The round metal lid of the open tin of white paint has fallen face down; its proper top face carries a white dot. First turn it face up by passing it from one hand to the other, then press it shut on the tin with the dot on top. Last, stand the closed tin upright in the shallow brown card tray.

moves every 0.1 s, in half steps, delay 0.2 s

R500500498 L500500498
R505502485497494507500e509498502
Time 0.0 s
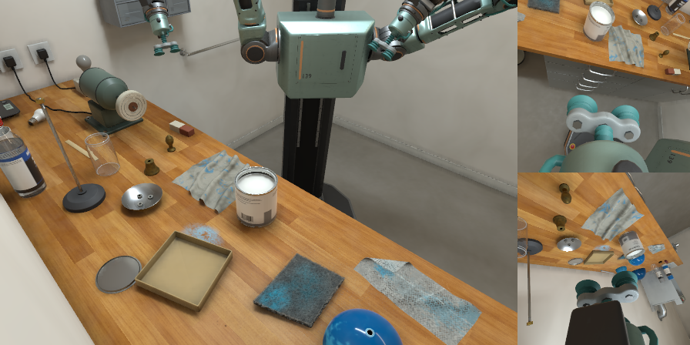C538 R429583500525581446595491530040e478509532 L577573469439575474440479577040e677543514

R514504462492482518500e524496499
R526506435486472530500
R534508413484464536500
R537512401485458542500e549508464
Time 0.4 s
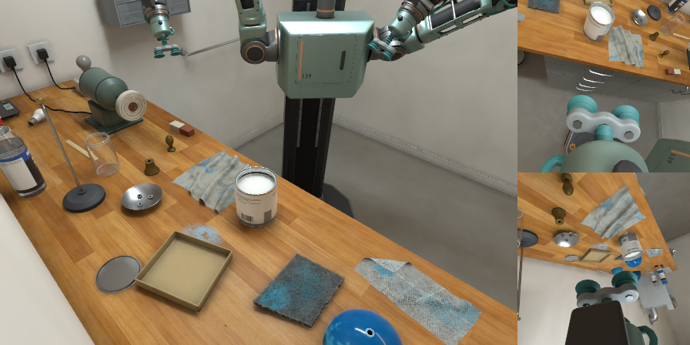C538 R431584495522581445592501539040e481509532 L577573469439575473440479577040e677543514

R537512400483458545500e552510466
R536510402484458547500
R534512404486458546500
R535514400490458545500
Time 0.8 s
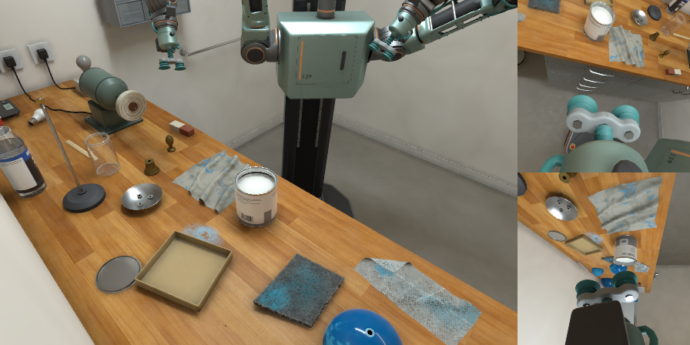C538 R439586471513580441567537565040e494512520 L577573469439575473440479577040e676543514

R535516398492458547500
R533518400492458547500e552540439
R531518401494456546500e548544440
R529520401496456546500e541546446
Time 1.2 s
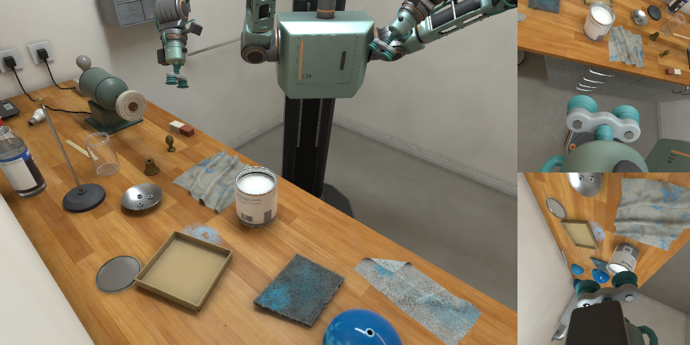C538 R447590449505579439527558577040e505519507 L577573469439575473440479577040e676543514

R529522401500458545500e538548449
R529522399502458545500e534552449
R527524400504456544500e524554450
R525528400507454541500e513556450
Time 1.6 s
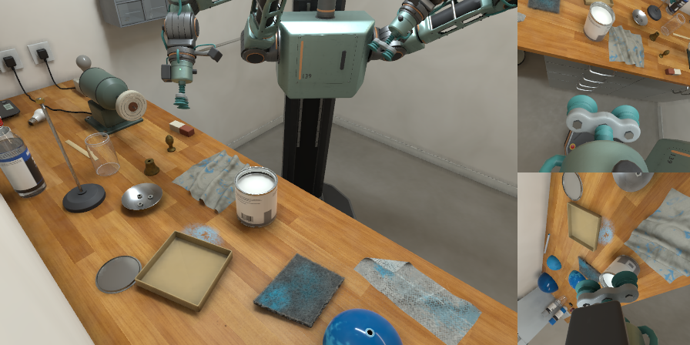C538 R453594428498580440481559579040e513530496 L577573469439575473440479577040e677543514

R521530401509454541500
R517536402511454541500
R515538402515454538500
R511542403520452534500
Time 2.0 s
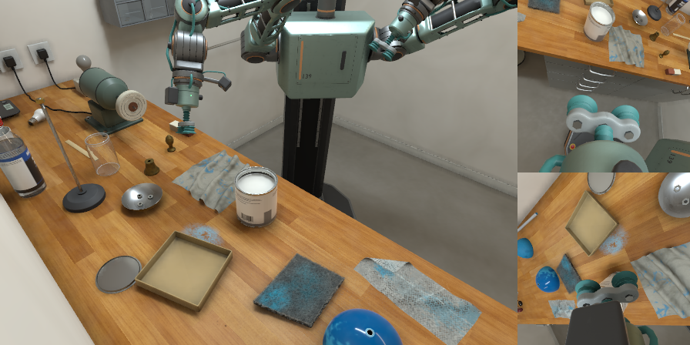C538 R457601406493583444439540568040e513542485 L577573469439575473440479577040e677543514

R507548404523450530500
R501546420521460522500
R494538446517474513500
R494530462513484505500
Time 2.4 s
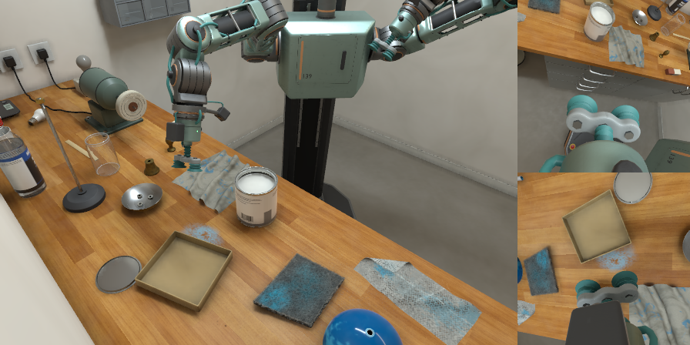C538 R459611386491589456413515547040e498555474 L577573469439575473440479577040e677543515

R498528466513486503500e394564485
R498526464513488503500e395584489
R490518463509494502500
R486516466508498500500
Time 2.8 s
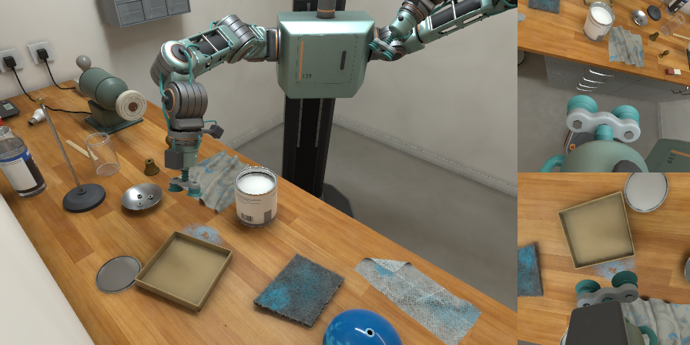C538 R459617379492593464408507539040e481565471 L577573469439575473440479577040e677543514

R494518473510500498500
R500516490507502496500
R504510499503502497500
hold
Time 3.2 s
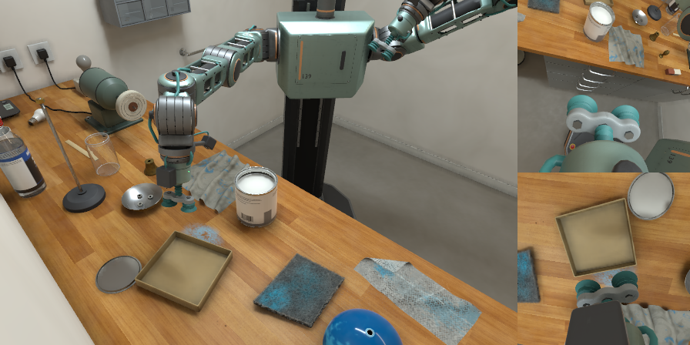C538 R457621373494596472408506538040e473581469 L577573469439575474440479577040e676543514

hold
R500500498
hold
R502502500 L502502500
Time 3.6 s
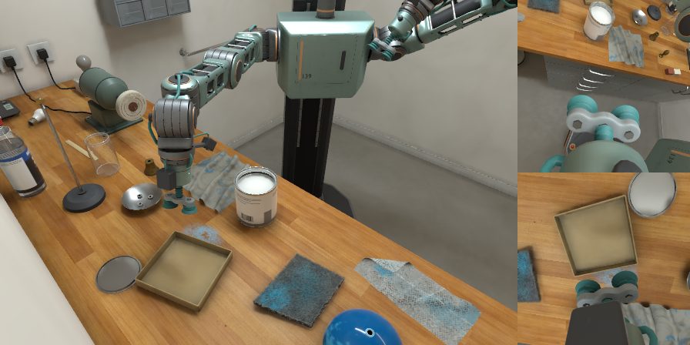C538 R457621373495596472408506539040e474583468 L577573469439575474440479577040e676543514

R500510500e500514500 L500510500e500510500
R498524500e500530500 L498524500e500524500
R498538500e500540500 L500538500e500538500
R500548500e498544500 L500548500e502546500
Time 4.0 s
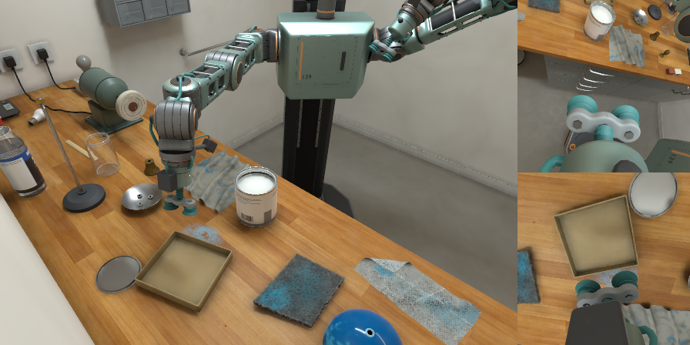C538 R457623373494596472408506539040e474584468 L577575469439575473440479577040e677544514

R502554500e498546500 L500554500e502548498
R500546500e500544500 L500546500e502544498
R500540502e500540500 L500540500e500540500
R500540502e500540500 L500540502e500540502
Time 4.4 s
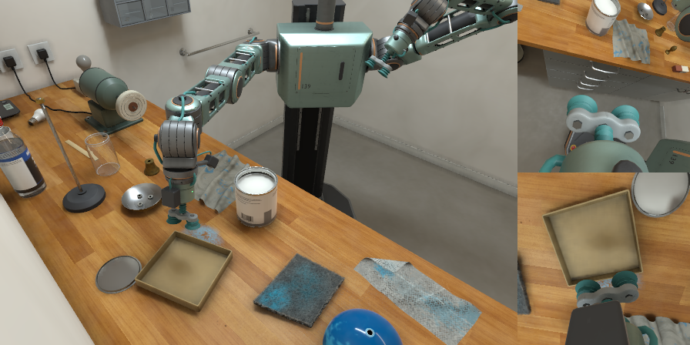C538 R457635373494596472408506539040e474596468 L577586469439575474440479577040e677556514

R500540500e500542500 L500540502e500542500
R500540500e500542500 L500540500e500542500
R500540500e500540500 L500540500e500542500
R500536500e502540500 L500536500e498540500
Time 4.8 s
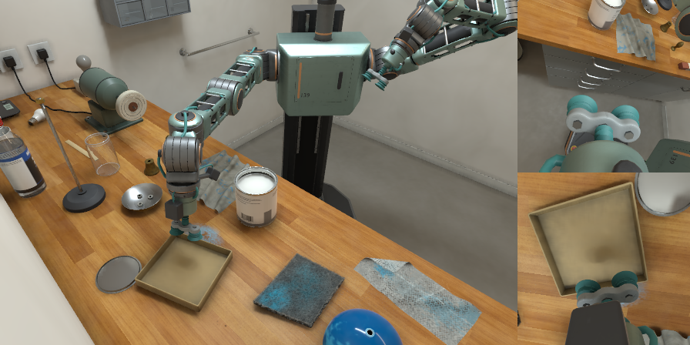C538 R457644373494596472408506539040e474605468 L577595469439575474440479577040e677565514

R500522500e502532500 L500522500e497530503
L500508500
R500500502
R500500502
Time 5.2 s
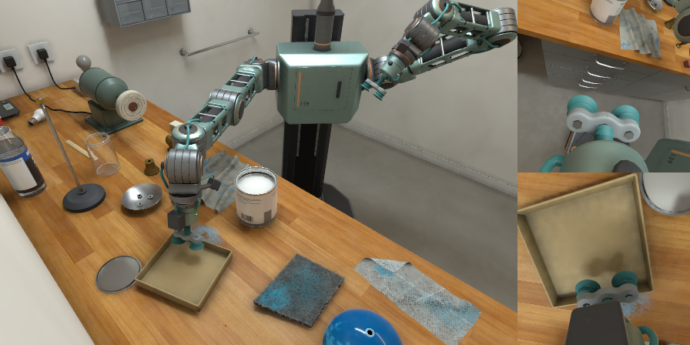C538 R457649373494596472408506539040e474611468 L577601469439575474440479577040e677571514

hold
hold
R494514501502498500500e502496500
R489528507504498501500e500494500
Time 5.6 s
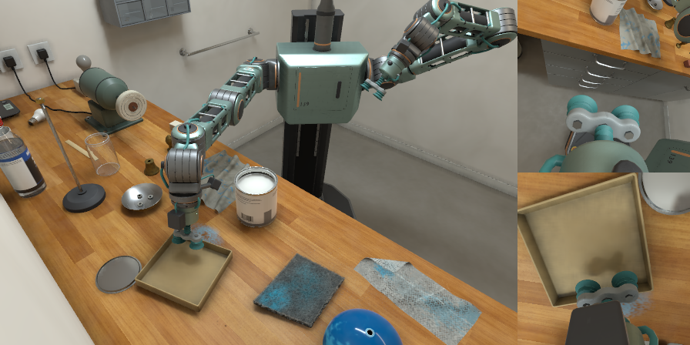C538 R457649373494596472408506539040e474611468 L577601469439575474440479577040e677571514

R490532508504500501500e498492500
R492530508506500499500e504492501
R499522513508500498500e503494497
R505514515510500498500e502500500
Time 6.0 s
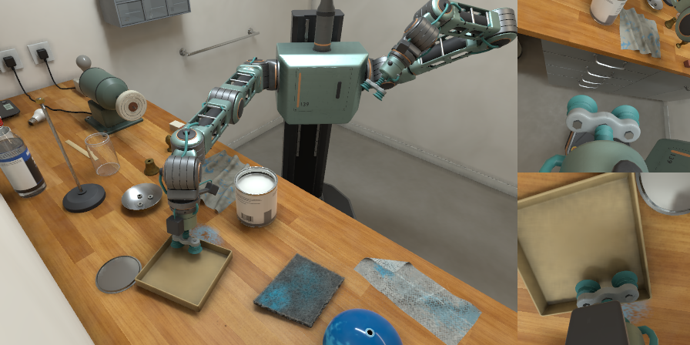C538 R455655375495597476408505538040e474610468 L577601469439575474440479577040e676571514

R503510516510500498500e502500500
R505510511508500498500e504500501
R502510508e498500500
R501512504e496504499
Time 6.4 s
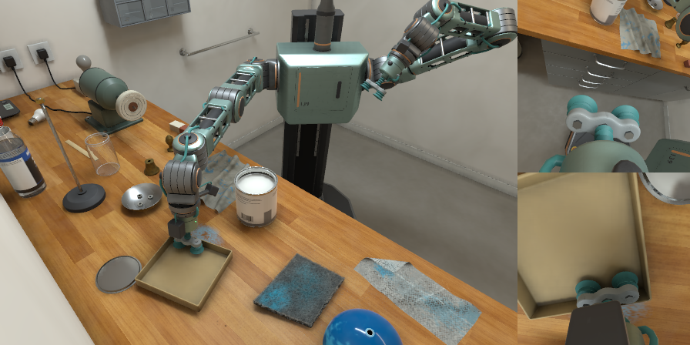C538 R455658377496598481408504539040e475610468 L577601469439575474440479577040e677571514

Re498504498
hold
R500504498500500500460
hold
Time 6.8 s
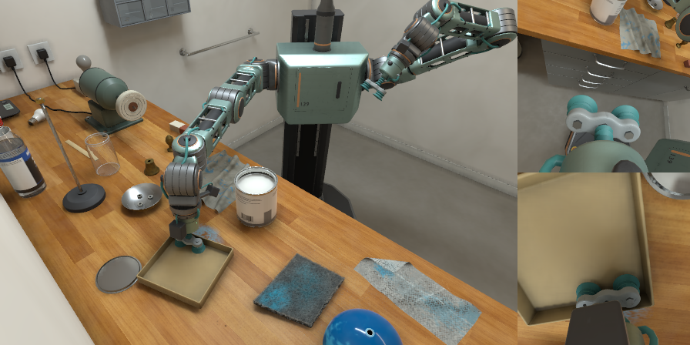C538 R456659378496598482408503539040e474610468 L577601469439575474440479577040e676571514

hold
R500502500
hold
hold
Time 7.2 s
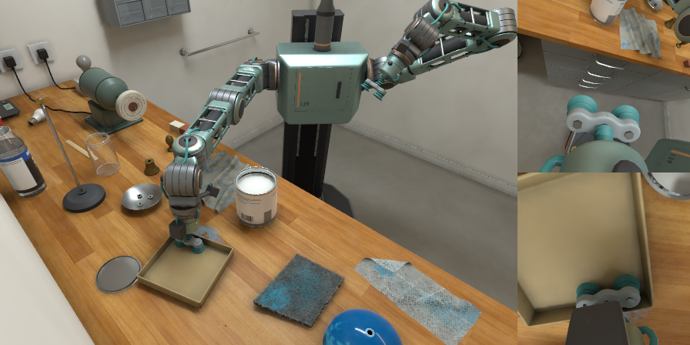C538 R456659378496598483408503539000e474611468 L577601469439575474440479577040e676571514

hold
hold
hold
hold
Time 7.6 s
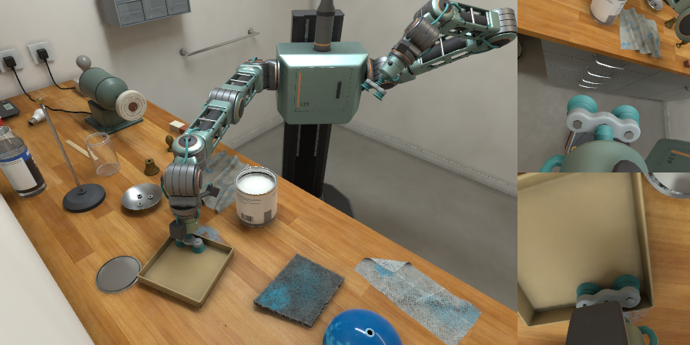C538 R456659378496598483408503539000e474610468 L577601469439575474440479577040e676571514

R499502496
hold
hold
R498500502498490500500
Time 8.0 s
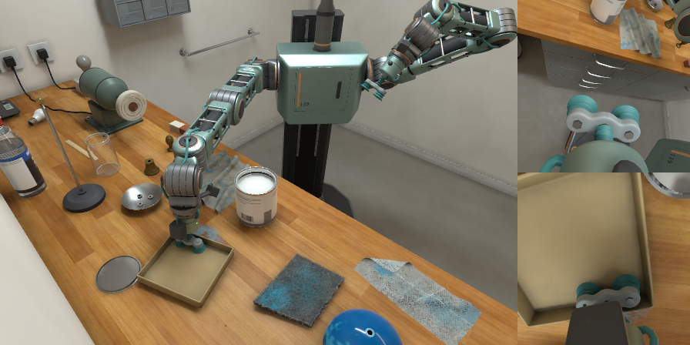C538 R456659378496598483408503539000e474612468 L577601469439575473440479577040e676571514

R500500508498478500500
R501500514500472500500
R501498514500472500500
R501500512498472500500
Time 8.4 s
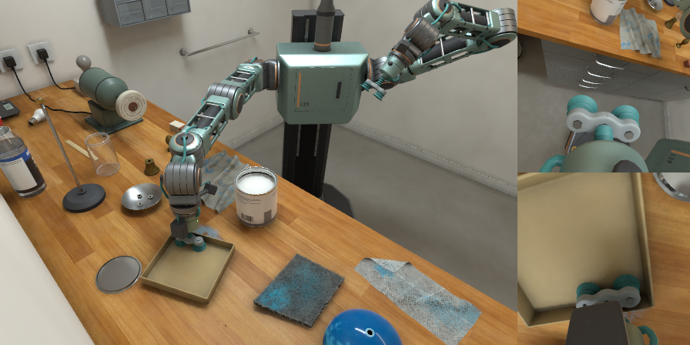C538 R456659380499598483404503526000e473605469 L577601469439575474440479577040e676571514

R501500512498476500500
R500500510500482500500
R501502506500488500530
R500504502498494500500
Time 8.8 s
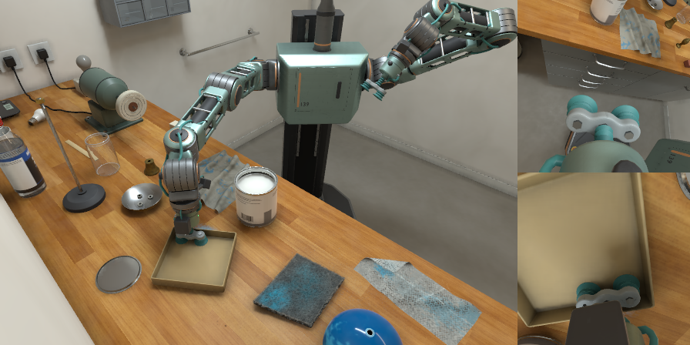C538 R456659383502598483400503509000e472600471 L577601469439575474440479577040e676571514

hold
hold
hold
hold
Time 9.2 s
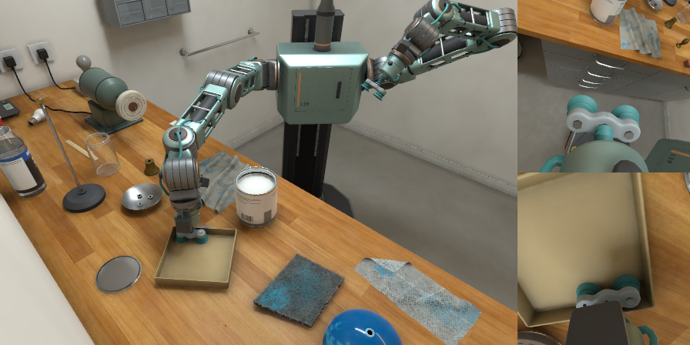C538 R457659383502598482400503506040e473599471 L577601469439575474440479577040e676571514

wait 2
R500500498
R500490498497508497500
R498478498492518493500
R496466499490526490500
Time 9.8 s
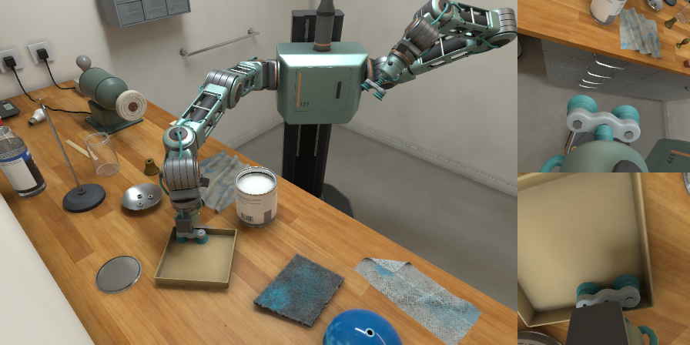C538 R457658383502598481400504508040e473598471 L577601469439575474440479577040e676571514

R496460499487530487500
R491464496487532487500
R487470495487532487500
R484476493487532487500
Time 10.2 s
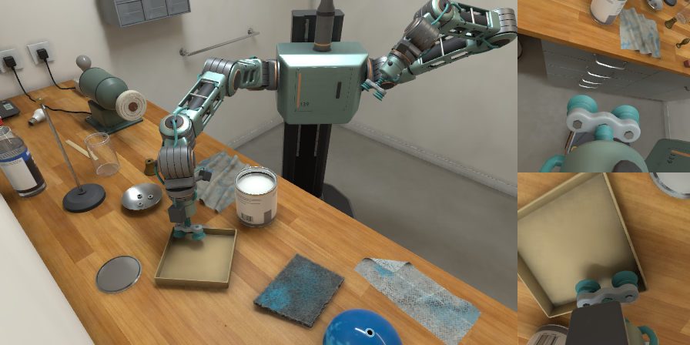C538 R455651382506596472405514529040e472589475 L577601469439575474440479577040e676571514

R484478491487534487500
R484478491487534487500
R484480491487532487500
R482482492487532487500
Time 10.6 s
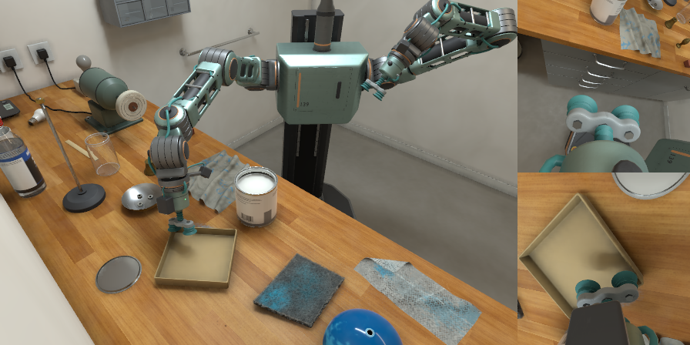C538 R452646381507592461417527549040e469584478 L577601469439575474440479577040e676571514

R482484492487532487500
R481484490487534487500
R481484490487534487500
R481486490487532487500
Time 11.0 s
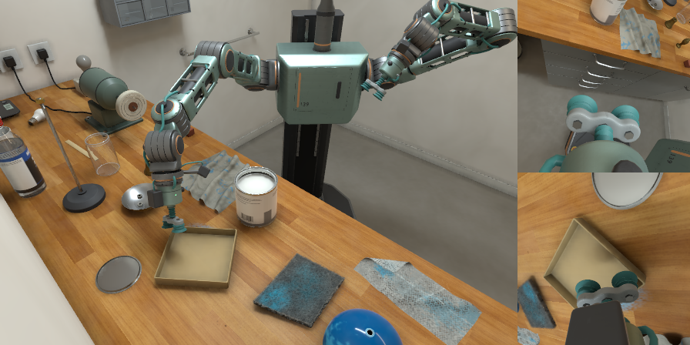C538 R448642379505586450435541564040e467580480 L577601469439575474440479577040e676571514

R479486490487532487500
R479488490487534487500
R479488490487534487500
R479486488487532489500
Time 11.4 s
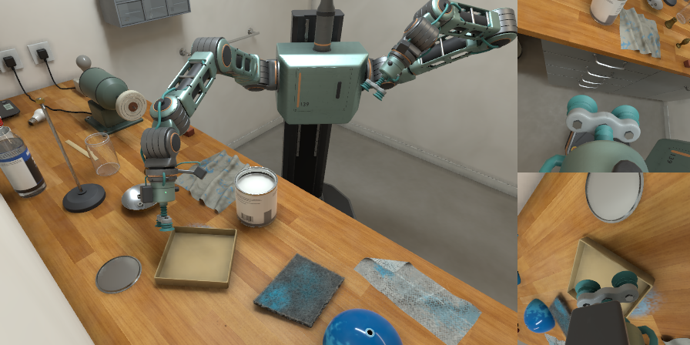C538 R444640377501582442454552572040e465579482 L577601469439575474440479577040e676571514

R479488488487532489500
R479490490487534487500
R479490490487534487500
R479488488487532487500
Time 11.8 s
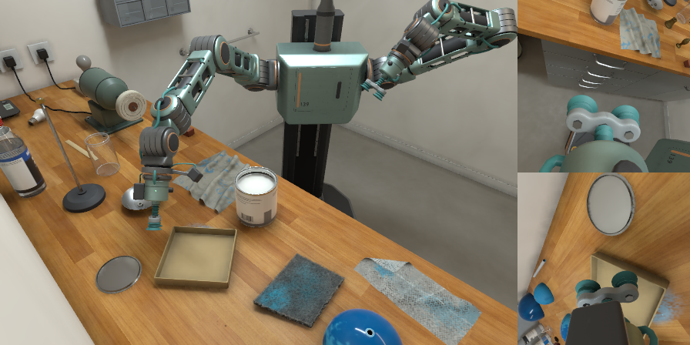C538 R439637374493576435479562575040e464578483 L577601469439575474440479577040e676571514

R479490488487532487500
R477490489487534487500
R479490488487532489500
R484492491488526490500
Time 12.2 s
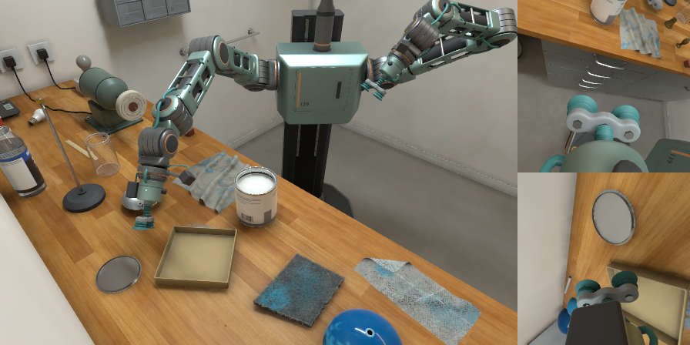C538 R434635372483570431507571570040e463579483 L577601469439575474440479577040e676571514

R488496494492520493500
R493498497497510497500
hold
R500498500
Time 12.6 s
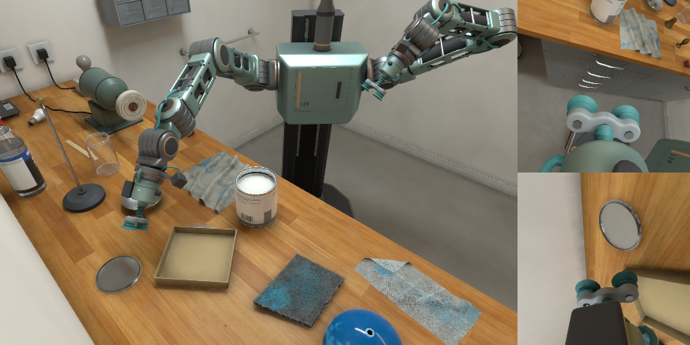C538 R431634370476567430521574563040e464580482 L577601469439575474440479577040e676571514

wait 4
R500498502
hold
hold
hold
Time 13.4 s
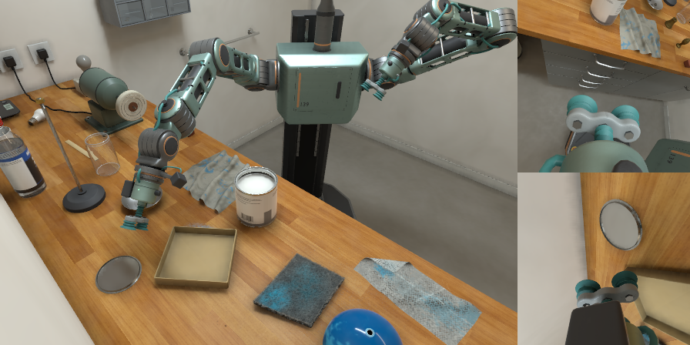C538 R431633370476567429521574563040e464580482 L577601469439575474440479577040e676571514

R498504484492500502500
R498508466482500504500
R497512449475498508500 L500500500
R497514439471498508500
R496516435469498509500
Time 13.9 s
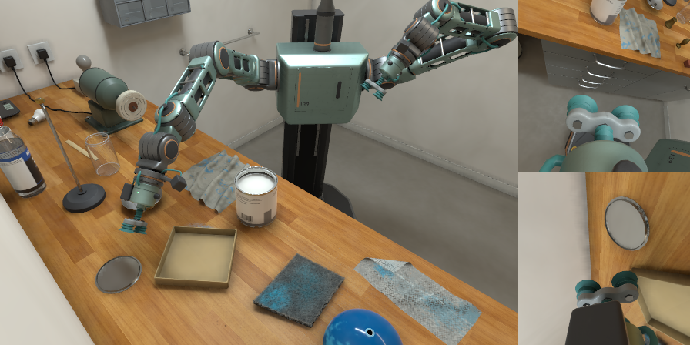C538 R431634367475562426520578559040e464583480 L577601469439575473440479577040e676571514

R496518435467498509500
R497528439467498509500
R496542448469500509500
R499548469479500507500
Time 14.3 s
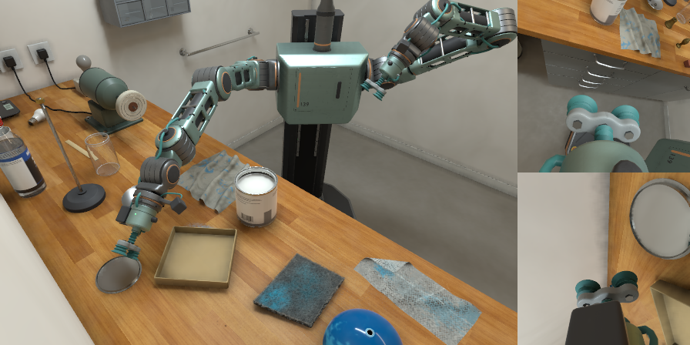C538 R430638352473540413512592538040e466606471 L577601469439575473440479577040e677571515

R500544492489500505500
R500524502494500501500
hold
hold
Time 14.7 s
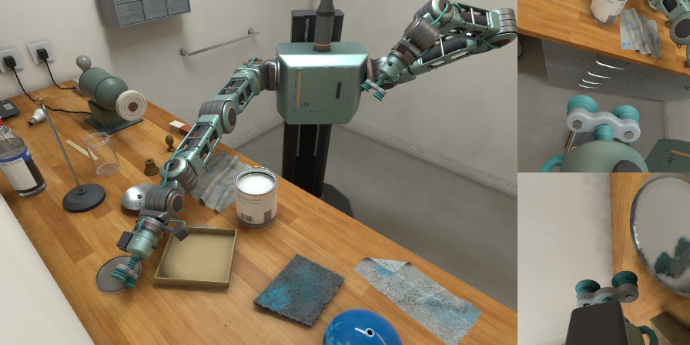C538 R429647346471528409508596527040e467621469 L577601469439575474440479577040e677571514

hold
hold
hold
R500502500
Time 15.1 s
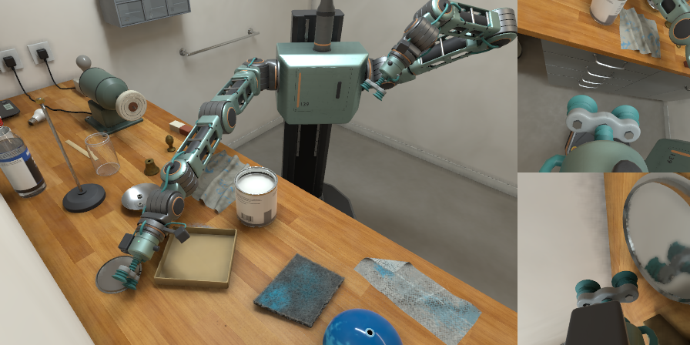C538 R429648347471527408509596526040e467621469 L577601469439575474440479577040e677571514

R500506500
R502510500
R500512500
R500512500
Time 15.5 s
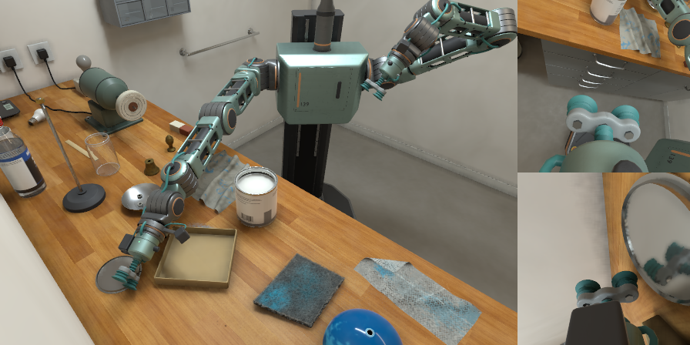C538 R429648347471527408509596526040e467622469 L577601469439575474440479577040e677571515

R500498500
hold
hold
hold
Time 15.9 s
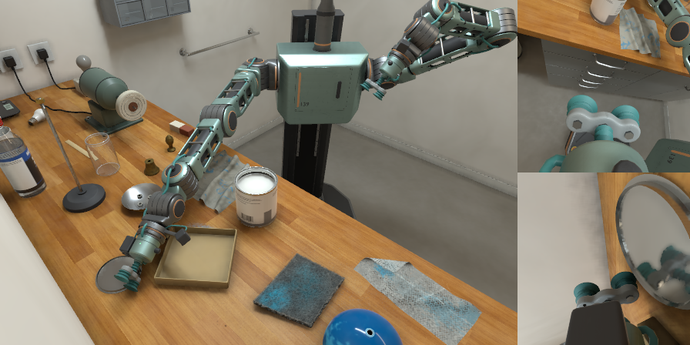C538 R430649346471527408509596526040e468623469 L577601469439575474440479577040e677571515

hold
hold
R488500509502500500500
R475500516502502500500
R466500514500504500500
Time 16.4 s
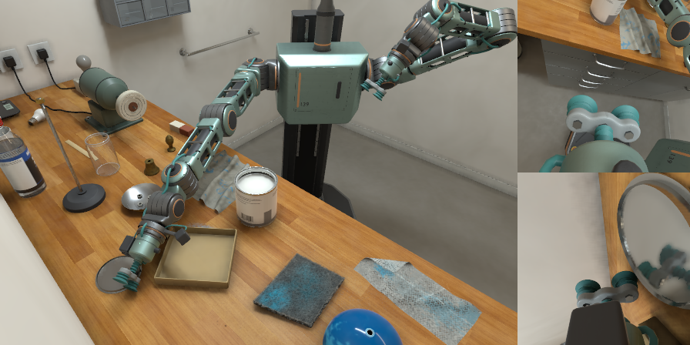C538 R429649347471528408509596526040e467621469 L577601469439575474440479577040e677571515

R463500508498504500500
R462502506500504500500
R463500508500506500500
R464500514500506500500
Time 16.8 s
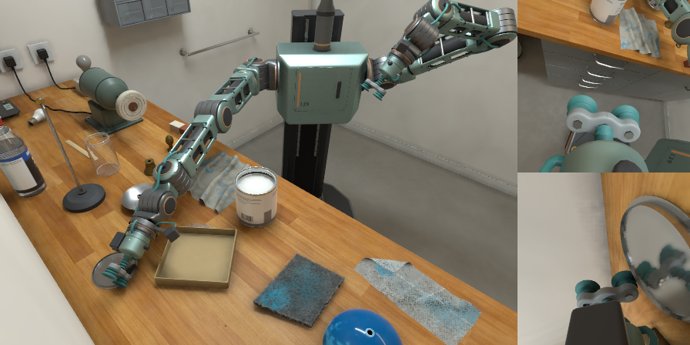C538 R421649349469528409509596526040e464622471 L577601469439575474440479577040e677571515

R465500516500506500500
R467500518
R467502520502504500500
R468500523504506499500
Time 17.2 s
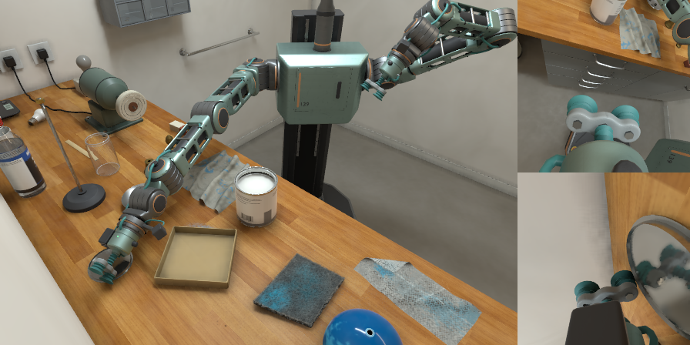C538 R414649352465528410510596526040e461622471 L577601469439575474440479577040e677571515

R473500525506506499500
R475500526508504498500
R477500528509504496500
R480500529509504496500
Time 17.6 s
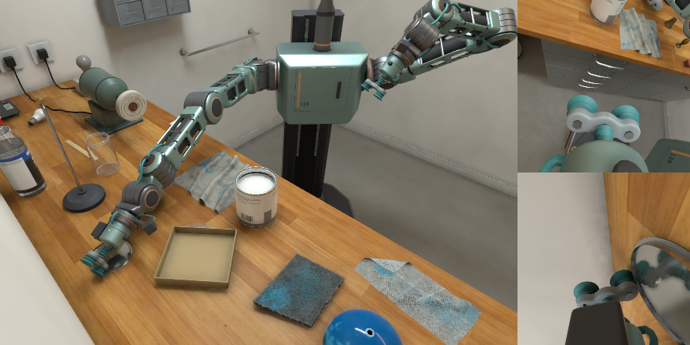C538 R407650358462531413512595529040e456613474 L577601469439575474440479577040e677571514

R484500530507504496500
R492500518505502497500
hold
R500500500
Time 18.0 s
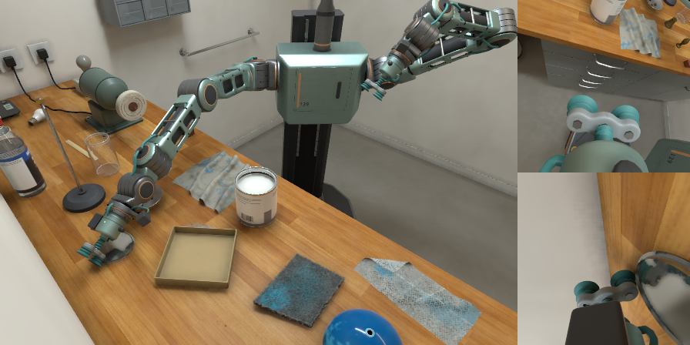C538 R404650364461537416516593533040e453605477 L577601469439575474440479577040e677571514

hold
hold
hold
hold
R498500500
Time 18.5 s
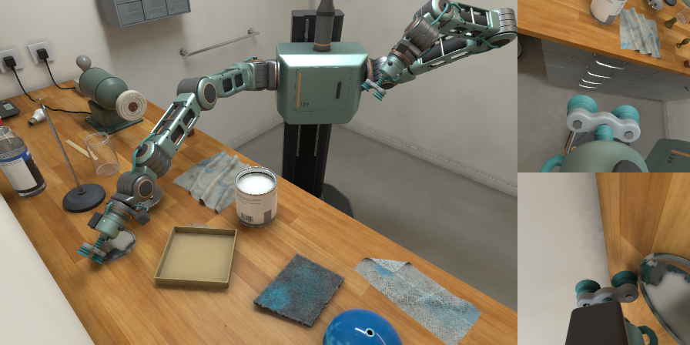C538 R404650364461537416516593534040e453605477 L577601469439575474440479577040e677571515

R483500506500502502500
R468498513500506502500
R464498520500506500500
R469498525500506500500
R483500524
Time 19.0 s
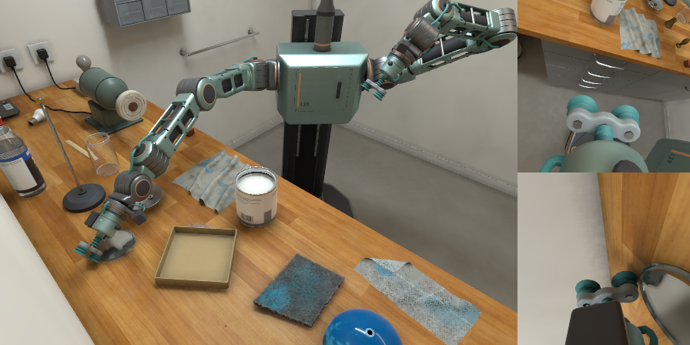C538 R400650365459537417516593534040e452606477 L577601469439575474440479577040e677571515

R497498523
R515498521
R529498520500498500500
R535498521
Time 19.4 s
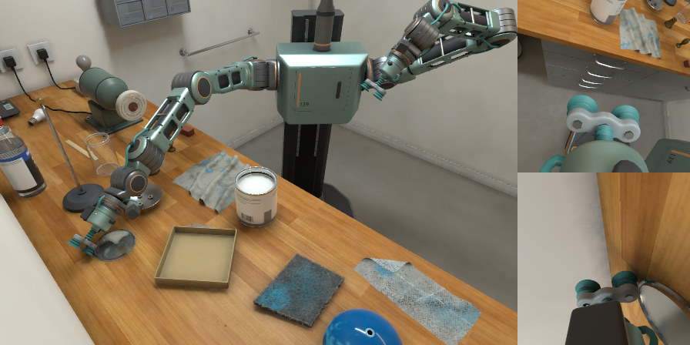C538 R397650371457537418517593533040e448599481 L577601469439575474440479577040e677571514

R535500521500496500500e505462511
R535500519
R533500519500496500500
R531500518
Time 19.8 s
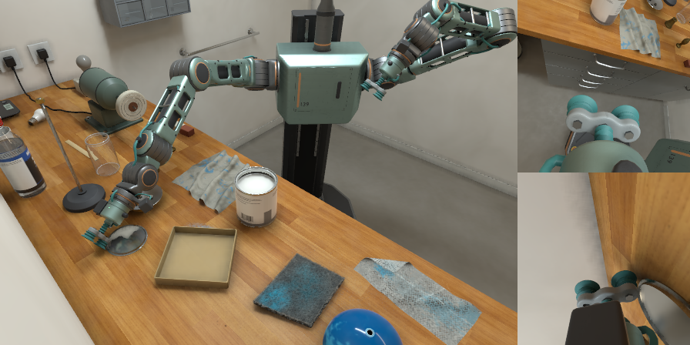C538 R404650375459537417516593533040e449591484 L577601469439575474440479577040e677571514

R526498515502498498500
R514490507509498496500
R502480502517498492500
R498474500526498488500
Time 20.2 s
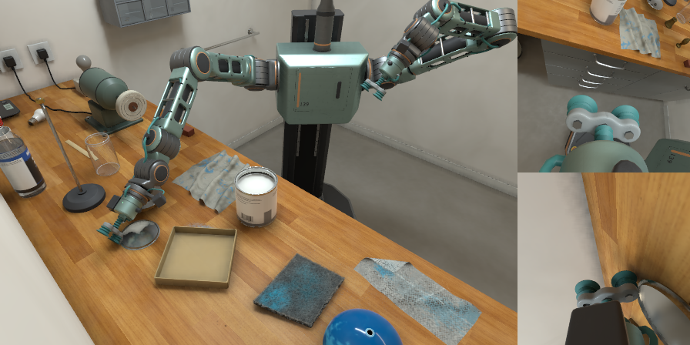C538 R411649378461538417516592535040e449585486 L577601469439575474440479577040e677571514

R500472500534500486500
R508480507536500486500
R517490511535498484500
R520498514535498484500
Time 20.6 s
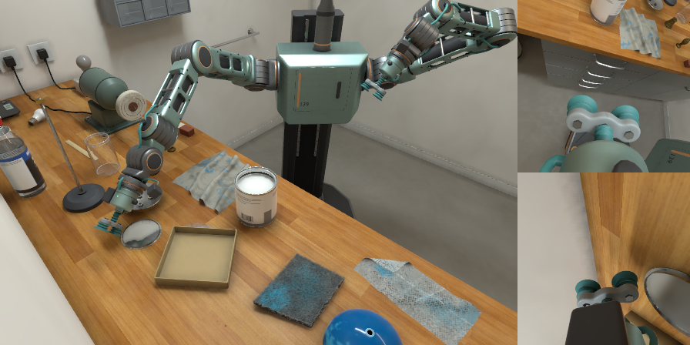C538 R411644379465558426524581553040e452583486 L577601469439575474440479577040e677571515

R522504518536498486500
R523508520536500486500
R525510519535500484500
R525510519535498484500
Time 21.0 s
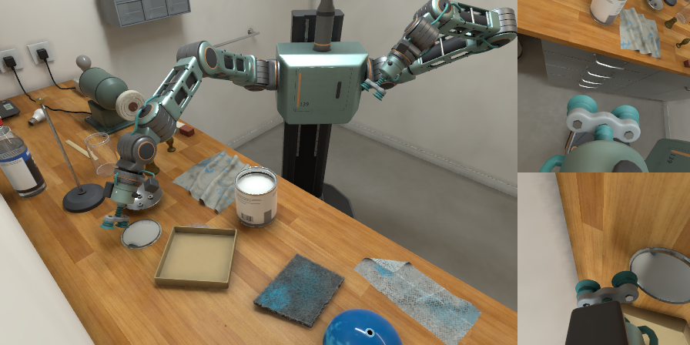C538 R415644382474579444531562572040e457584483 L577601469439575474440479577040e677571515

R525510519535498484500
R527510519535498484500
R524512517534498486500
R521510514528498488500
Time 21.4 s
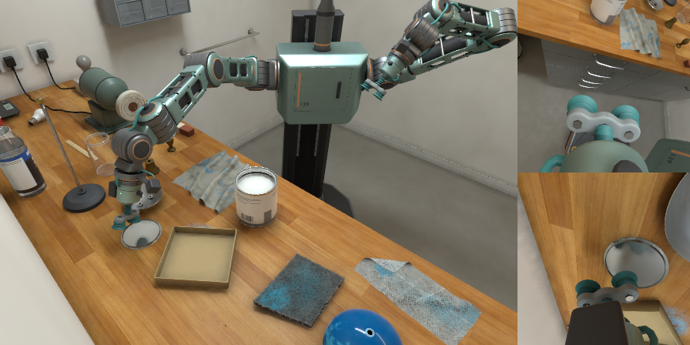C538 R420646386485593466536537586040e461593477 L577601469439575473440479577040e677571515

R515508511521500491500
R506504509511500495500
hold
hold
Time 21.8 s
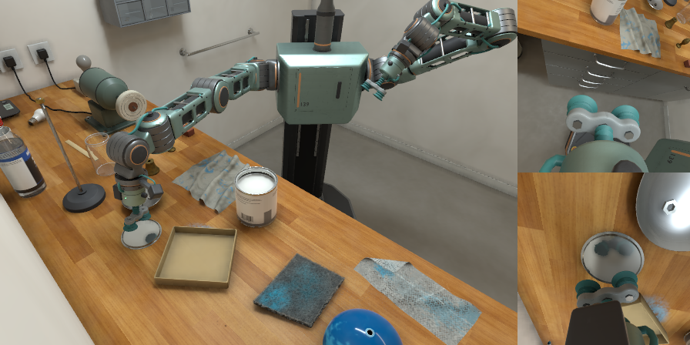C538 R424647388493598483538519591040e462607472 L577601469439575474440479577040e677571515

hold
R498522500
R496542501502500500500
R497542503
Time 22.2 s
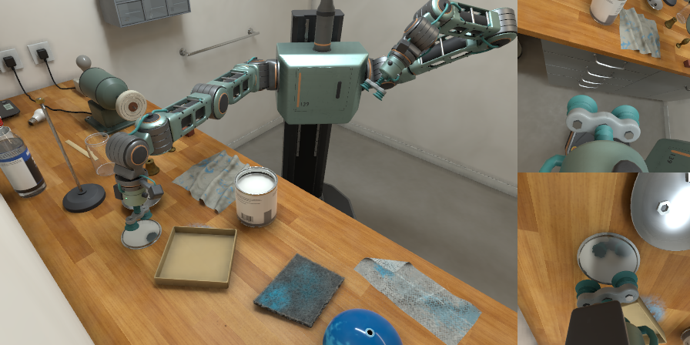C538 R424648389493599484538517591040e462608472 L577601469439575474440479577040e677571515

R496536501
R498526500
R497520503500502500500
R498514500
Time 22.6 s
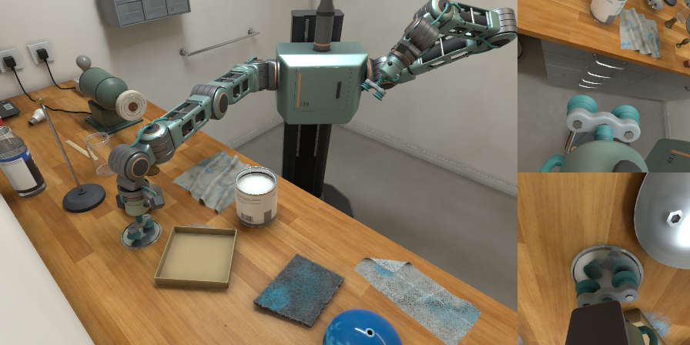C538 R424656389494599485538516591040e462609472 L577601469439575474440479577040e677571514

R498510500
hold
hold
R500502500
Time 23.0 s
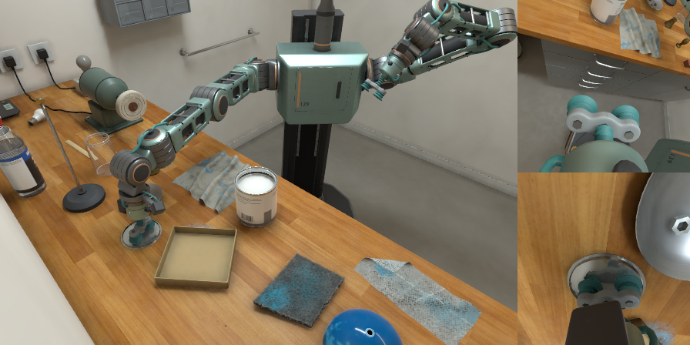C538 R423659390494599485539516591040e462610472 L577601469439575474440479577040e677571515

R500502500500500500460
hold
hold
hold
hold
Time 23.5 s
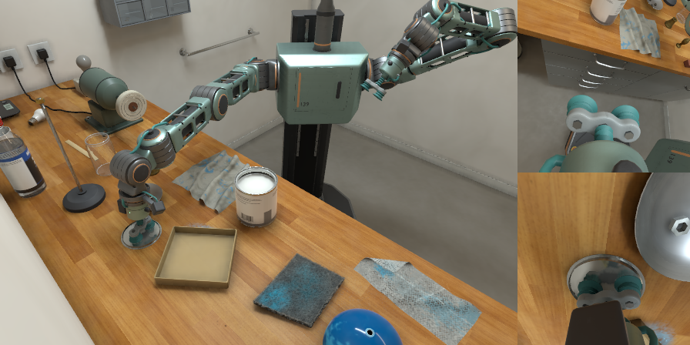C538 R423659390494599486539516591000e462610472 L577601469439575474440479577040e677571514

R500502498
hold
hold
hold
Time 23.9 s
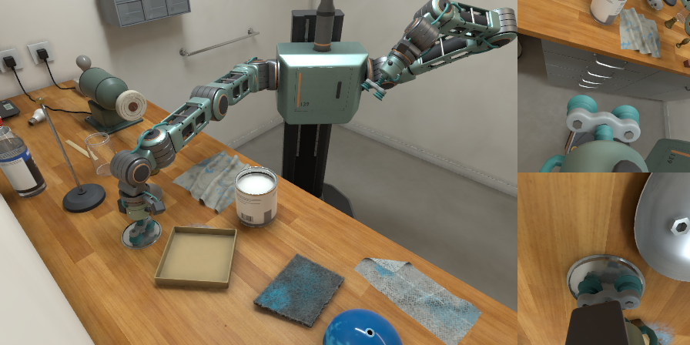C538 R423659390494599486539516591000e462611472 L577601469439575474440479577040e677571515

hold
R500498498e497484505 L500496500
R500486498e498472502 L500484500e500484500
R498470498e500464500 L500470500e500470500
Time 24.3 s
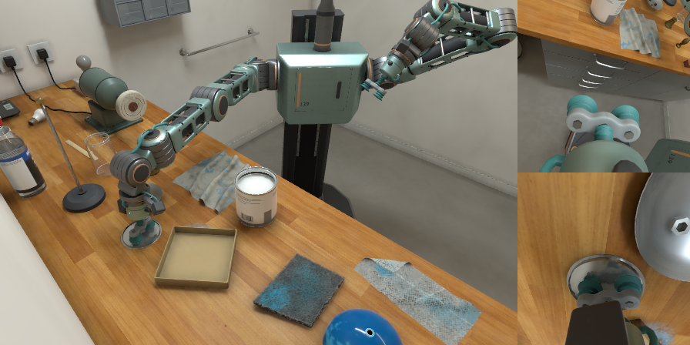C538 R423659390494599486539516591000e461610472 L577601469439575474440479577040e677571515

R500456500e502456500 L500456500e498458500
R500446500e502454500 L500446500e497452503
R500448500498500500500e502454500 L498450500e498454502
R498458498e500458500 L498458500e500460500
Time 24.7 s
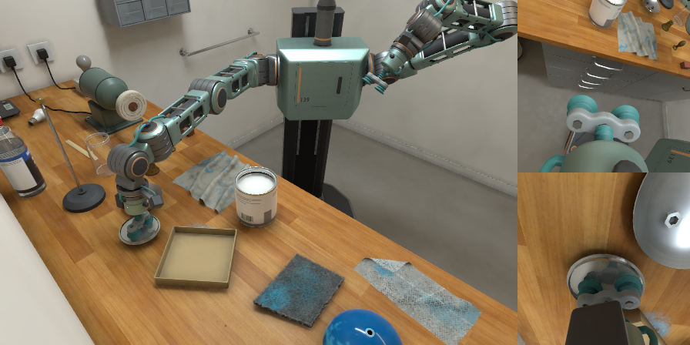C538 R423653390494599486539516591000e461603472 L577594469439575474440479577040e677565515

R500462498e500460500 L500460500e500462500
R500462500e500462500 L500462500e500462500
R500462500e500462500 L500464500e500462500
R498466500e498462500 L500466500e502464498
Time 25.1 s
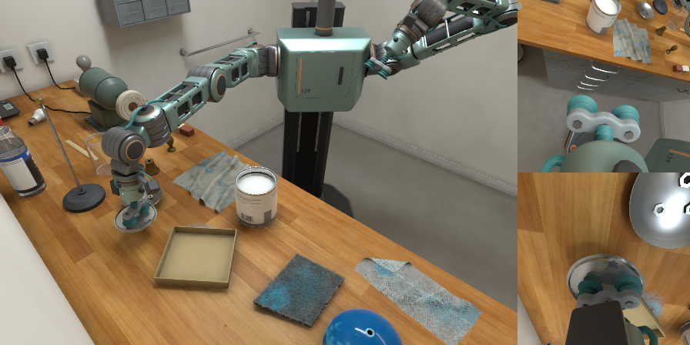C538 R423642390494599485539516591000e462592472 L577583469439575474440479577040e676554515

R498476498e498464500 L500474500e503466497
R500490498e500478500
Re500492500
hold
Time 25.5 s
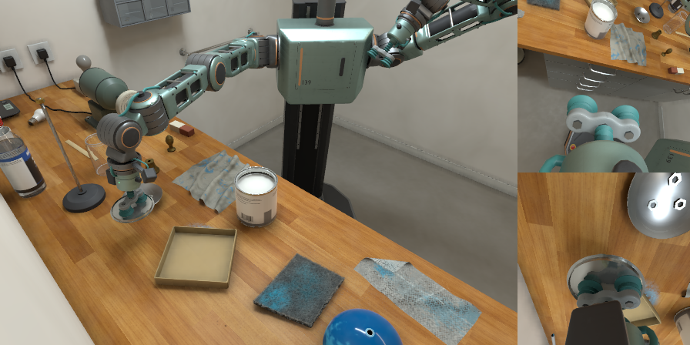C538 R423636390494599485539516591000e461585472 L577577469439575473440479577040e677547515

hold
hold
R514482497490498502500 L501504496497504497500
R532464497481496506500 L505510487493506495500
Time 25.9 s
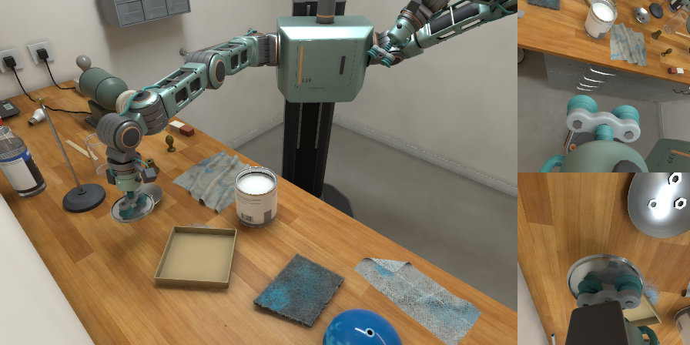C538 R423636390494599485539516591000e461585472 L577577469439575474440479577040e677547515

R555446498474492510500 L510514481488508494500
R573440498470488513500 L514518479488510492500
R584442498472486510500 L511520475488512490500
R587450495473486508500 L508518474486512491500
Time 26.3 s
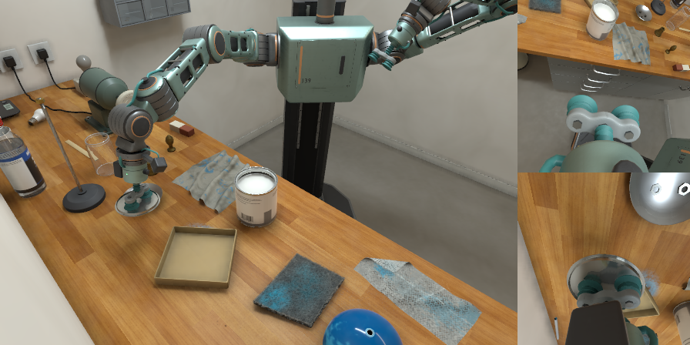C538 R432628389490595470533532589000e463559480 L578579465440575472444485581040e676548514

R590456492475486506500 L508520474486512491500
R592460492477484505500 L510520473486512493500
R595466493479484505500 L513520475486512493500
R599470494480484502500 L511518475486512491500
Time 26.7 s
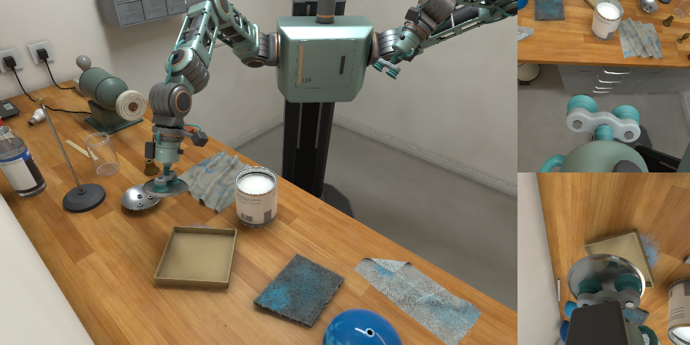C538 R451617387488586451522550584000e467545488 L580584460443576470451498587040e676549512

R600476496484484502500e534472513 L511520475488512490500
R598482497488482503500e541476507 L508520474488512490500
R600490500492482502500 L510520473486510491500
R601496504497482503500 L511520475486510493500
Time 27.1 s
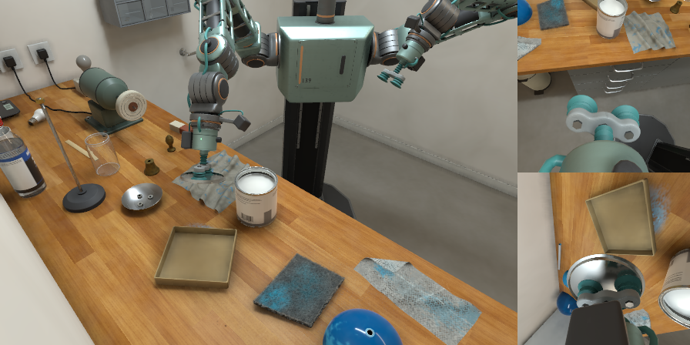C538 R470612386492579440512561579000e472540491 L583588455444577468459508591040e676550511

R602504506500482502500 L511518475486512493500
R602510508504482501500 L511520475486512491500
R601518510509482502500 L510520473486512491500
R597522513513482503500 L510520473488512490500
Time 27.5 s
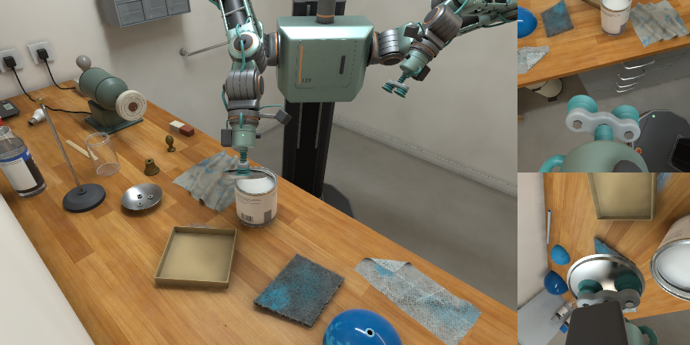C538 R496611387500578437498563578000e484537490 L585592449446577465469521593040e675551509

R597526513515482503500 L511520475488512490500
R596532516517482502500 L511520475486512493500
R592540516519484502500 L511518475486512493500
R587546515521484502500 L511518475486510491500
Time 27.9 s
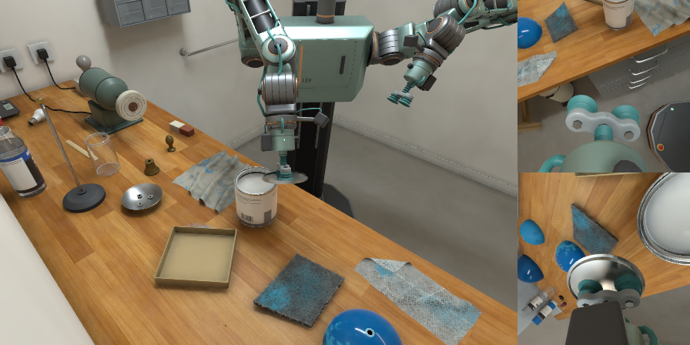C538 R517616390506584446486554583000e495540487 L588597443448577462480532592040e675553507

R581556513521486503500 L508520474488510490500e499514488
R576566512521486503500 L508520474488512490500e499514488
R565576508521488503500 L510520473486512491500
R553584507522492505500 L511520475486512493500
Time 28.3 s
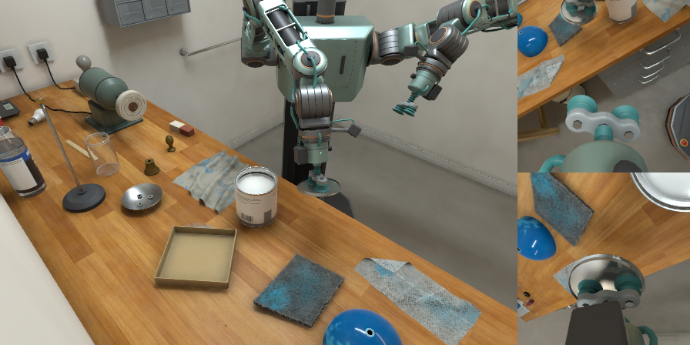C538 R534625392509591459476542588000e504547482 L589601438450576459488541590040e675554506

R538592506522496505500 L511520475486512493500
R528594504520498506500 L511520475486512491500
R516578500513498505500 L509518475486512491500
R508558500509498502500 L509520475488512490500
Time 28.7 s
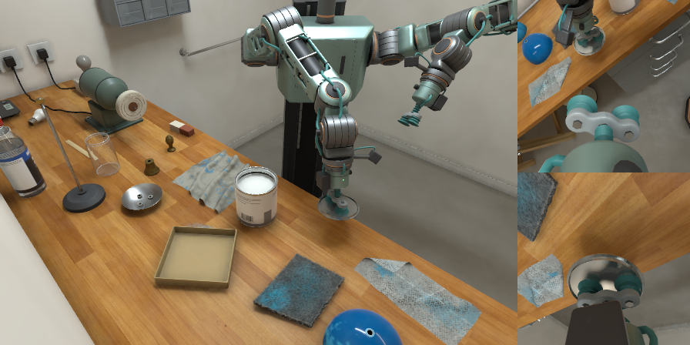C538 R547646394507597478469523592000e517567474 L592606432450575456501552586040e675557504

R502536502504500501500 L509520475488512490500
R500522500 L511518475486512493500
R500514500 L511518475486512493500
R500510500500500500530 L511520475486510491500
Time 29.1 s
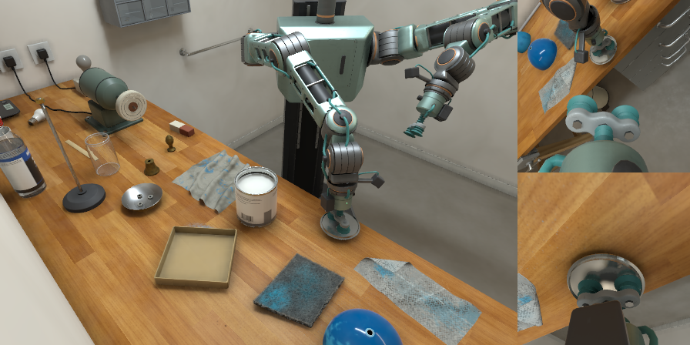C538 R548657394505599485468516593000e520576472 L594610426451574453513559580040e675559502

L511520475486510491500
L511520475488512492500
L508516480490510494500
R500498500 L505512487493506495500
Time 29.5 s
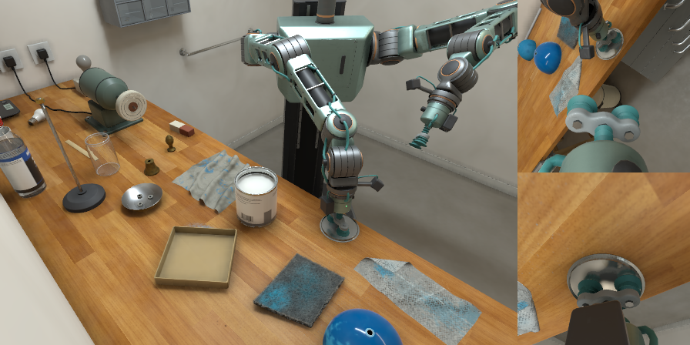C538 R548659394505599485468516593040e520577472 L597614420452571450523566571040e674561500

R496476501 L503504493495502497500
R492450502501502496500 L502500498
R484424510503506487500
R475410518505508478500 L496500499500500500500
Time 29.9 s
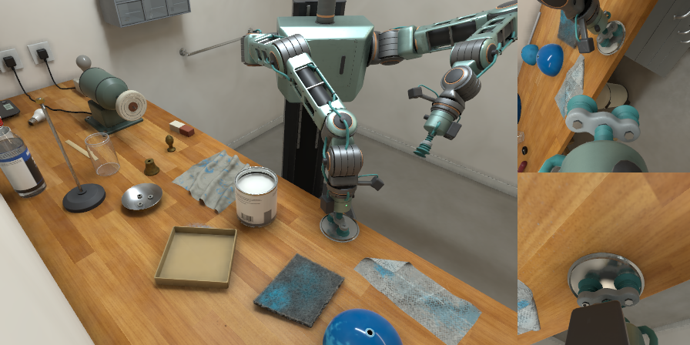C538 R548656394505599485468516594040e518573473 L598616418452571448528568567040e674562499

R470410521508510472500 L478508493503504495500
R466418522509512467500 L460520484507506492500
R466428522509514465500 L439532475510508488500
R466434522509514465500 L427540467513508485500
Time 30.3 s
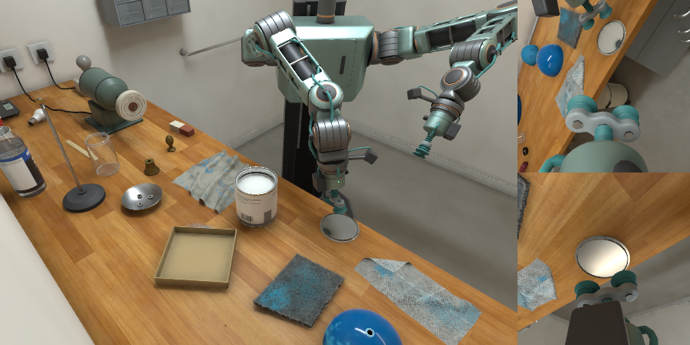C538 R543637398521597488478517596040e501558475 L595618417452572450531567568040e669561496

R466436524511514467500 L423542468515510482500
R468438523511512467500 L423542468513510483500
R470440523509512465500 L425544468513510483500
R468442523509512465500 L427546467515510482500
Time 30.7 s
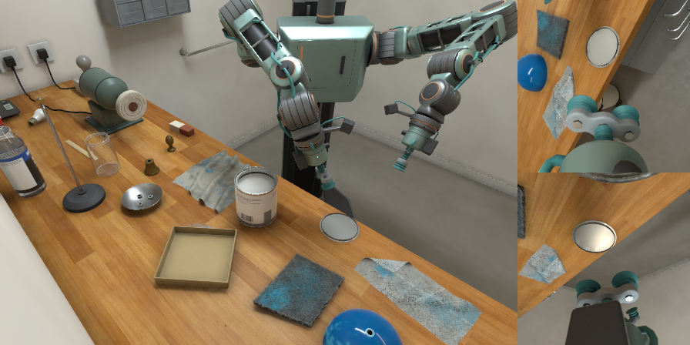C538 R536623403544590490492515599040e480552479 L579626410458582461543556571040e648561483

R468446523511512467500 L427546467515510482500
R468446523511514467500 L429548467514510480500
R470446523509514467500e419512532 L433552466514512480500
R470448523507512468500e425516531 L438554469514512480500
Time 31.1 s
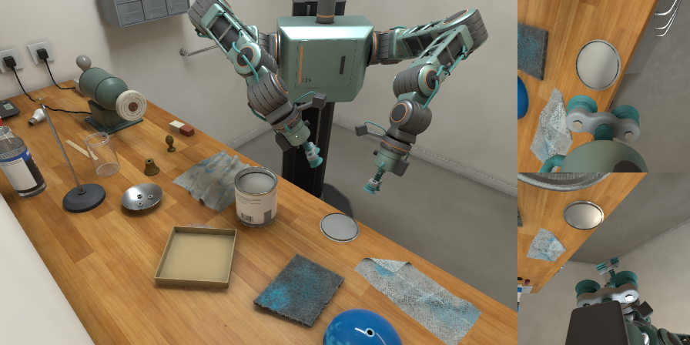C538 R529611408564576490505509600040e460553485 L563637402467591474555541573040e619567474

R478460519506508472500 L449546474511508483500
R483472514506506480500 L463532482508506488500
R493486508504504491500 L481516490503504493500
R502494502 L497504497500502498500
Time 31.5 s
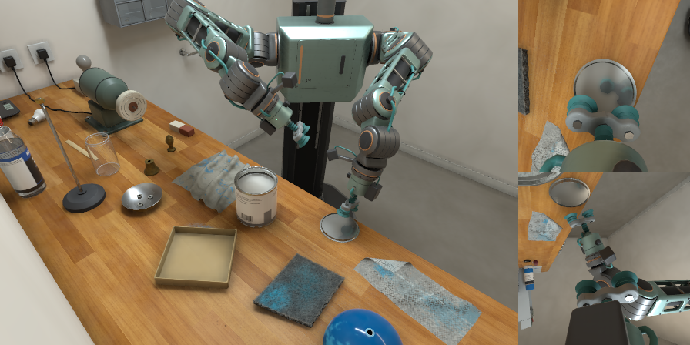C538 R523601412578561487515502599040e447556491 L551647396478596486565525572040e590583474

R504498501500500500500
hold
L500504500500500498500
L500520498503500493500
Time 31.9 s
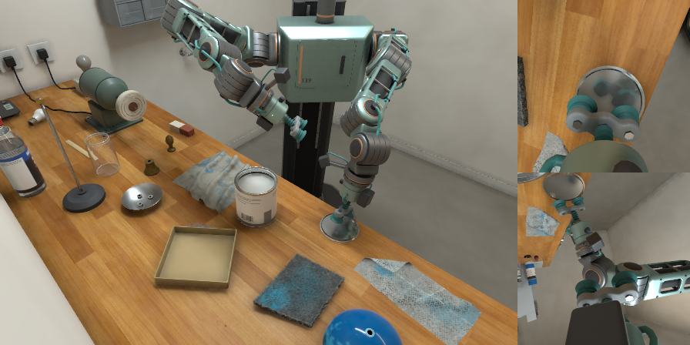C538 R523599413579560487516500599040e446557491 L550648395479597487566524571040e588585475

L502534498506500490500
L502536498506500490500
L502532498506500490500
L502524498505500493500e498536500
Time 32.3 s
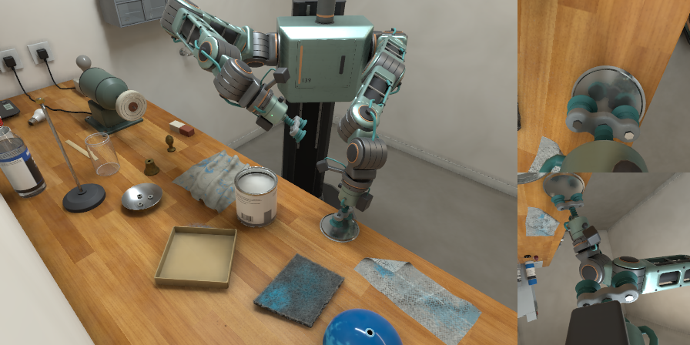C538 R523599413579560487516500599040e446557491 L550653395484598490567518572040e583595475

R500500500 L502518500503500495500
L502514500502500498500
L500510500500500498500
L500506500
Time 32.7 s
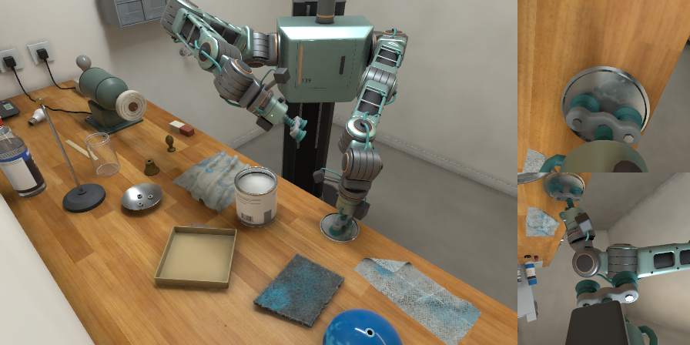C538 R523599413579560487516500599040e446557491 L550658395489599493568512572040e583601476

L500504500
L500504500502500500460
hold
hold
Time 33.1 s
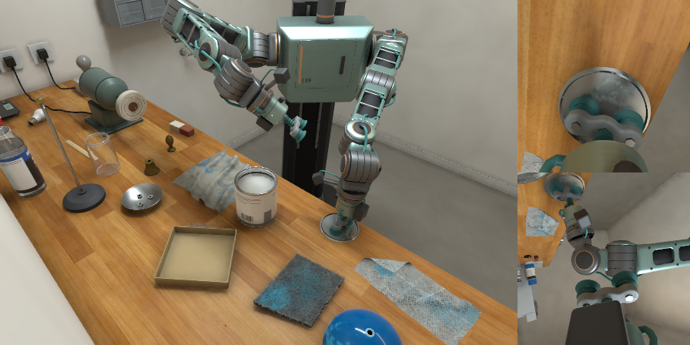C538 R523599413579560487516500599040e446557491 L550659395490599493568512572040e583603476

hold
hold
hold
hold
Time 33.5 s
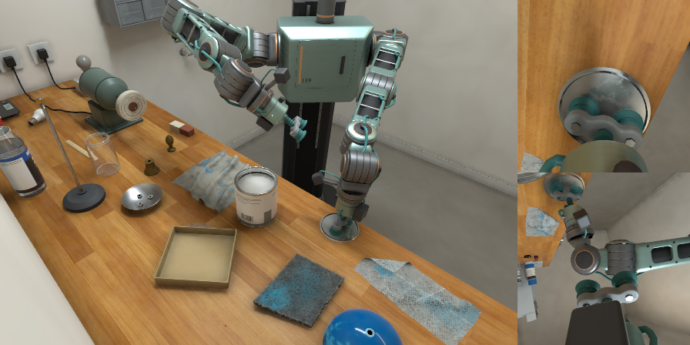C538 R523599413579560487516500599040e446557491 L550659395491599494568511572000e583603476

hold
Re500498500 L505482503502496510500e515442493
L510458508506492519500e536400486
L509438514508488527500
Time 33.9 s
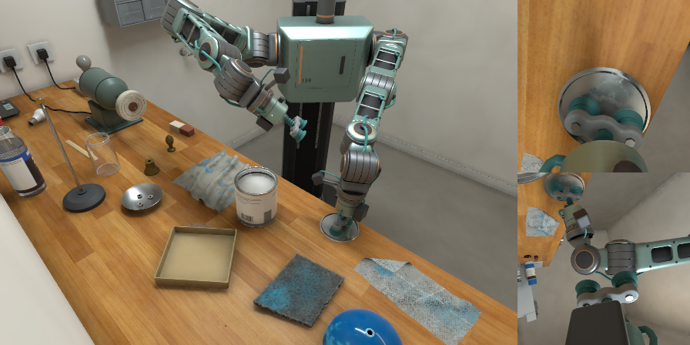C538 R523599413579560487516500599040e446557491 L550659395490599494568511573000e584599475

L508432519511486532500
L507432521512486534500
L505440521512488534500
L504446520512486534500
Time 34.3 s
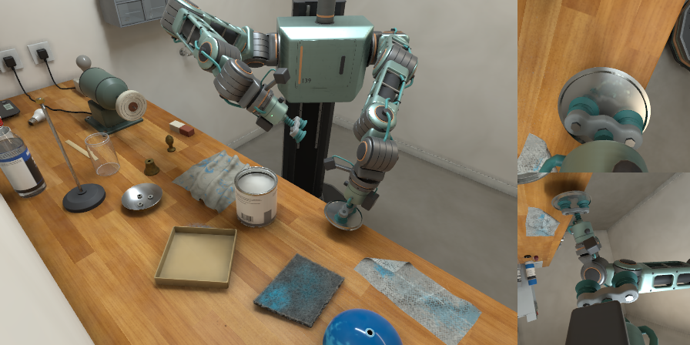C538 R523599413579560487516500599040e446557491 L552646398470595499558519579000e598579473

L504450520512486534500
L505452521512486536500
R502500502500500498500 L503454522512486536500
R507500505501498494500 L503456522512486534500
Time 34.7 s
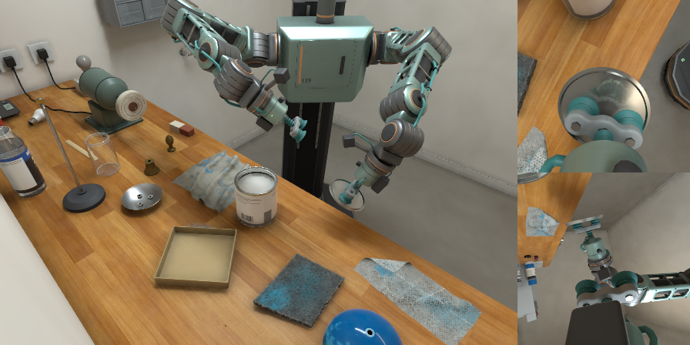C538 R523599413579560487516500599040e446557491 L553634403448585502544525586000e616572473

R512500506499496488500 L501460522514486534500
R516500509498494482500 L500462520514486536500
R521500512499492478500 L500462520512486536500
R521500514501490475500 L501464522512486534500
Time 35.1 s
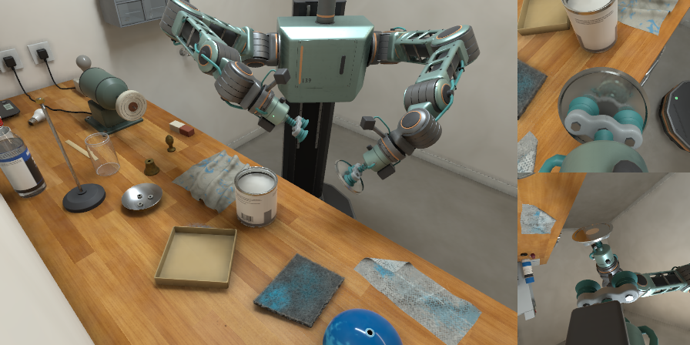C538 R525599414583554488514500599040e444561491 L553625408428569503528525593000e634574474

R521500514499490476500 L501464522512486534500
R521500514499492476500 L501464522512486534500
R521500514499492476500 L499464523512486534500
R521500514501490475500 L499466523512486534500
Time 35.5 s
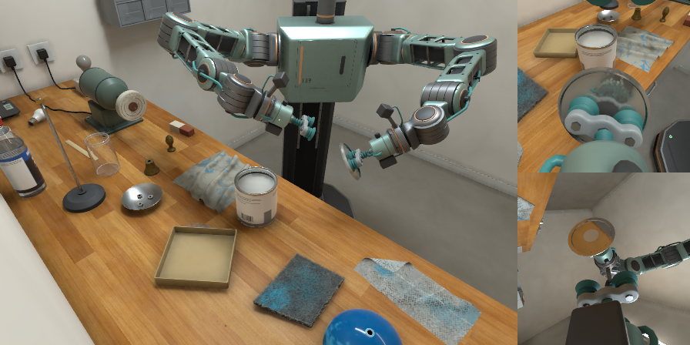C538 R529599416591541493508499600040e442567489 L553618412414551500514523596000e646579475

R521500514501490475500 L499466523512486534500
R521500514498492474500 L499466523512486534500
R521500514498492474500 L497468523512486534500
R521500514499490476500 L497468523512486534500
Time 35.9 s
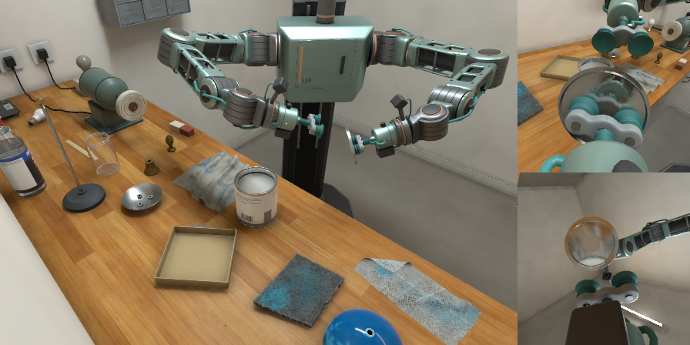C538 R535599419598522500500498600040e440579486 L553609418404526493497514599000e660592479

R521500512499490476500 L497468523511486532500
R519500510500494480500 L498474519508488527500
R512500508501496485500 L497482513505490521500
R505500505
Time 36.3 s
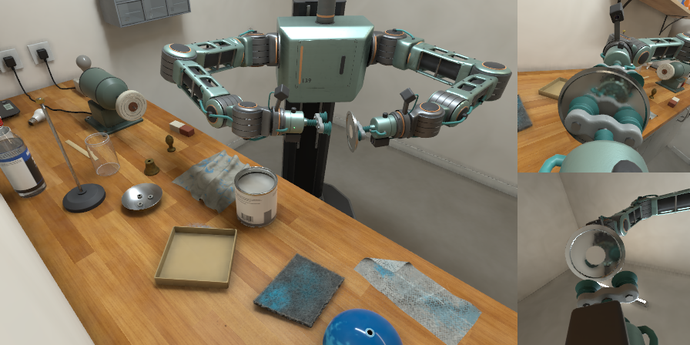C538 R540600422600504506494500600040e441588483 L553602423401503484484503599000e665601483

hold
L498500502500500500500
hold
R502500500
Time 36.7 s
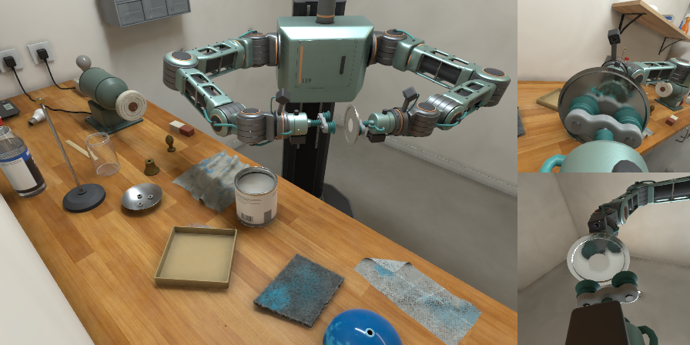C538 R541599423600500508492500600040e442590483 L552600424402497481481500598000e666604483

R518502500
R534506498
R539506500
R533504499
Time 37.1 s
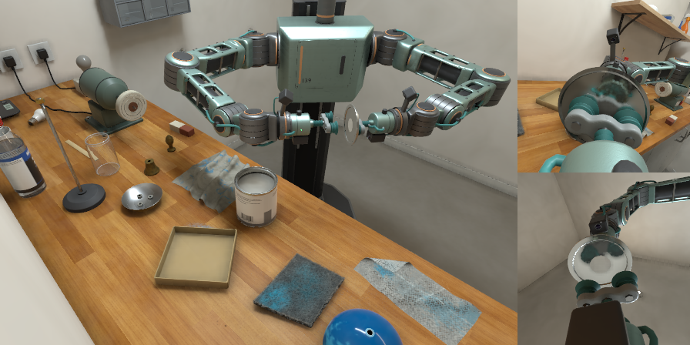C538 R545600423600500508492500600040e444590481 L552600424402497481481500598000e666604483

R527504500
R520504500 L498498500
R516504498
R512502499
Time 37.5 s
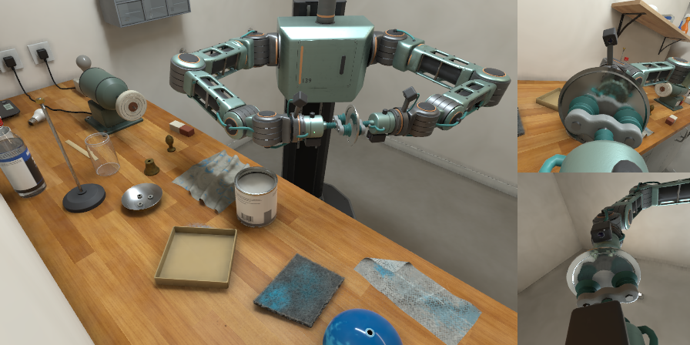C538 R551601422600500508492500600040e448591478 L552600424402497481481500598000e666604483

R506500501
R502500502
hold
R500500500
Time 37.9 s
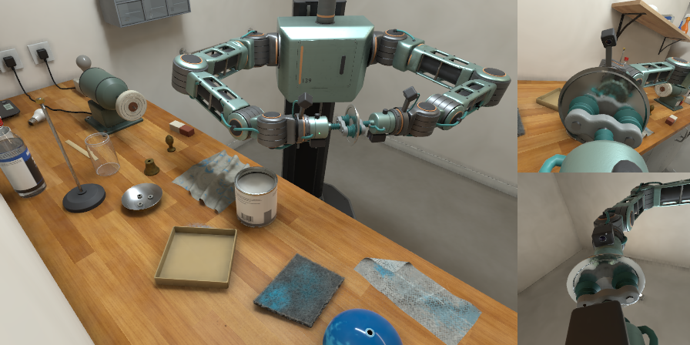C538 R553601422600500508492500600040e449591478 L553600424402497481481500598000e666604483

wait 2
R500500500500498500460
hold
R500500500500500500500
hold
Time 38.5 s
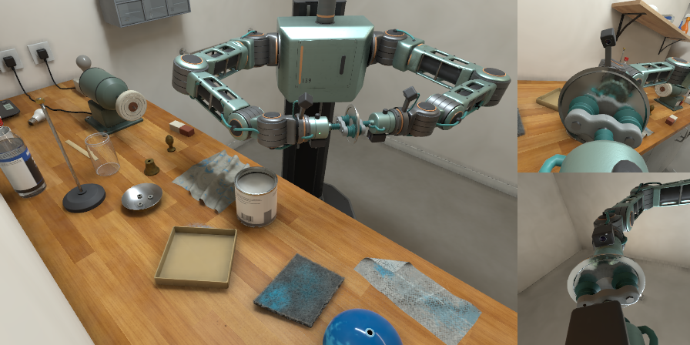C538 R553602422600500508492500600040e449591477 L553600424402497481481500598000e666604483

hold
R500500502
hold
hold
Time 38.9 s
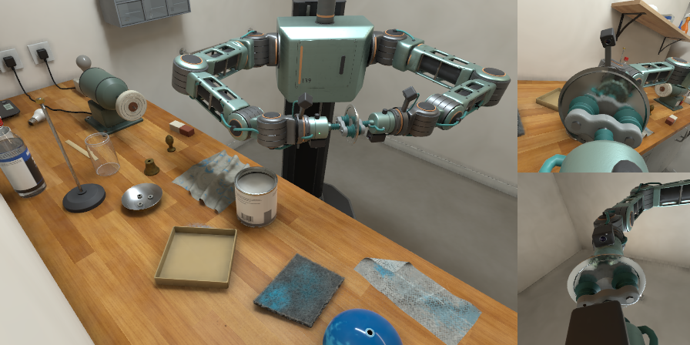C538 R553602422600500508492500600000e449591478 L552600424402497482481500598000e666604483

L500500500500500500530
hold
hold
hold
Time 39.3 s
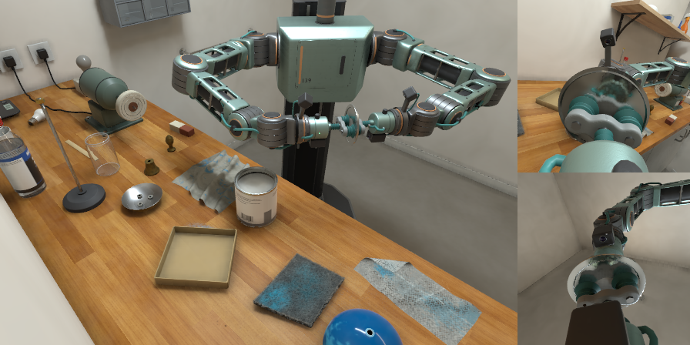C538 R553602422600500508492500600000e449591478 L552600424402497482482500598000e666604483

hold
hold
hold
hold
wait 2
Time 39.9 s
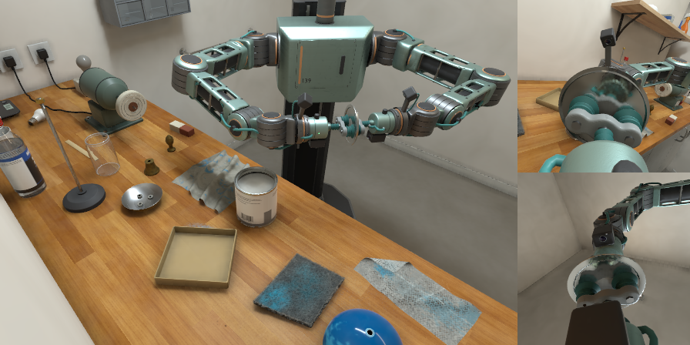C538 R553602422600500508492500600000e449591478 L552600424402497482481500598040e666604483

L502500502
L525500503500498498500
R500498500500500502500 L549500508499498496500
R489498496500500510500 L565500514497494484500
R476498493498500519500 L568502520494490473500
R463498490496502530500 L560502521491490469500
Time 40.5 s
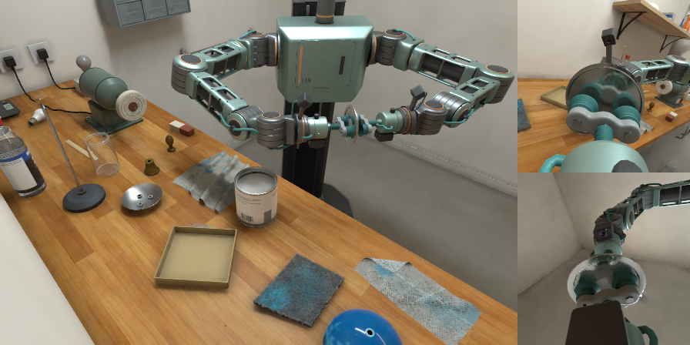C538 R552602422600501508492500600000e449590478 L559600425402500480480501598040e670603486

R452498488498502535500 L548502520491490467500
R449498485498502537500 L539502520493488467500
R449500483499500539500 L537504518493488467500
R451502484499500539500 L535504519493488467500
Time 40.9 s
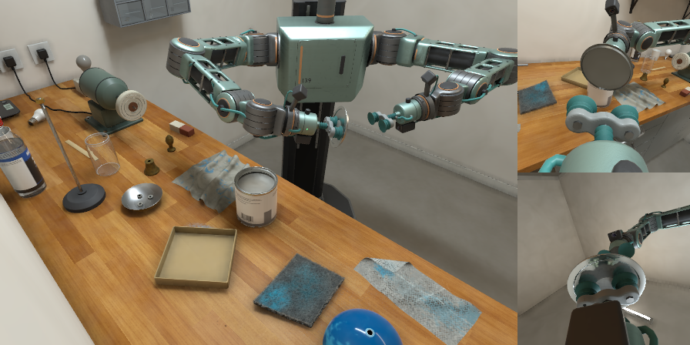C538 R542601419596526507493499600000e447577482 L572601430408523470473515595040e682590496

R454504486497502540500 L533502519493488467500
R454506486497502540500 L531502520492488465500
R452508486497502540500 L529504518490488465500
R452510486499500539500 L526504517491490467500
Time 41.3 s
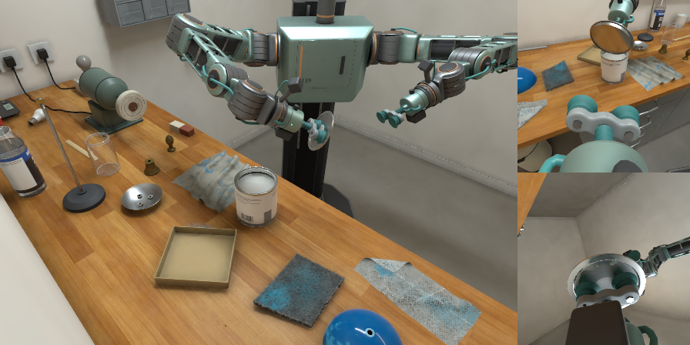C538 R533602416587549506494499600000e449566484 L579602433417540461469526592040e684583500

R453512484499500539500 L526504517493490467500e496464509
R456514485499502539500 L526502517493488467500e491464506
R456516487498502537500 L524502517493488469500
R456518487496502538500 L520502516494490473500
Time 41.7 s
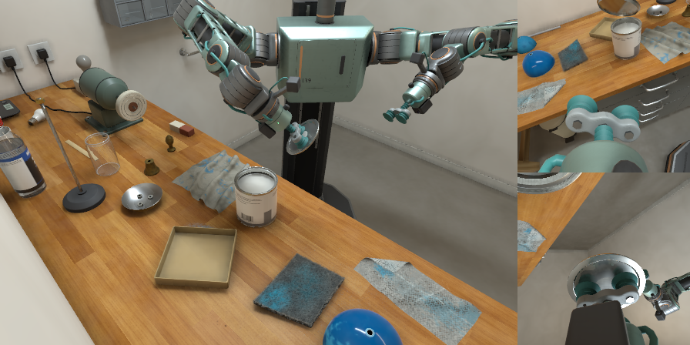C538 R521605413567574504495499600000e460551487 L585603438435557450470542586040e684573504

R456520485497500540500 L515500511496492480500
R458524485499500539500 L507500505498496490500
R460526486499502539500
R460528486499502539500
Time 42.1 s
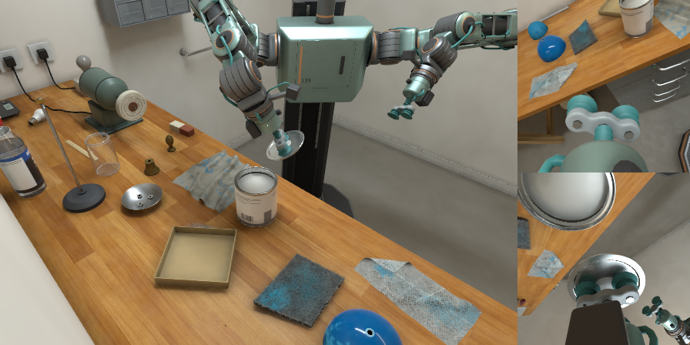C538 R511609410544590502496499600000e471545487 L589603440447564444472549583040e682567505

R458528487499500539500 L500500500
R458530487496500538500
R461532488496500538500
R469526490499500531500
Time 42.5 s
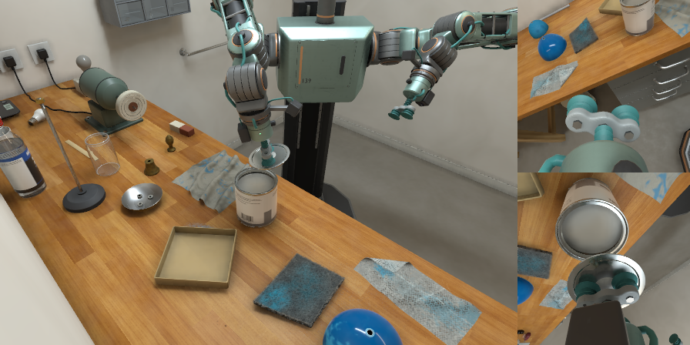C538 R501615407517599501498500600000e485542486 L589603440447564444472549583040e682567505

R478520493499500523500
R488512494
hold
R500502500500500500500
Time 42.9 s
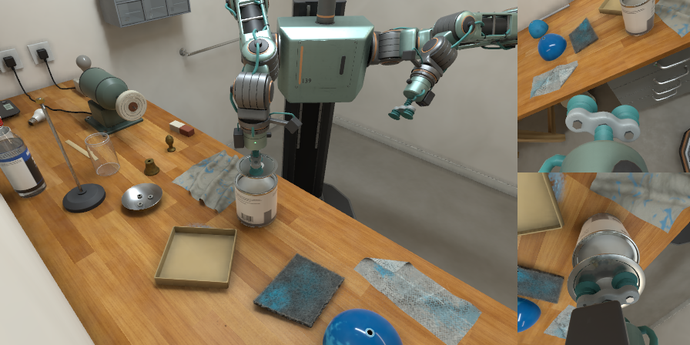C538 R496619405500600500498500600000e493544484 L589603440447564444472549583040e682567505

R500500502
R500502502
R499516504500502500500
R497532507
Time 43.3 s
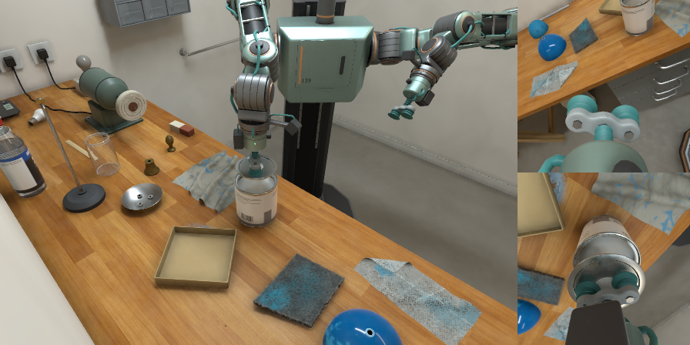C538 R496619406500600500498500600000e493544484 L589603440447564444472549583040e682567505

R497536507
R499534504
R500526502
R500518502
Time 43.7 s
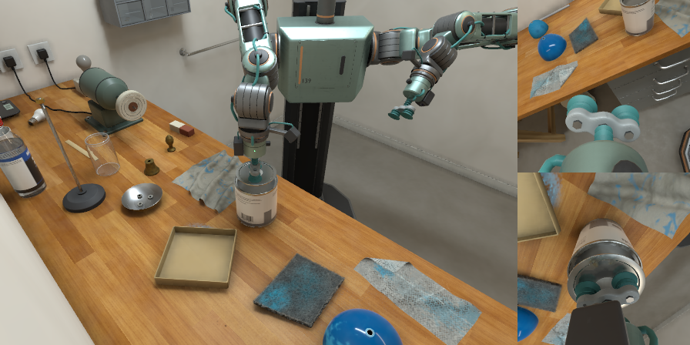C538 R496626407500600500499500600000e491545483 L589603440447564444472549583040e682567505

R500512500
R500512500
R500514500
R500518500
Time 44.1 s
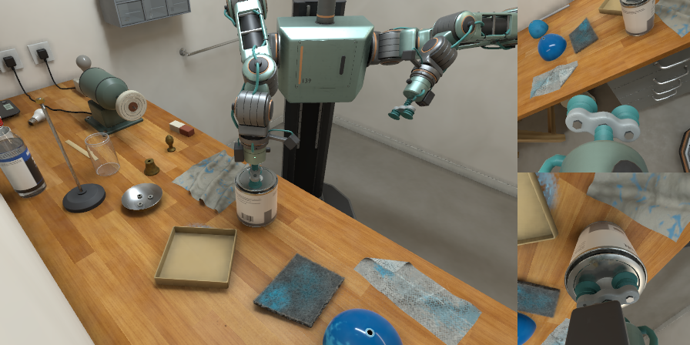C538 R496629407500600500499500600000e491546482 L589603440447564444472549583040e682567505

R500524500
R500528500
R500532500
R500536500
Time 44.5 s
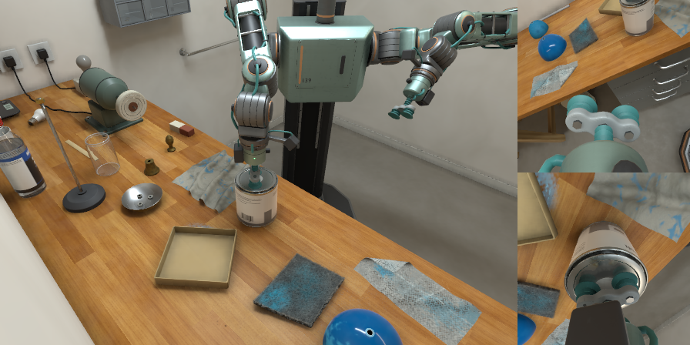C538 R496630407500600500499500600000e491547481 L589603441447564444472549583040e682567505

hold
hold
R500526500500500502530
R500518500
R500510502500500500500
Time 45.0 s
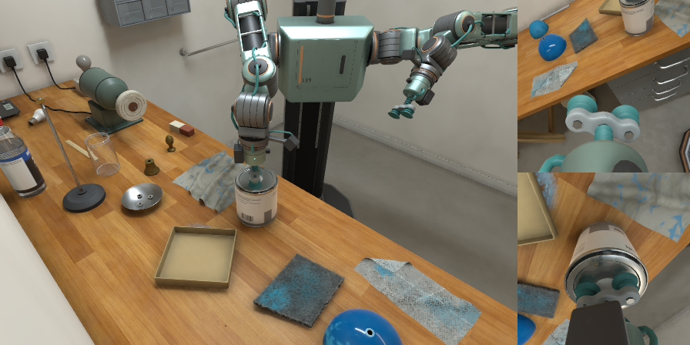C538 R496630407500600500499500600000e491548481 L589603441447564444472549583040e682567505

R500502500
R500492500
R500494502498500500500
R501494504490500500500
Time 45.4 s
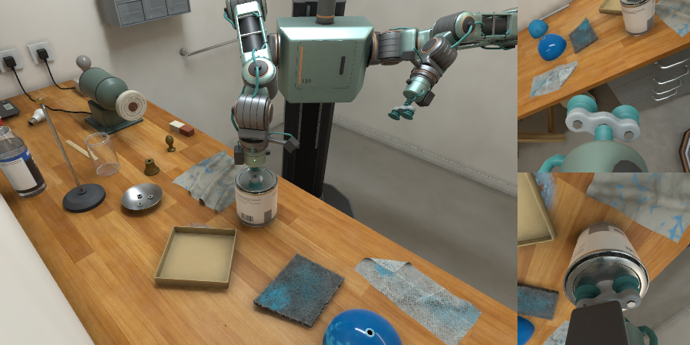C538 R496630407500600500499500600040e491547482 L589603440447564444472549583040e682567505

R499492504482500500500
R497494507477500499500
R497498507477500499500
R501506504485500499500
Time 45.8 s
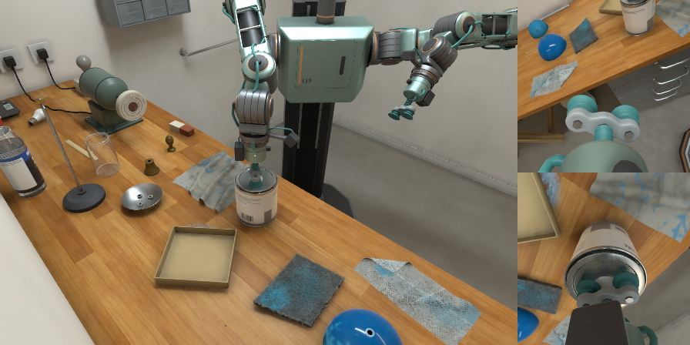C538 R496629407500600491499509600040e488542486 L589603440447564444472549583040e682567505

R500510500
R500510498498500500500
R500508500
hold
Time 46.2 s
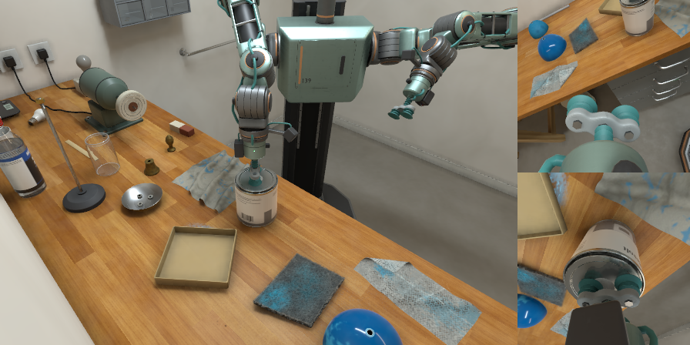C538 R496630408500598482499518598040e486540487 L589603440447564444472549583040e682567505

R500504500
R500504500500500500460
hold
hold
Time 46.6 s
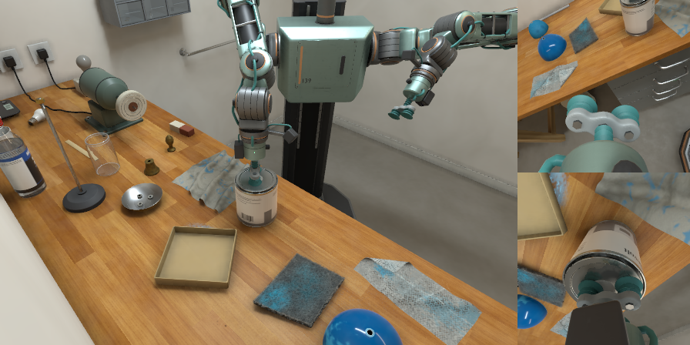C538 R496630408500598482499518598040e486540487 L589603440447564444472549583040e682567505

hold
hold
hold
hold
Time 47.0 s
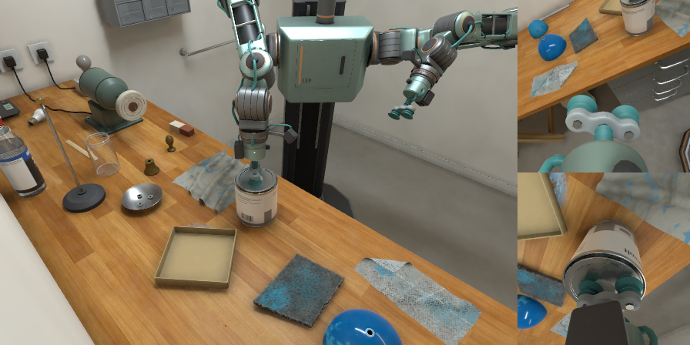C538 R496630408500598482499518598000e486540487 L589603440447564444472549583040e682567505

hold
R500498500e508494498 L500496500e500496498
R500486500e508482498 L500484500e500484498
R500466500e502466500 L500468500e500466498
R500444500e501454504 L500452502e498454500
R501428504e500446510 L501444504e498450500
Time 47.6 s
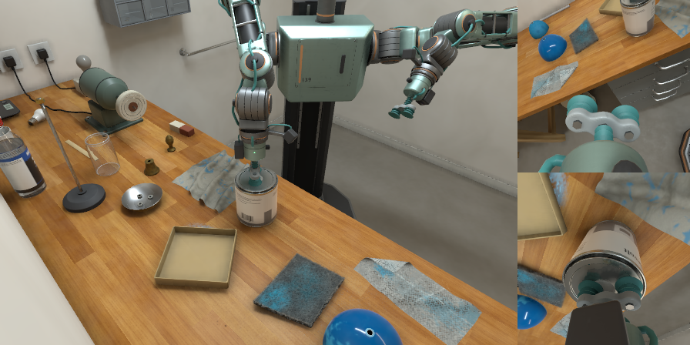C538 R496629408500598483499517598000e487537487 L589601440447564444472549583040e682564505

R499434506e500450508 L501450506e498456500
R500448502e499456504 L501460504e500460498
R500458500e498460500 L500464500e500462498
R500462500e498460500 L500468500e500464498
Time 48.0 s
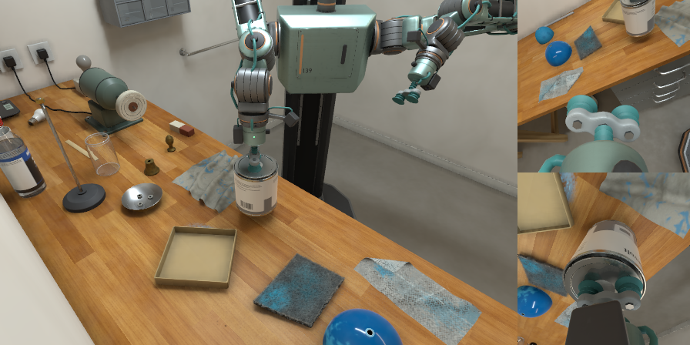C538 R495617408500598482499518598000e487527488 L589590440447564444472549583040e682554505

R500474502e500470498 L500480502e502476498
Re499490496 L501494504
hold
hold
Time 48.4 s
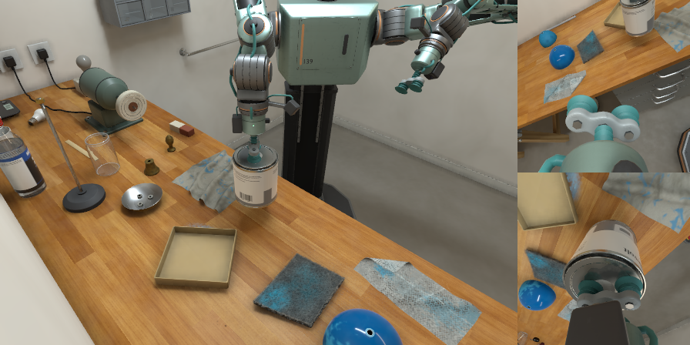C538 R495612408500598482499518598000e487521487 L588585440447564444472549583040e682548505

hold
hold
R485494489496502501500
R469496472496506501500
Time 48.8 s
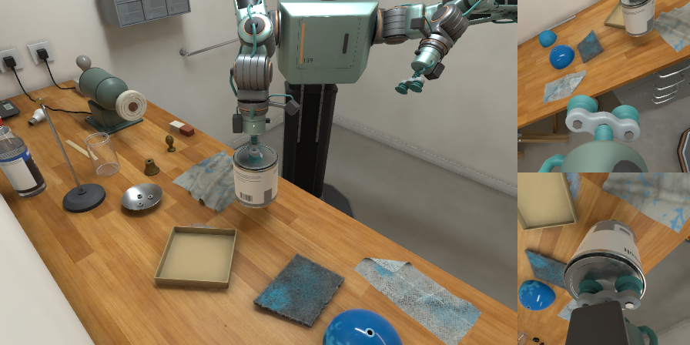C538 R496612408500598482499518598000e487521487 L589585440447564444472549583040e682549505

R455500457496508499500
R449502446496508499500
R446504442496510501500
R444504443496510501500
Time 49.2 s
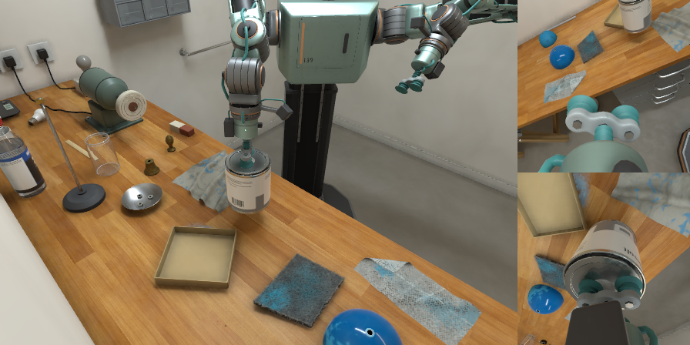C538 R488613400499598481503519598000e485528482 L589585440447564444472549583040e682549505

R446504442494508499500
R446504442494508499500
R446508442496510501500
R449510444496510501500
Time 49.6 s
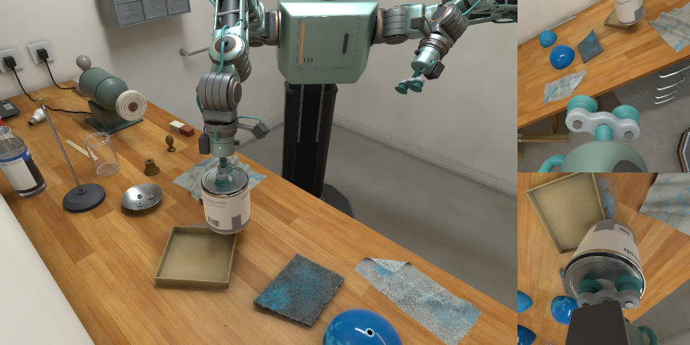C538 R476616387498598480510520597000e483542474 L589585440447564444472549583040e682549505

R459510454
R472506467496504501500
R484498485
hold
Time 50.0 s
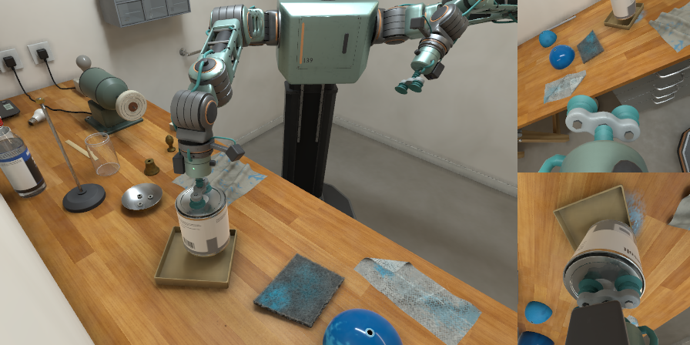C538 R466619377497598480515520597000e482559469 L588585439447564444472549583040e682549505

hold
hold
hold
hold
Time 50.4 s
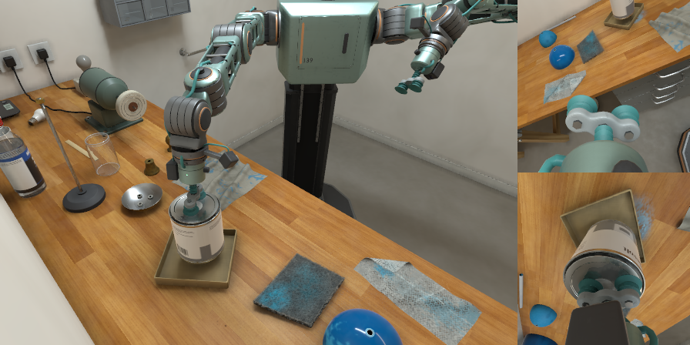C538 R464620375496598479516521596000e482566467 L589585440447564444472549583040e682549505

R500506500
R502518498
R502524498 L501498504
R500520498
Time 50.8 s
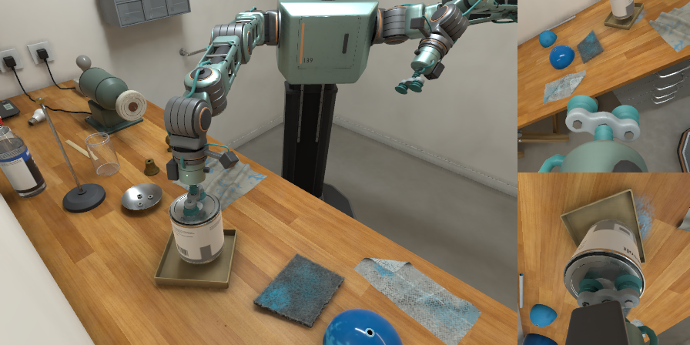C538 R464621375496598479516521596000e482567467 L589585440447564444472549583040e682549505

R500514500
R500508502
R500504502
R500506502
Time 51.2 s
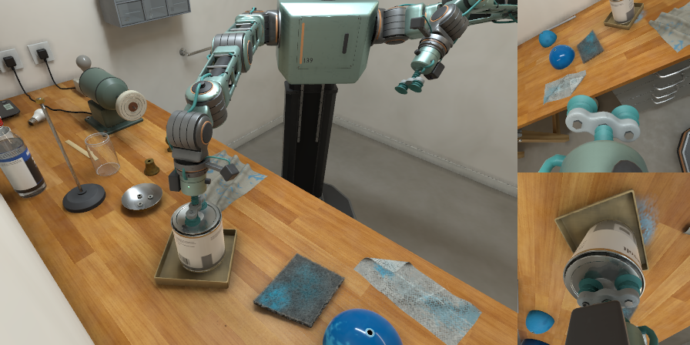C538 R464628374496598479516521596000e482572466 L588585440447564444472549583040e682549505

R500512500
R500516500
hold
R500516500
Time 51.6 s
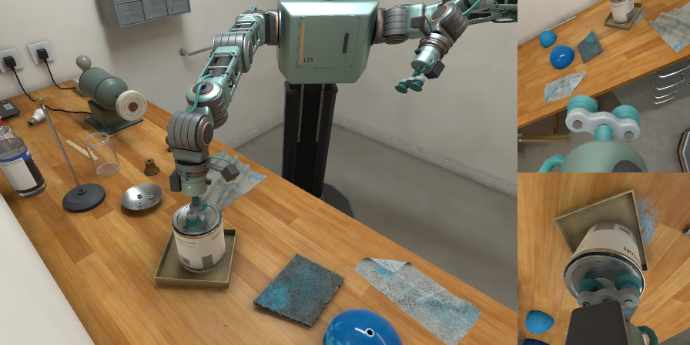C538 R464628375496598479516521596000e482573466 L589585440447564444472549583040e682549505

hold
hold
R500520498500500500530
R500518498
R500516500
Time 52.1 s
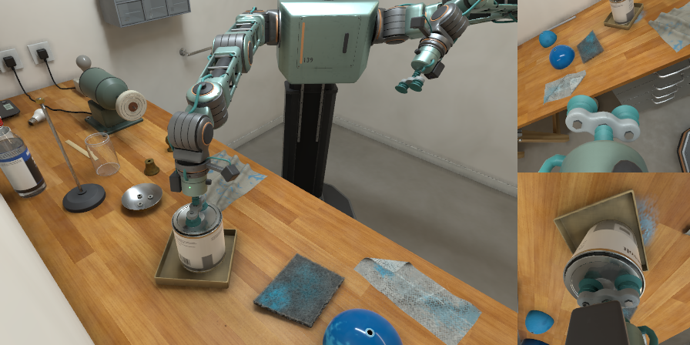C538 R464628375496598479516521596000e482574466 L589585440447564444472549583040e682549505

R500512500
R498484502
R500462510496500499500
R502444520488500501500
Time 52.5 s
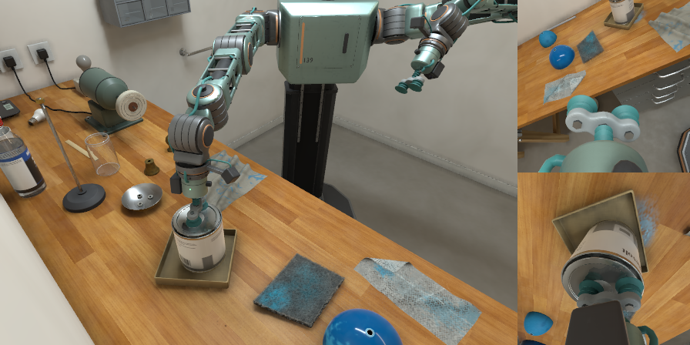C538 R464629375496598479516521596040e482571467 L589585440447564444472549583040e682549505

R503434534482500504500
R506436544477500505500
R506444546472500504500
R506456546470500505500
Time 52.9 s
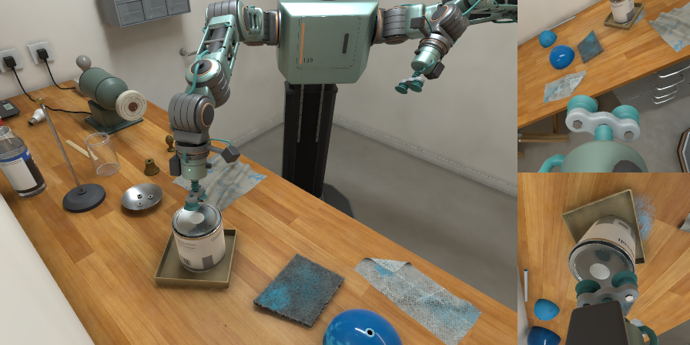C538 R465617380495595469516532594040e477543475 L589585440447564444472549583040e682549505

R506464546470500505500
R506470544470500505500
R508470543470500505500
R506476536476500503500
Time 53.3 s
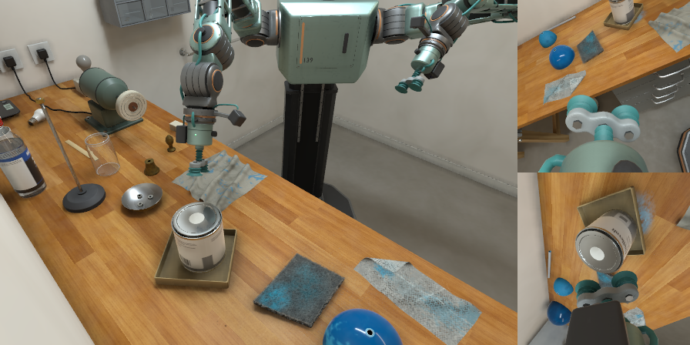C538 R466607390492585448514553584040e470524489 L589585440447564444472549583040e682549505

R504482526482500504500
R501492514490500502500
hold
hold
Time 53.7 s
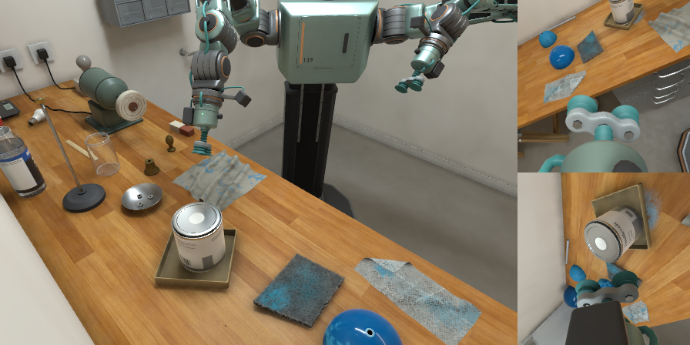C538 R468602397489575434512567574040e467518495 L589584440447564444472549583040e682549505

R500500500
hold
hold
hold
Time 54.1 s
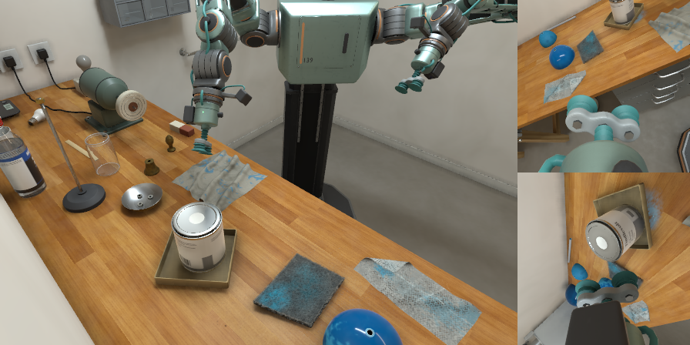C538 R468602397489575434512567573040e467518496 L589585440447564444472549583040e682549505

hold
hold
hold
hold
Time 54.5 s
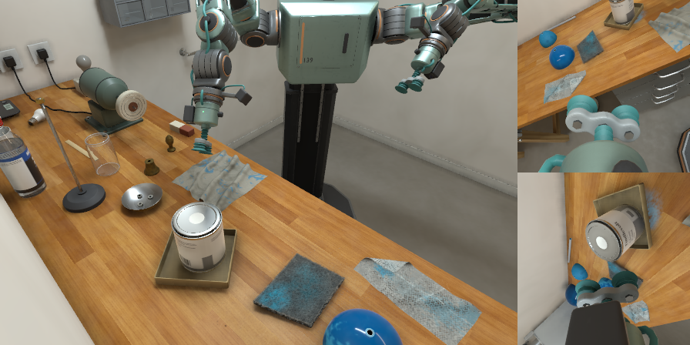C538 R468602397489575434512567574040e467518496 L589585440447564444472549583040e682549505

hold
hold
hold
hold
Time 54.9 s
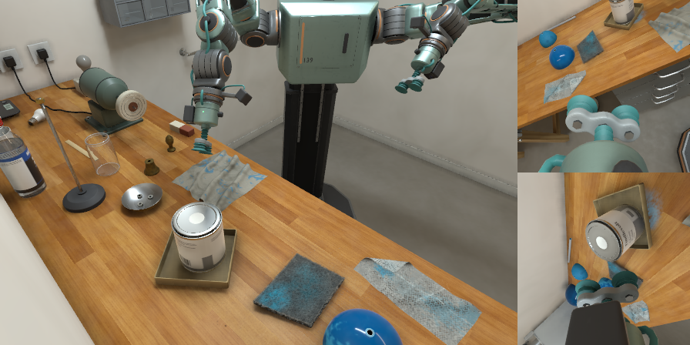C538 R468602397489575434512567574040e467518496 L589585440447564444472549583040e682549505

done
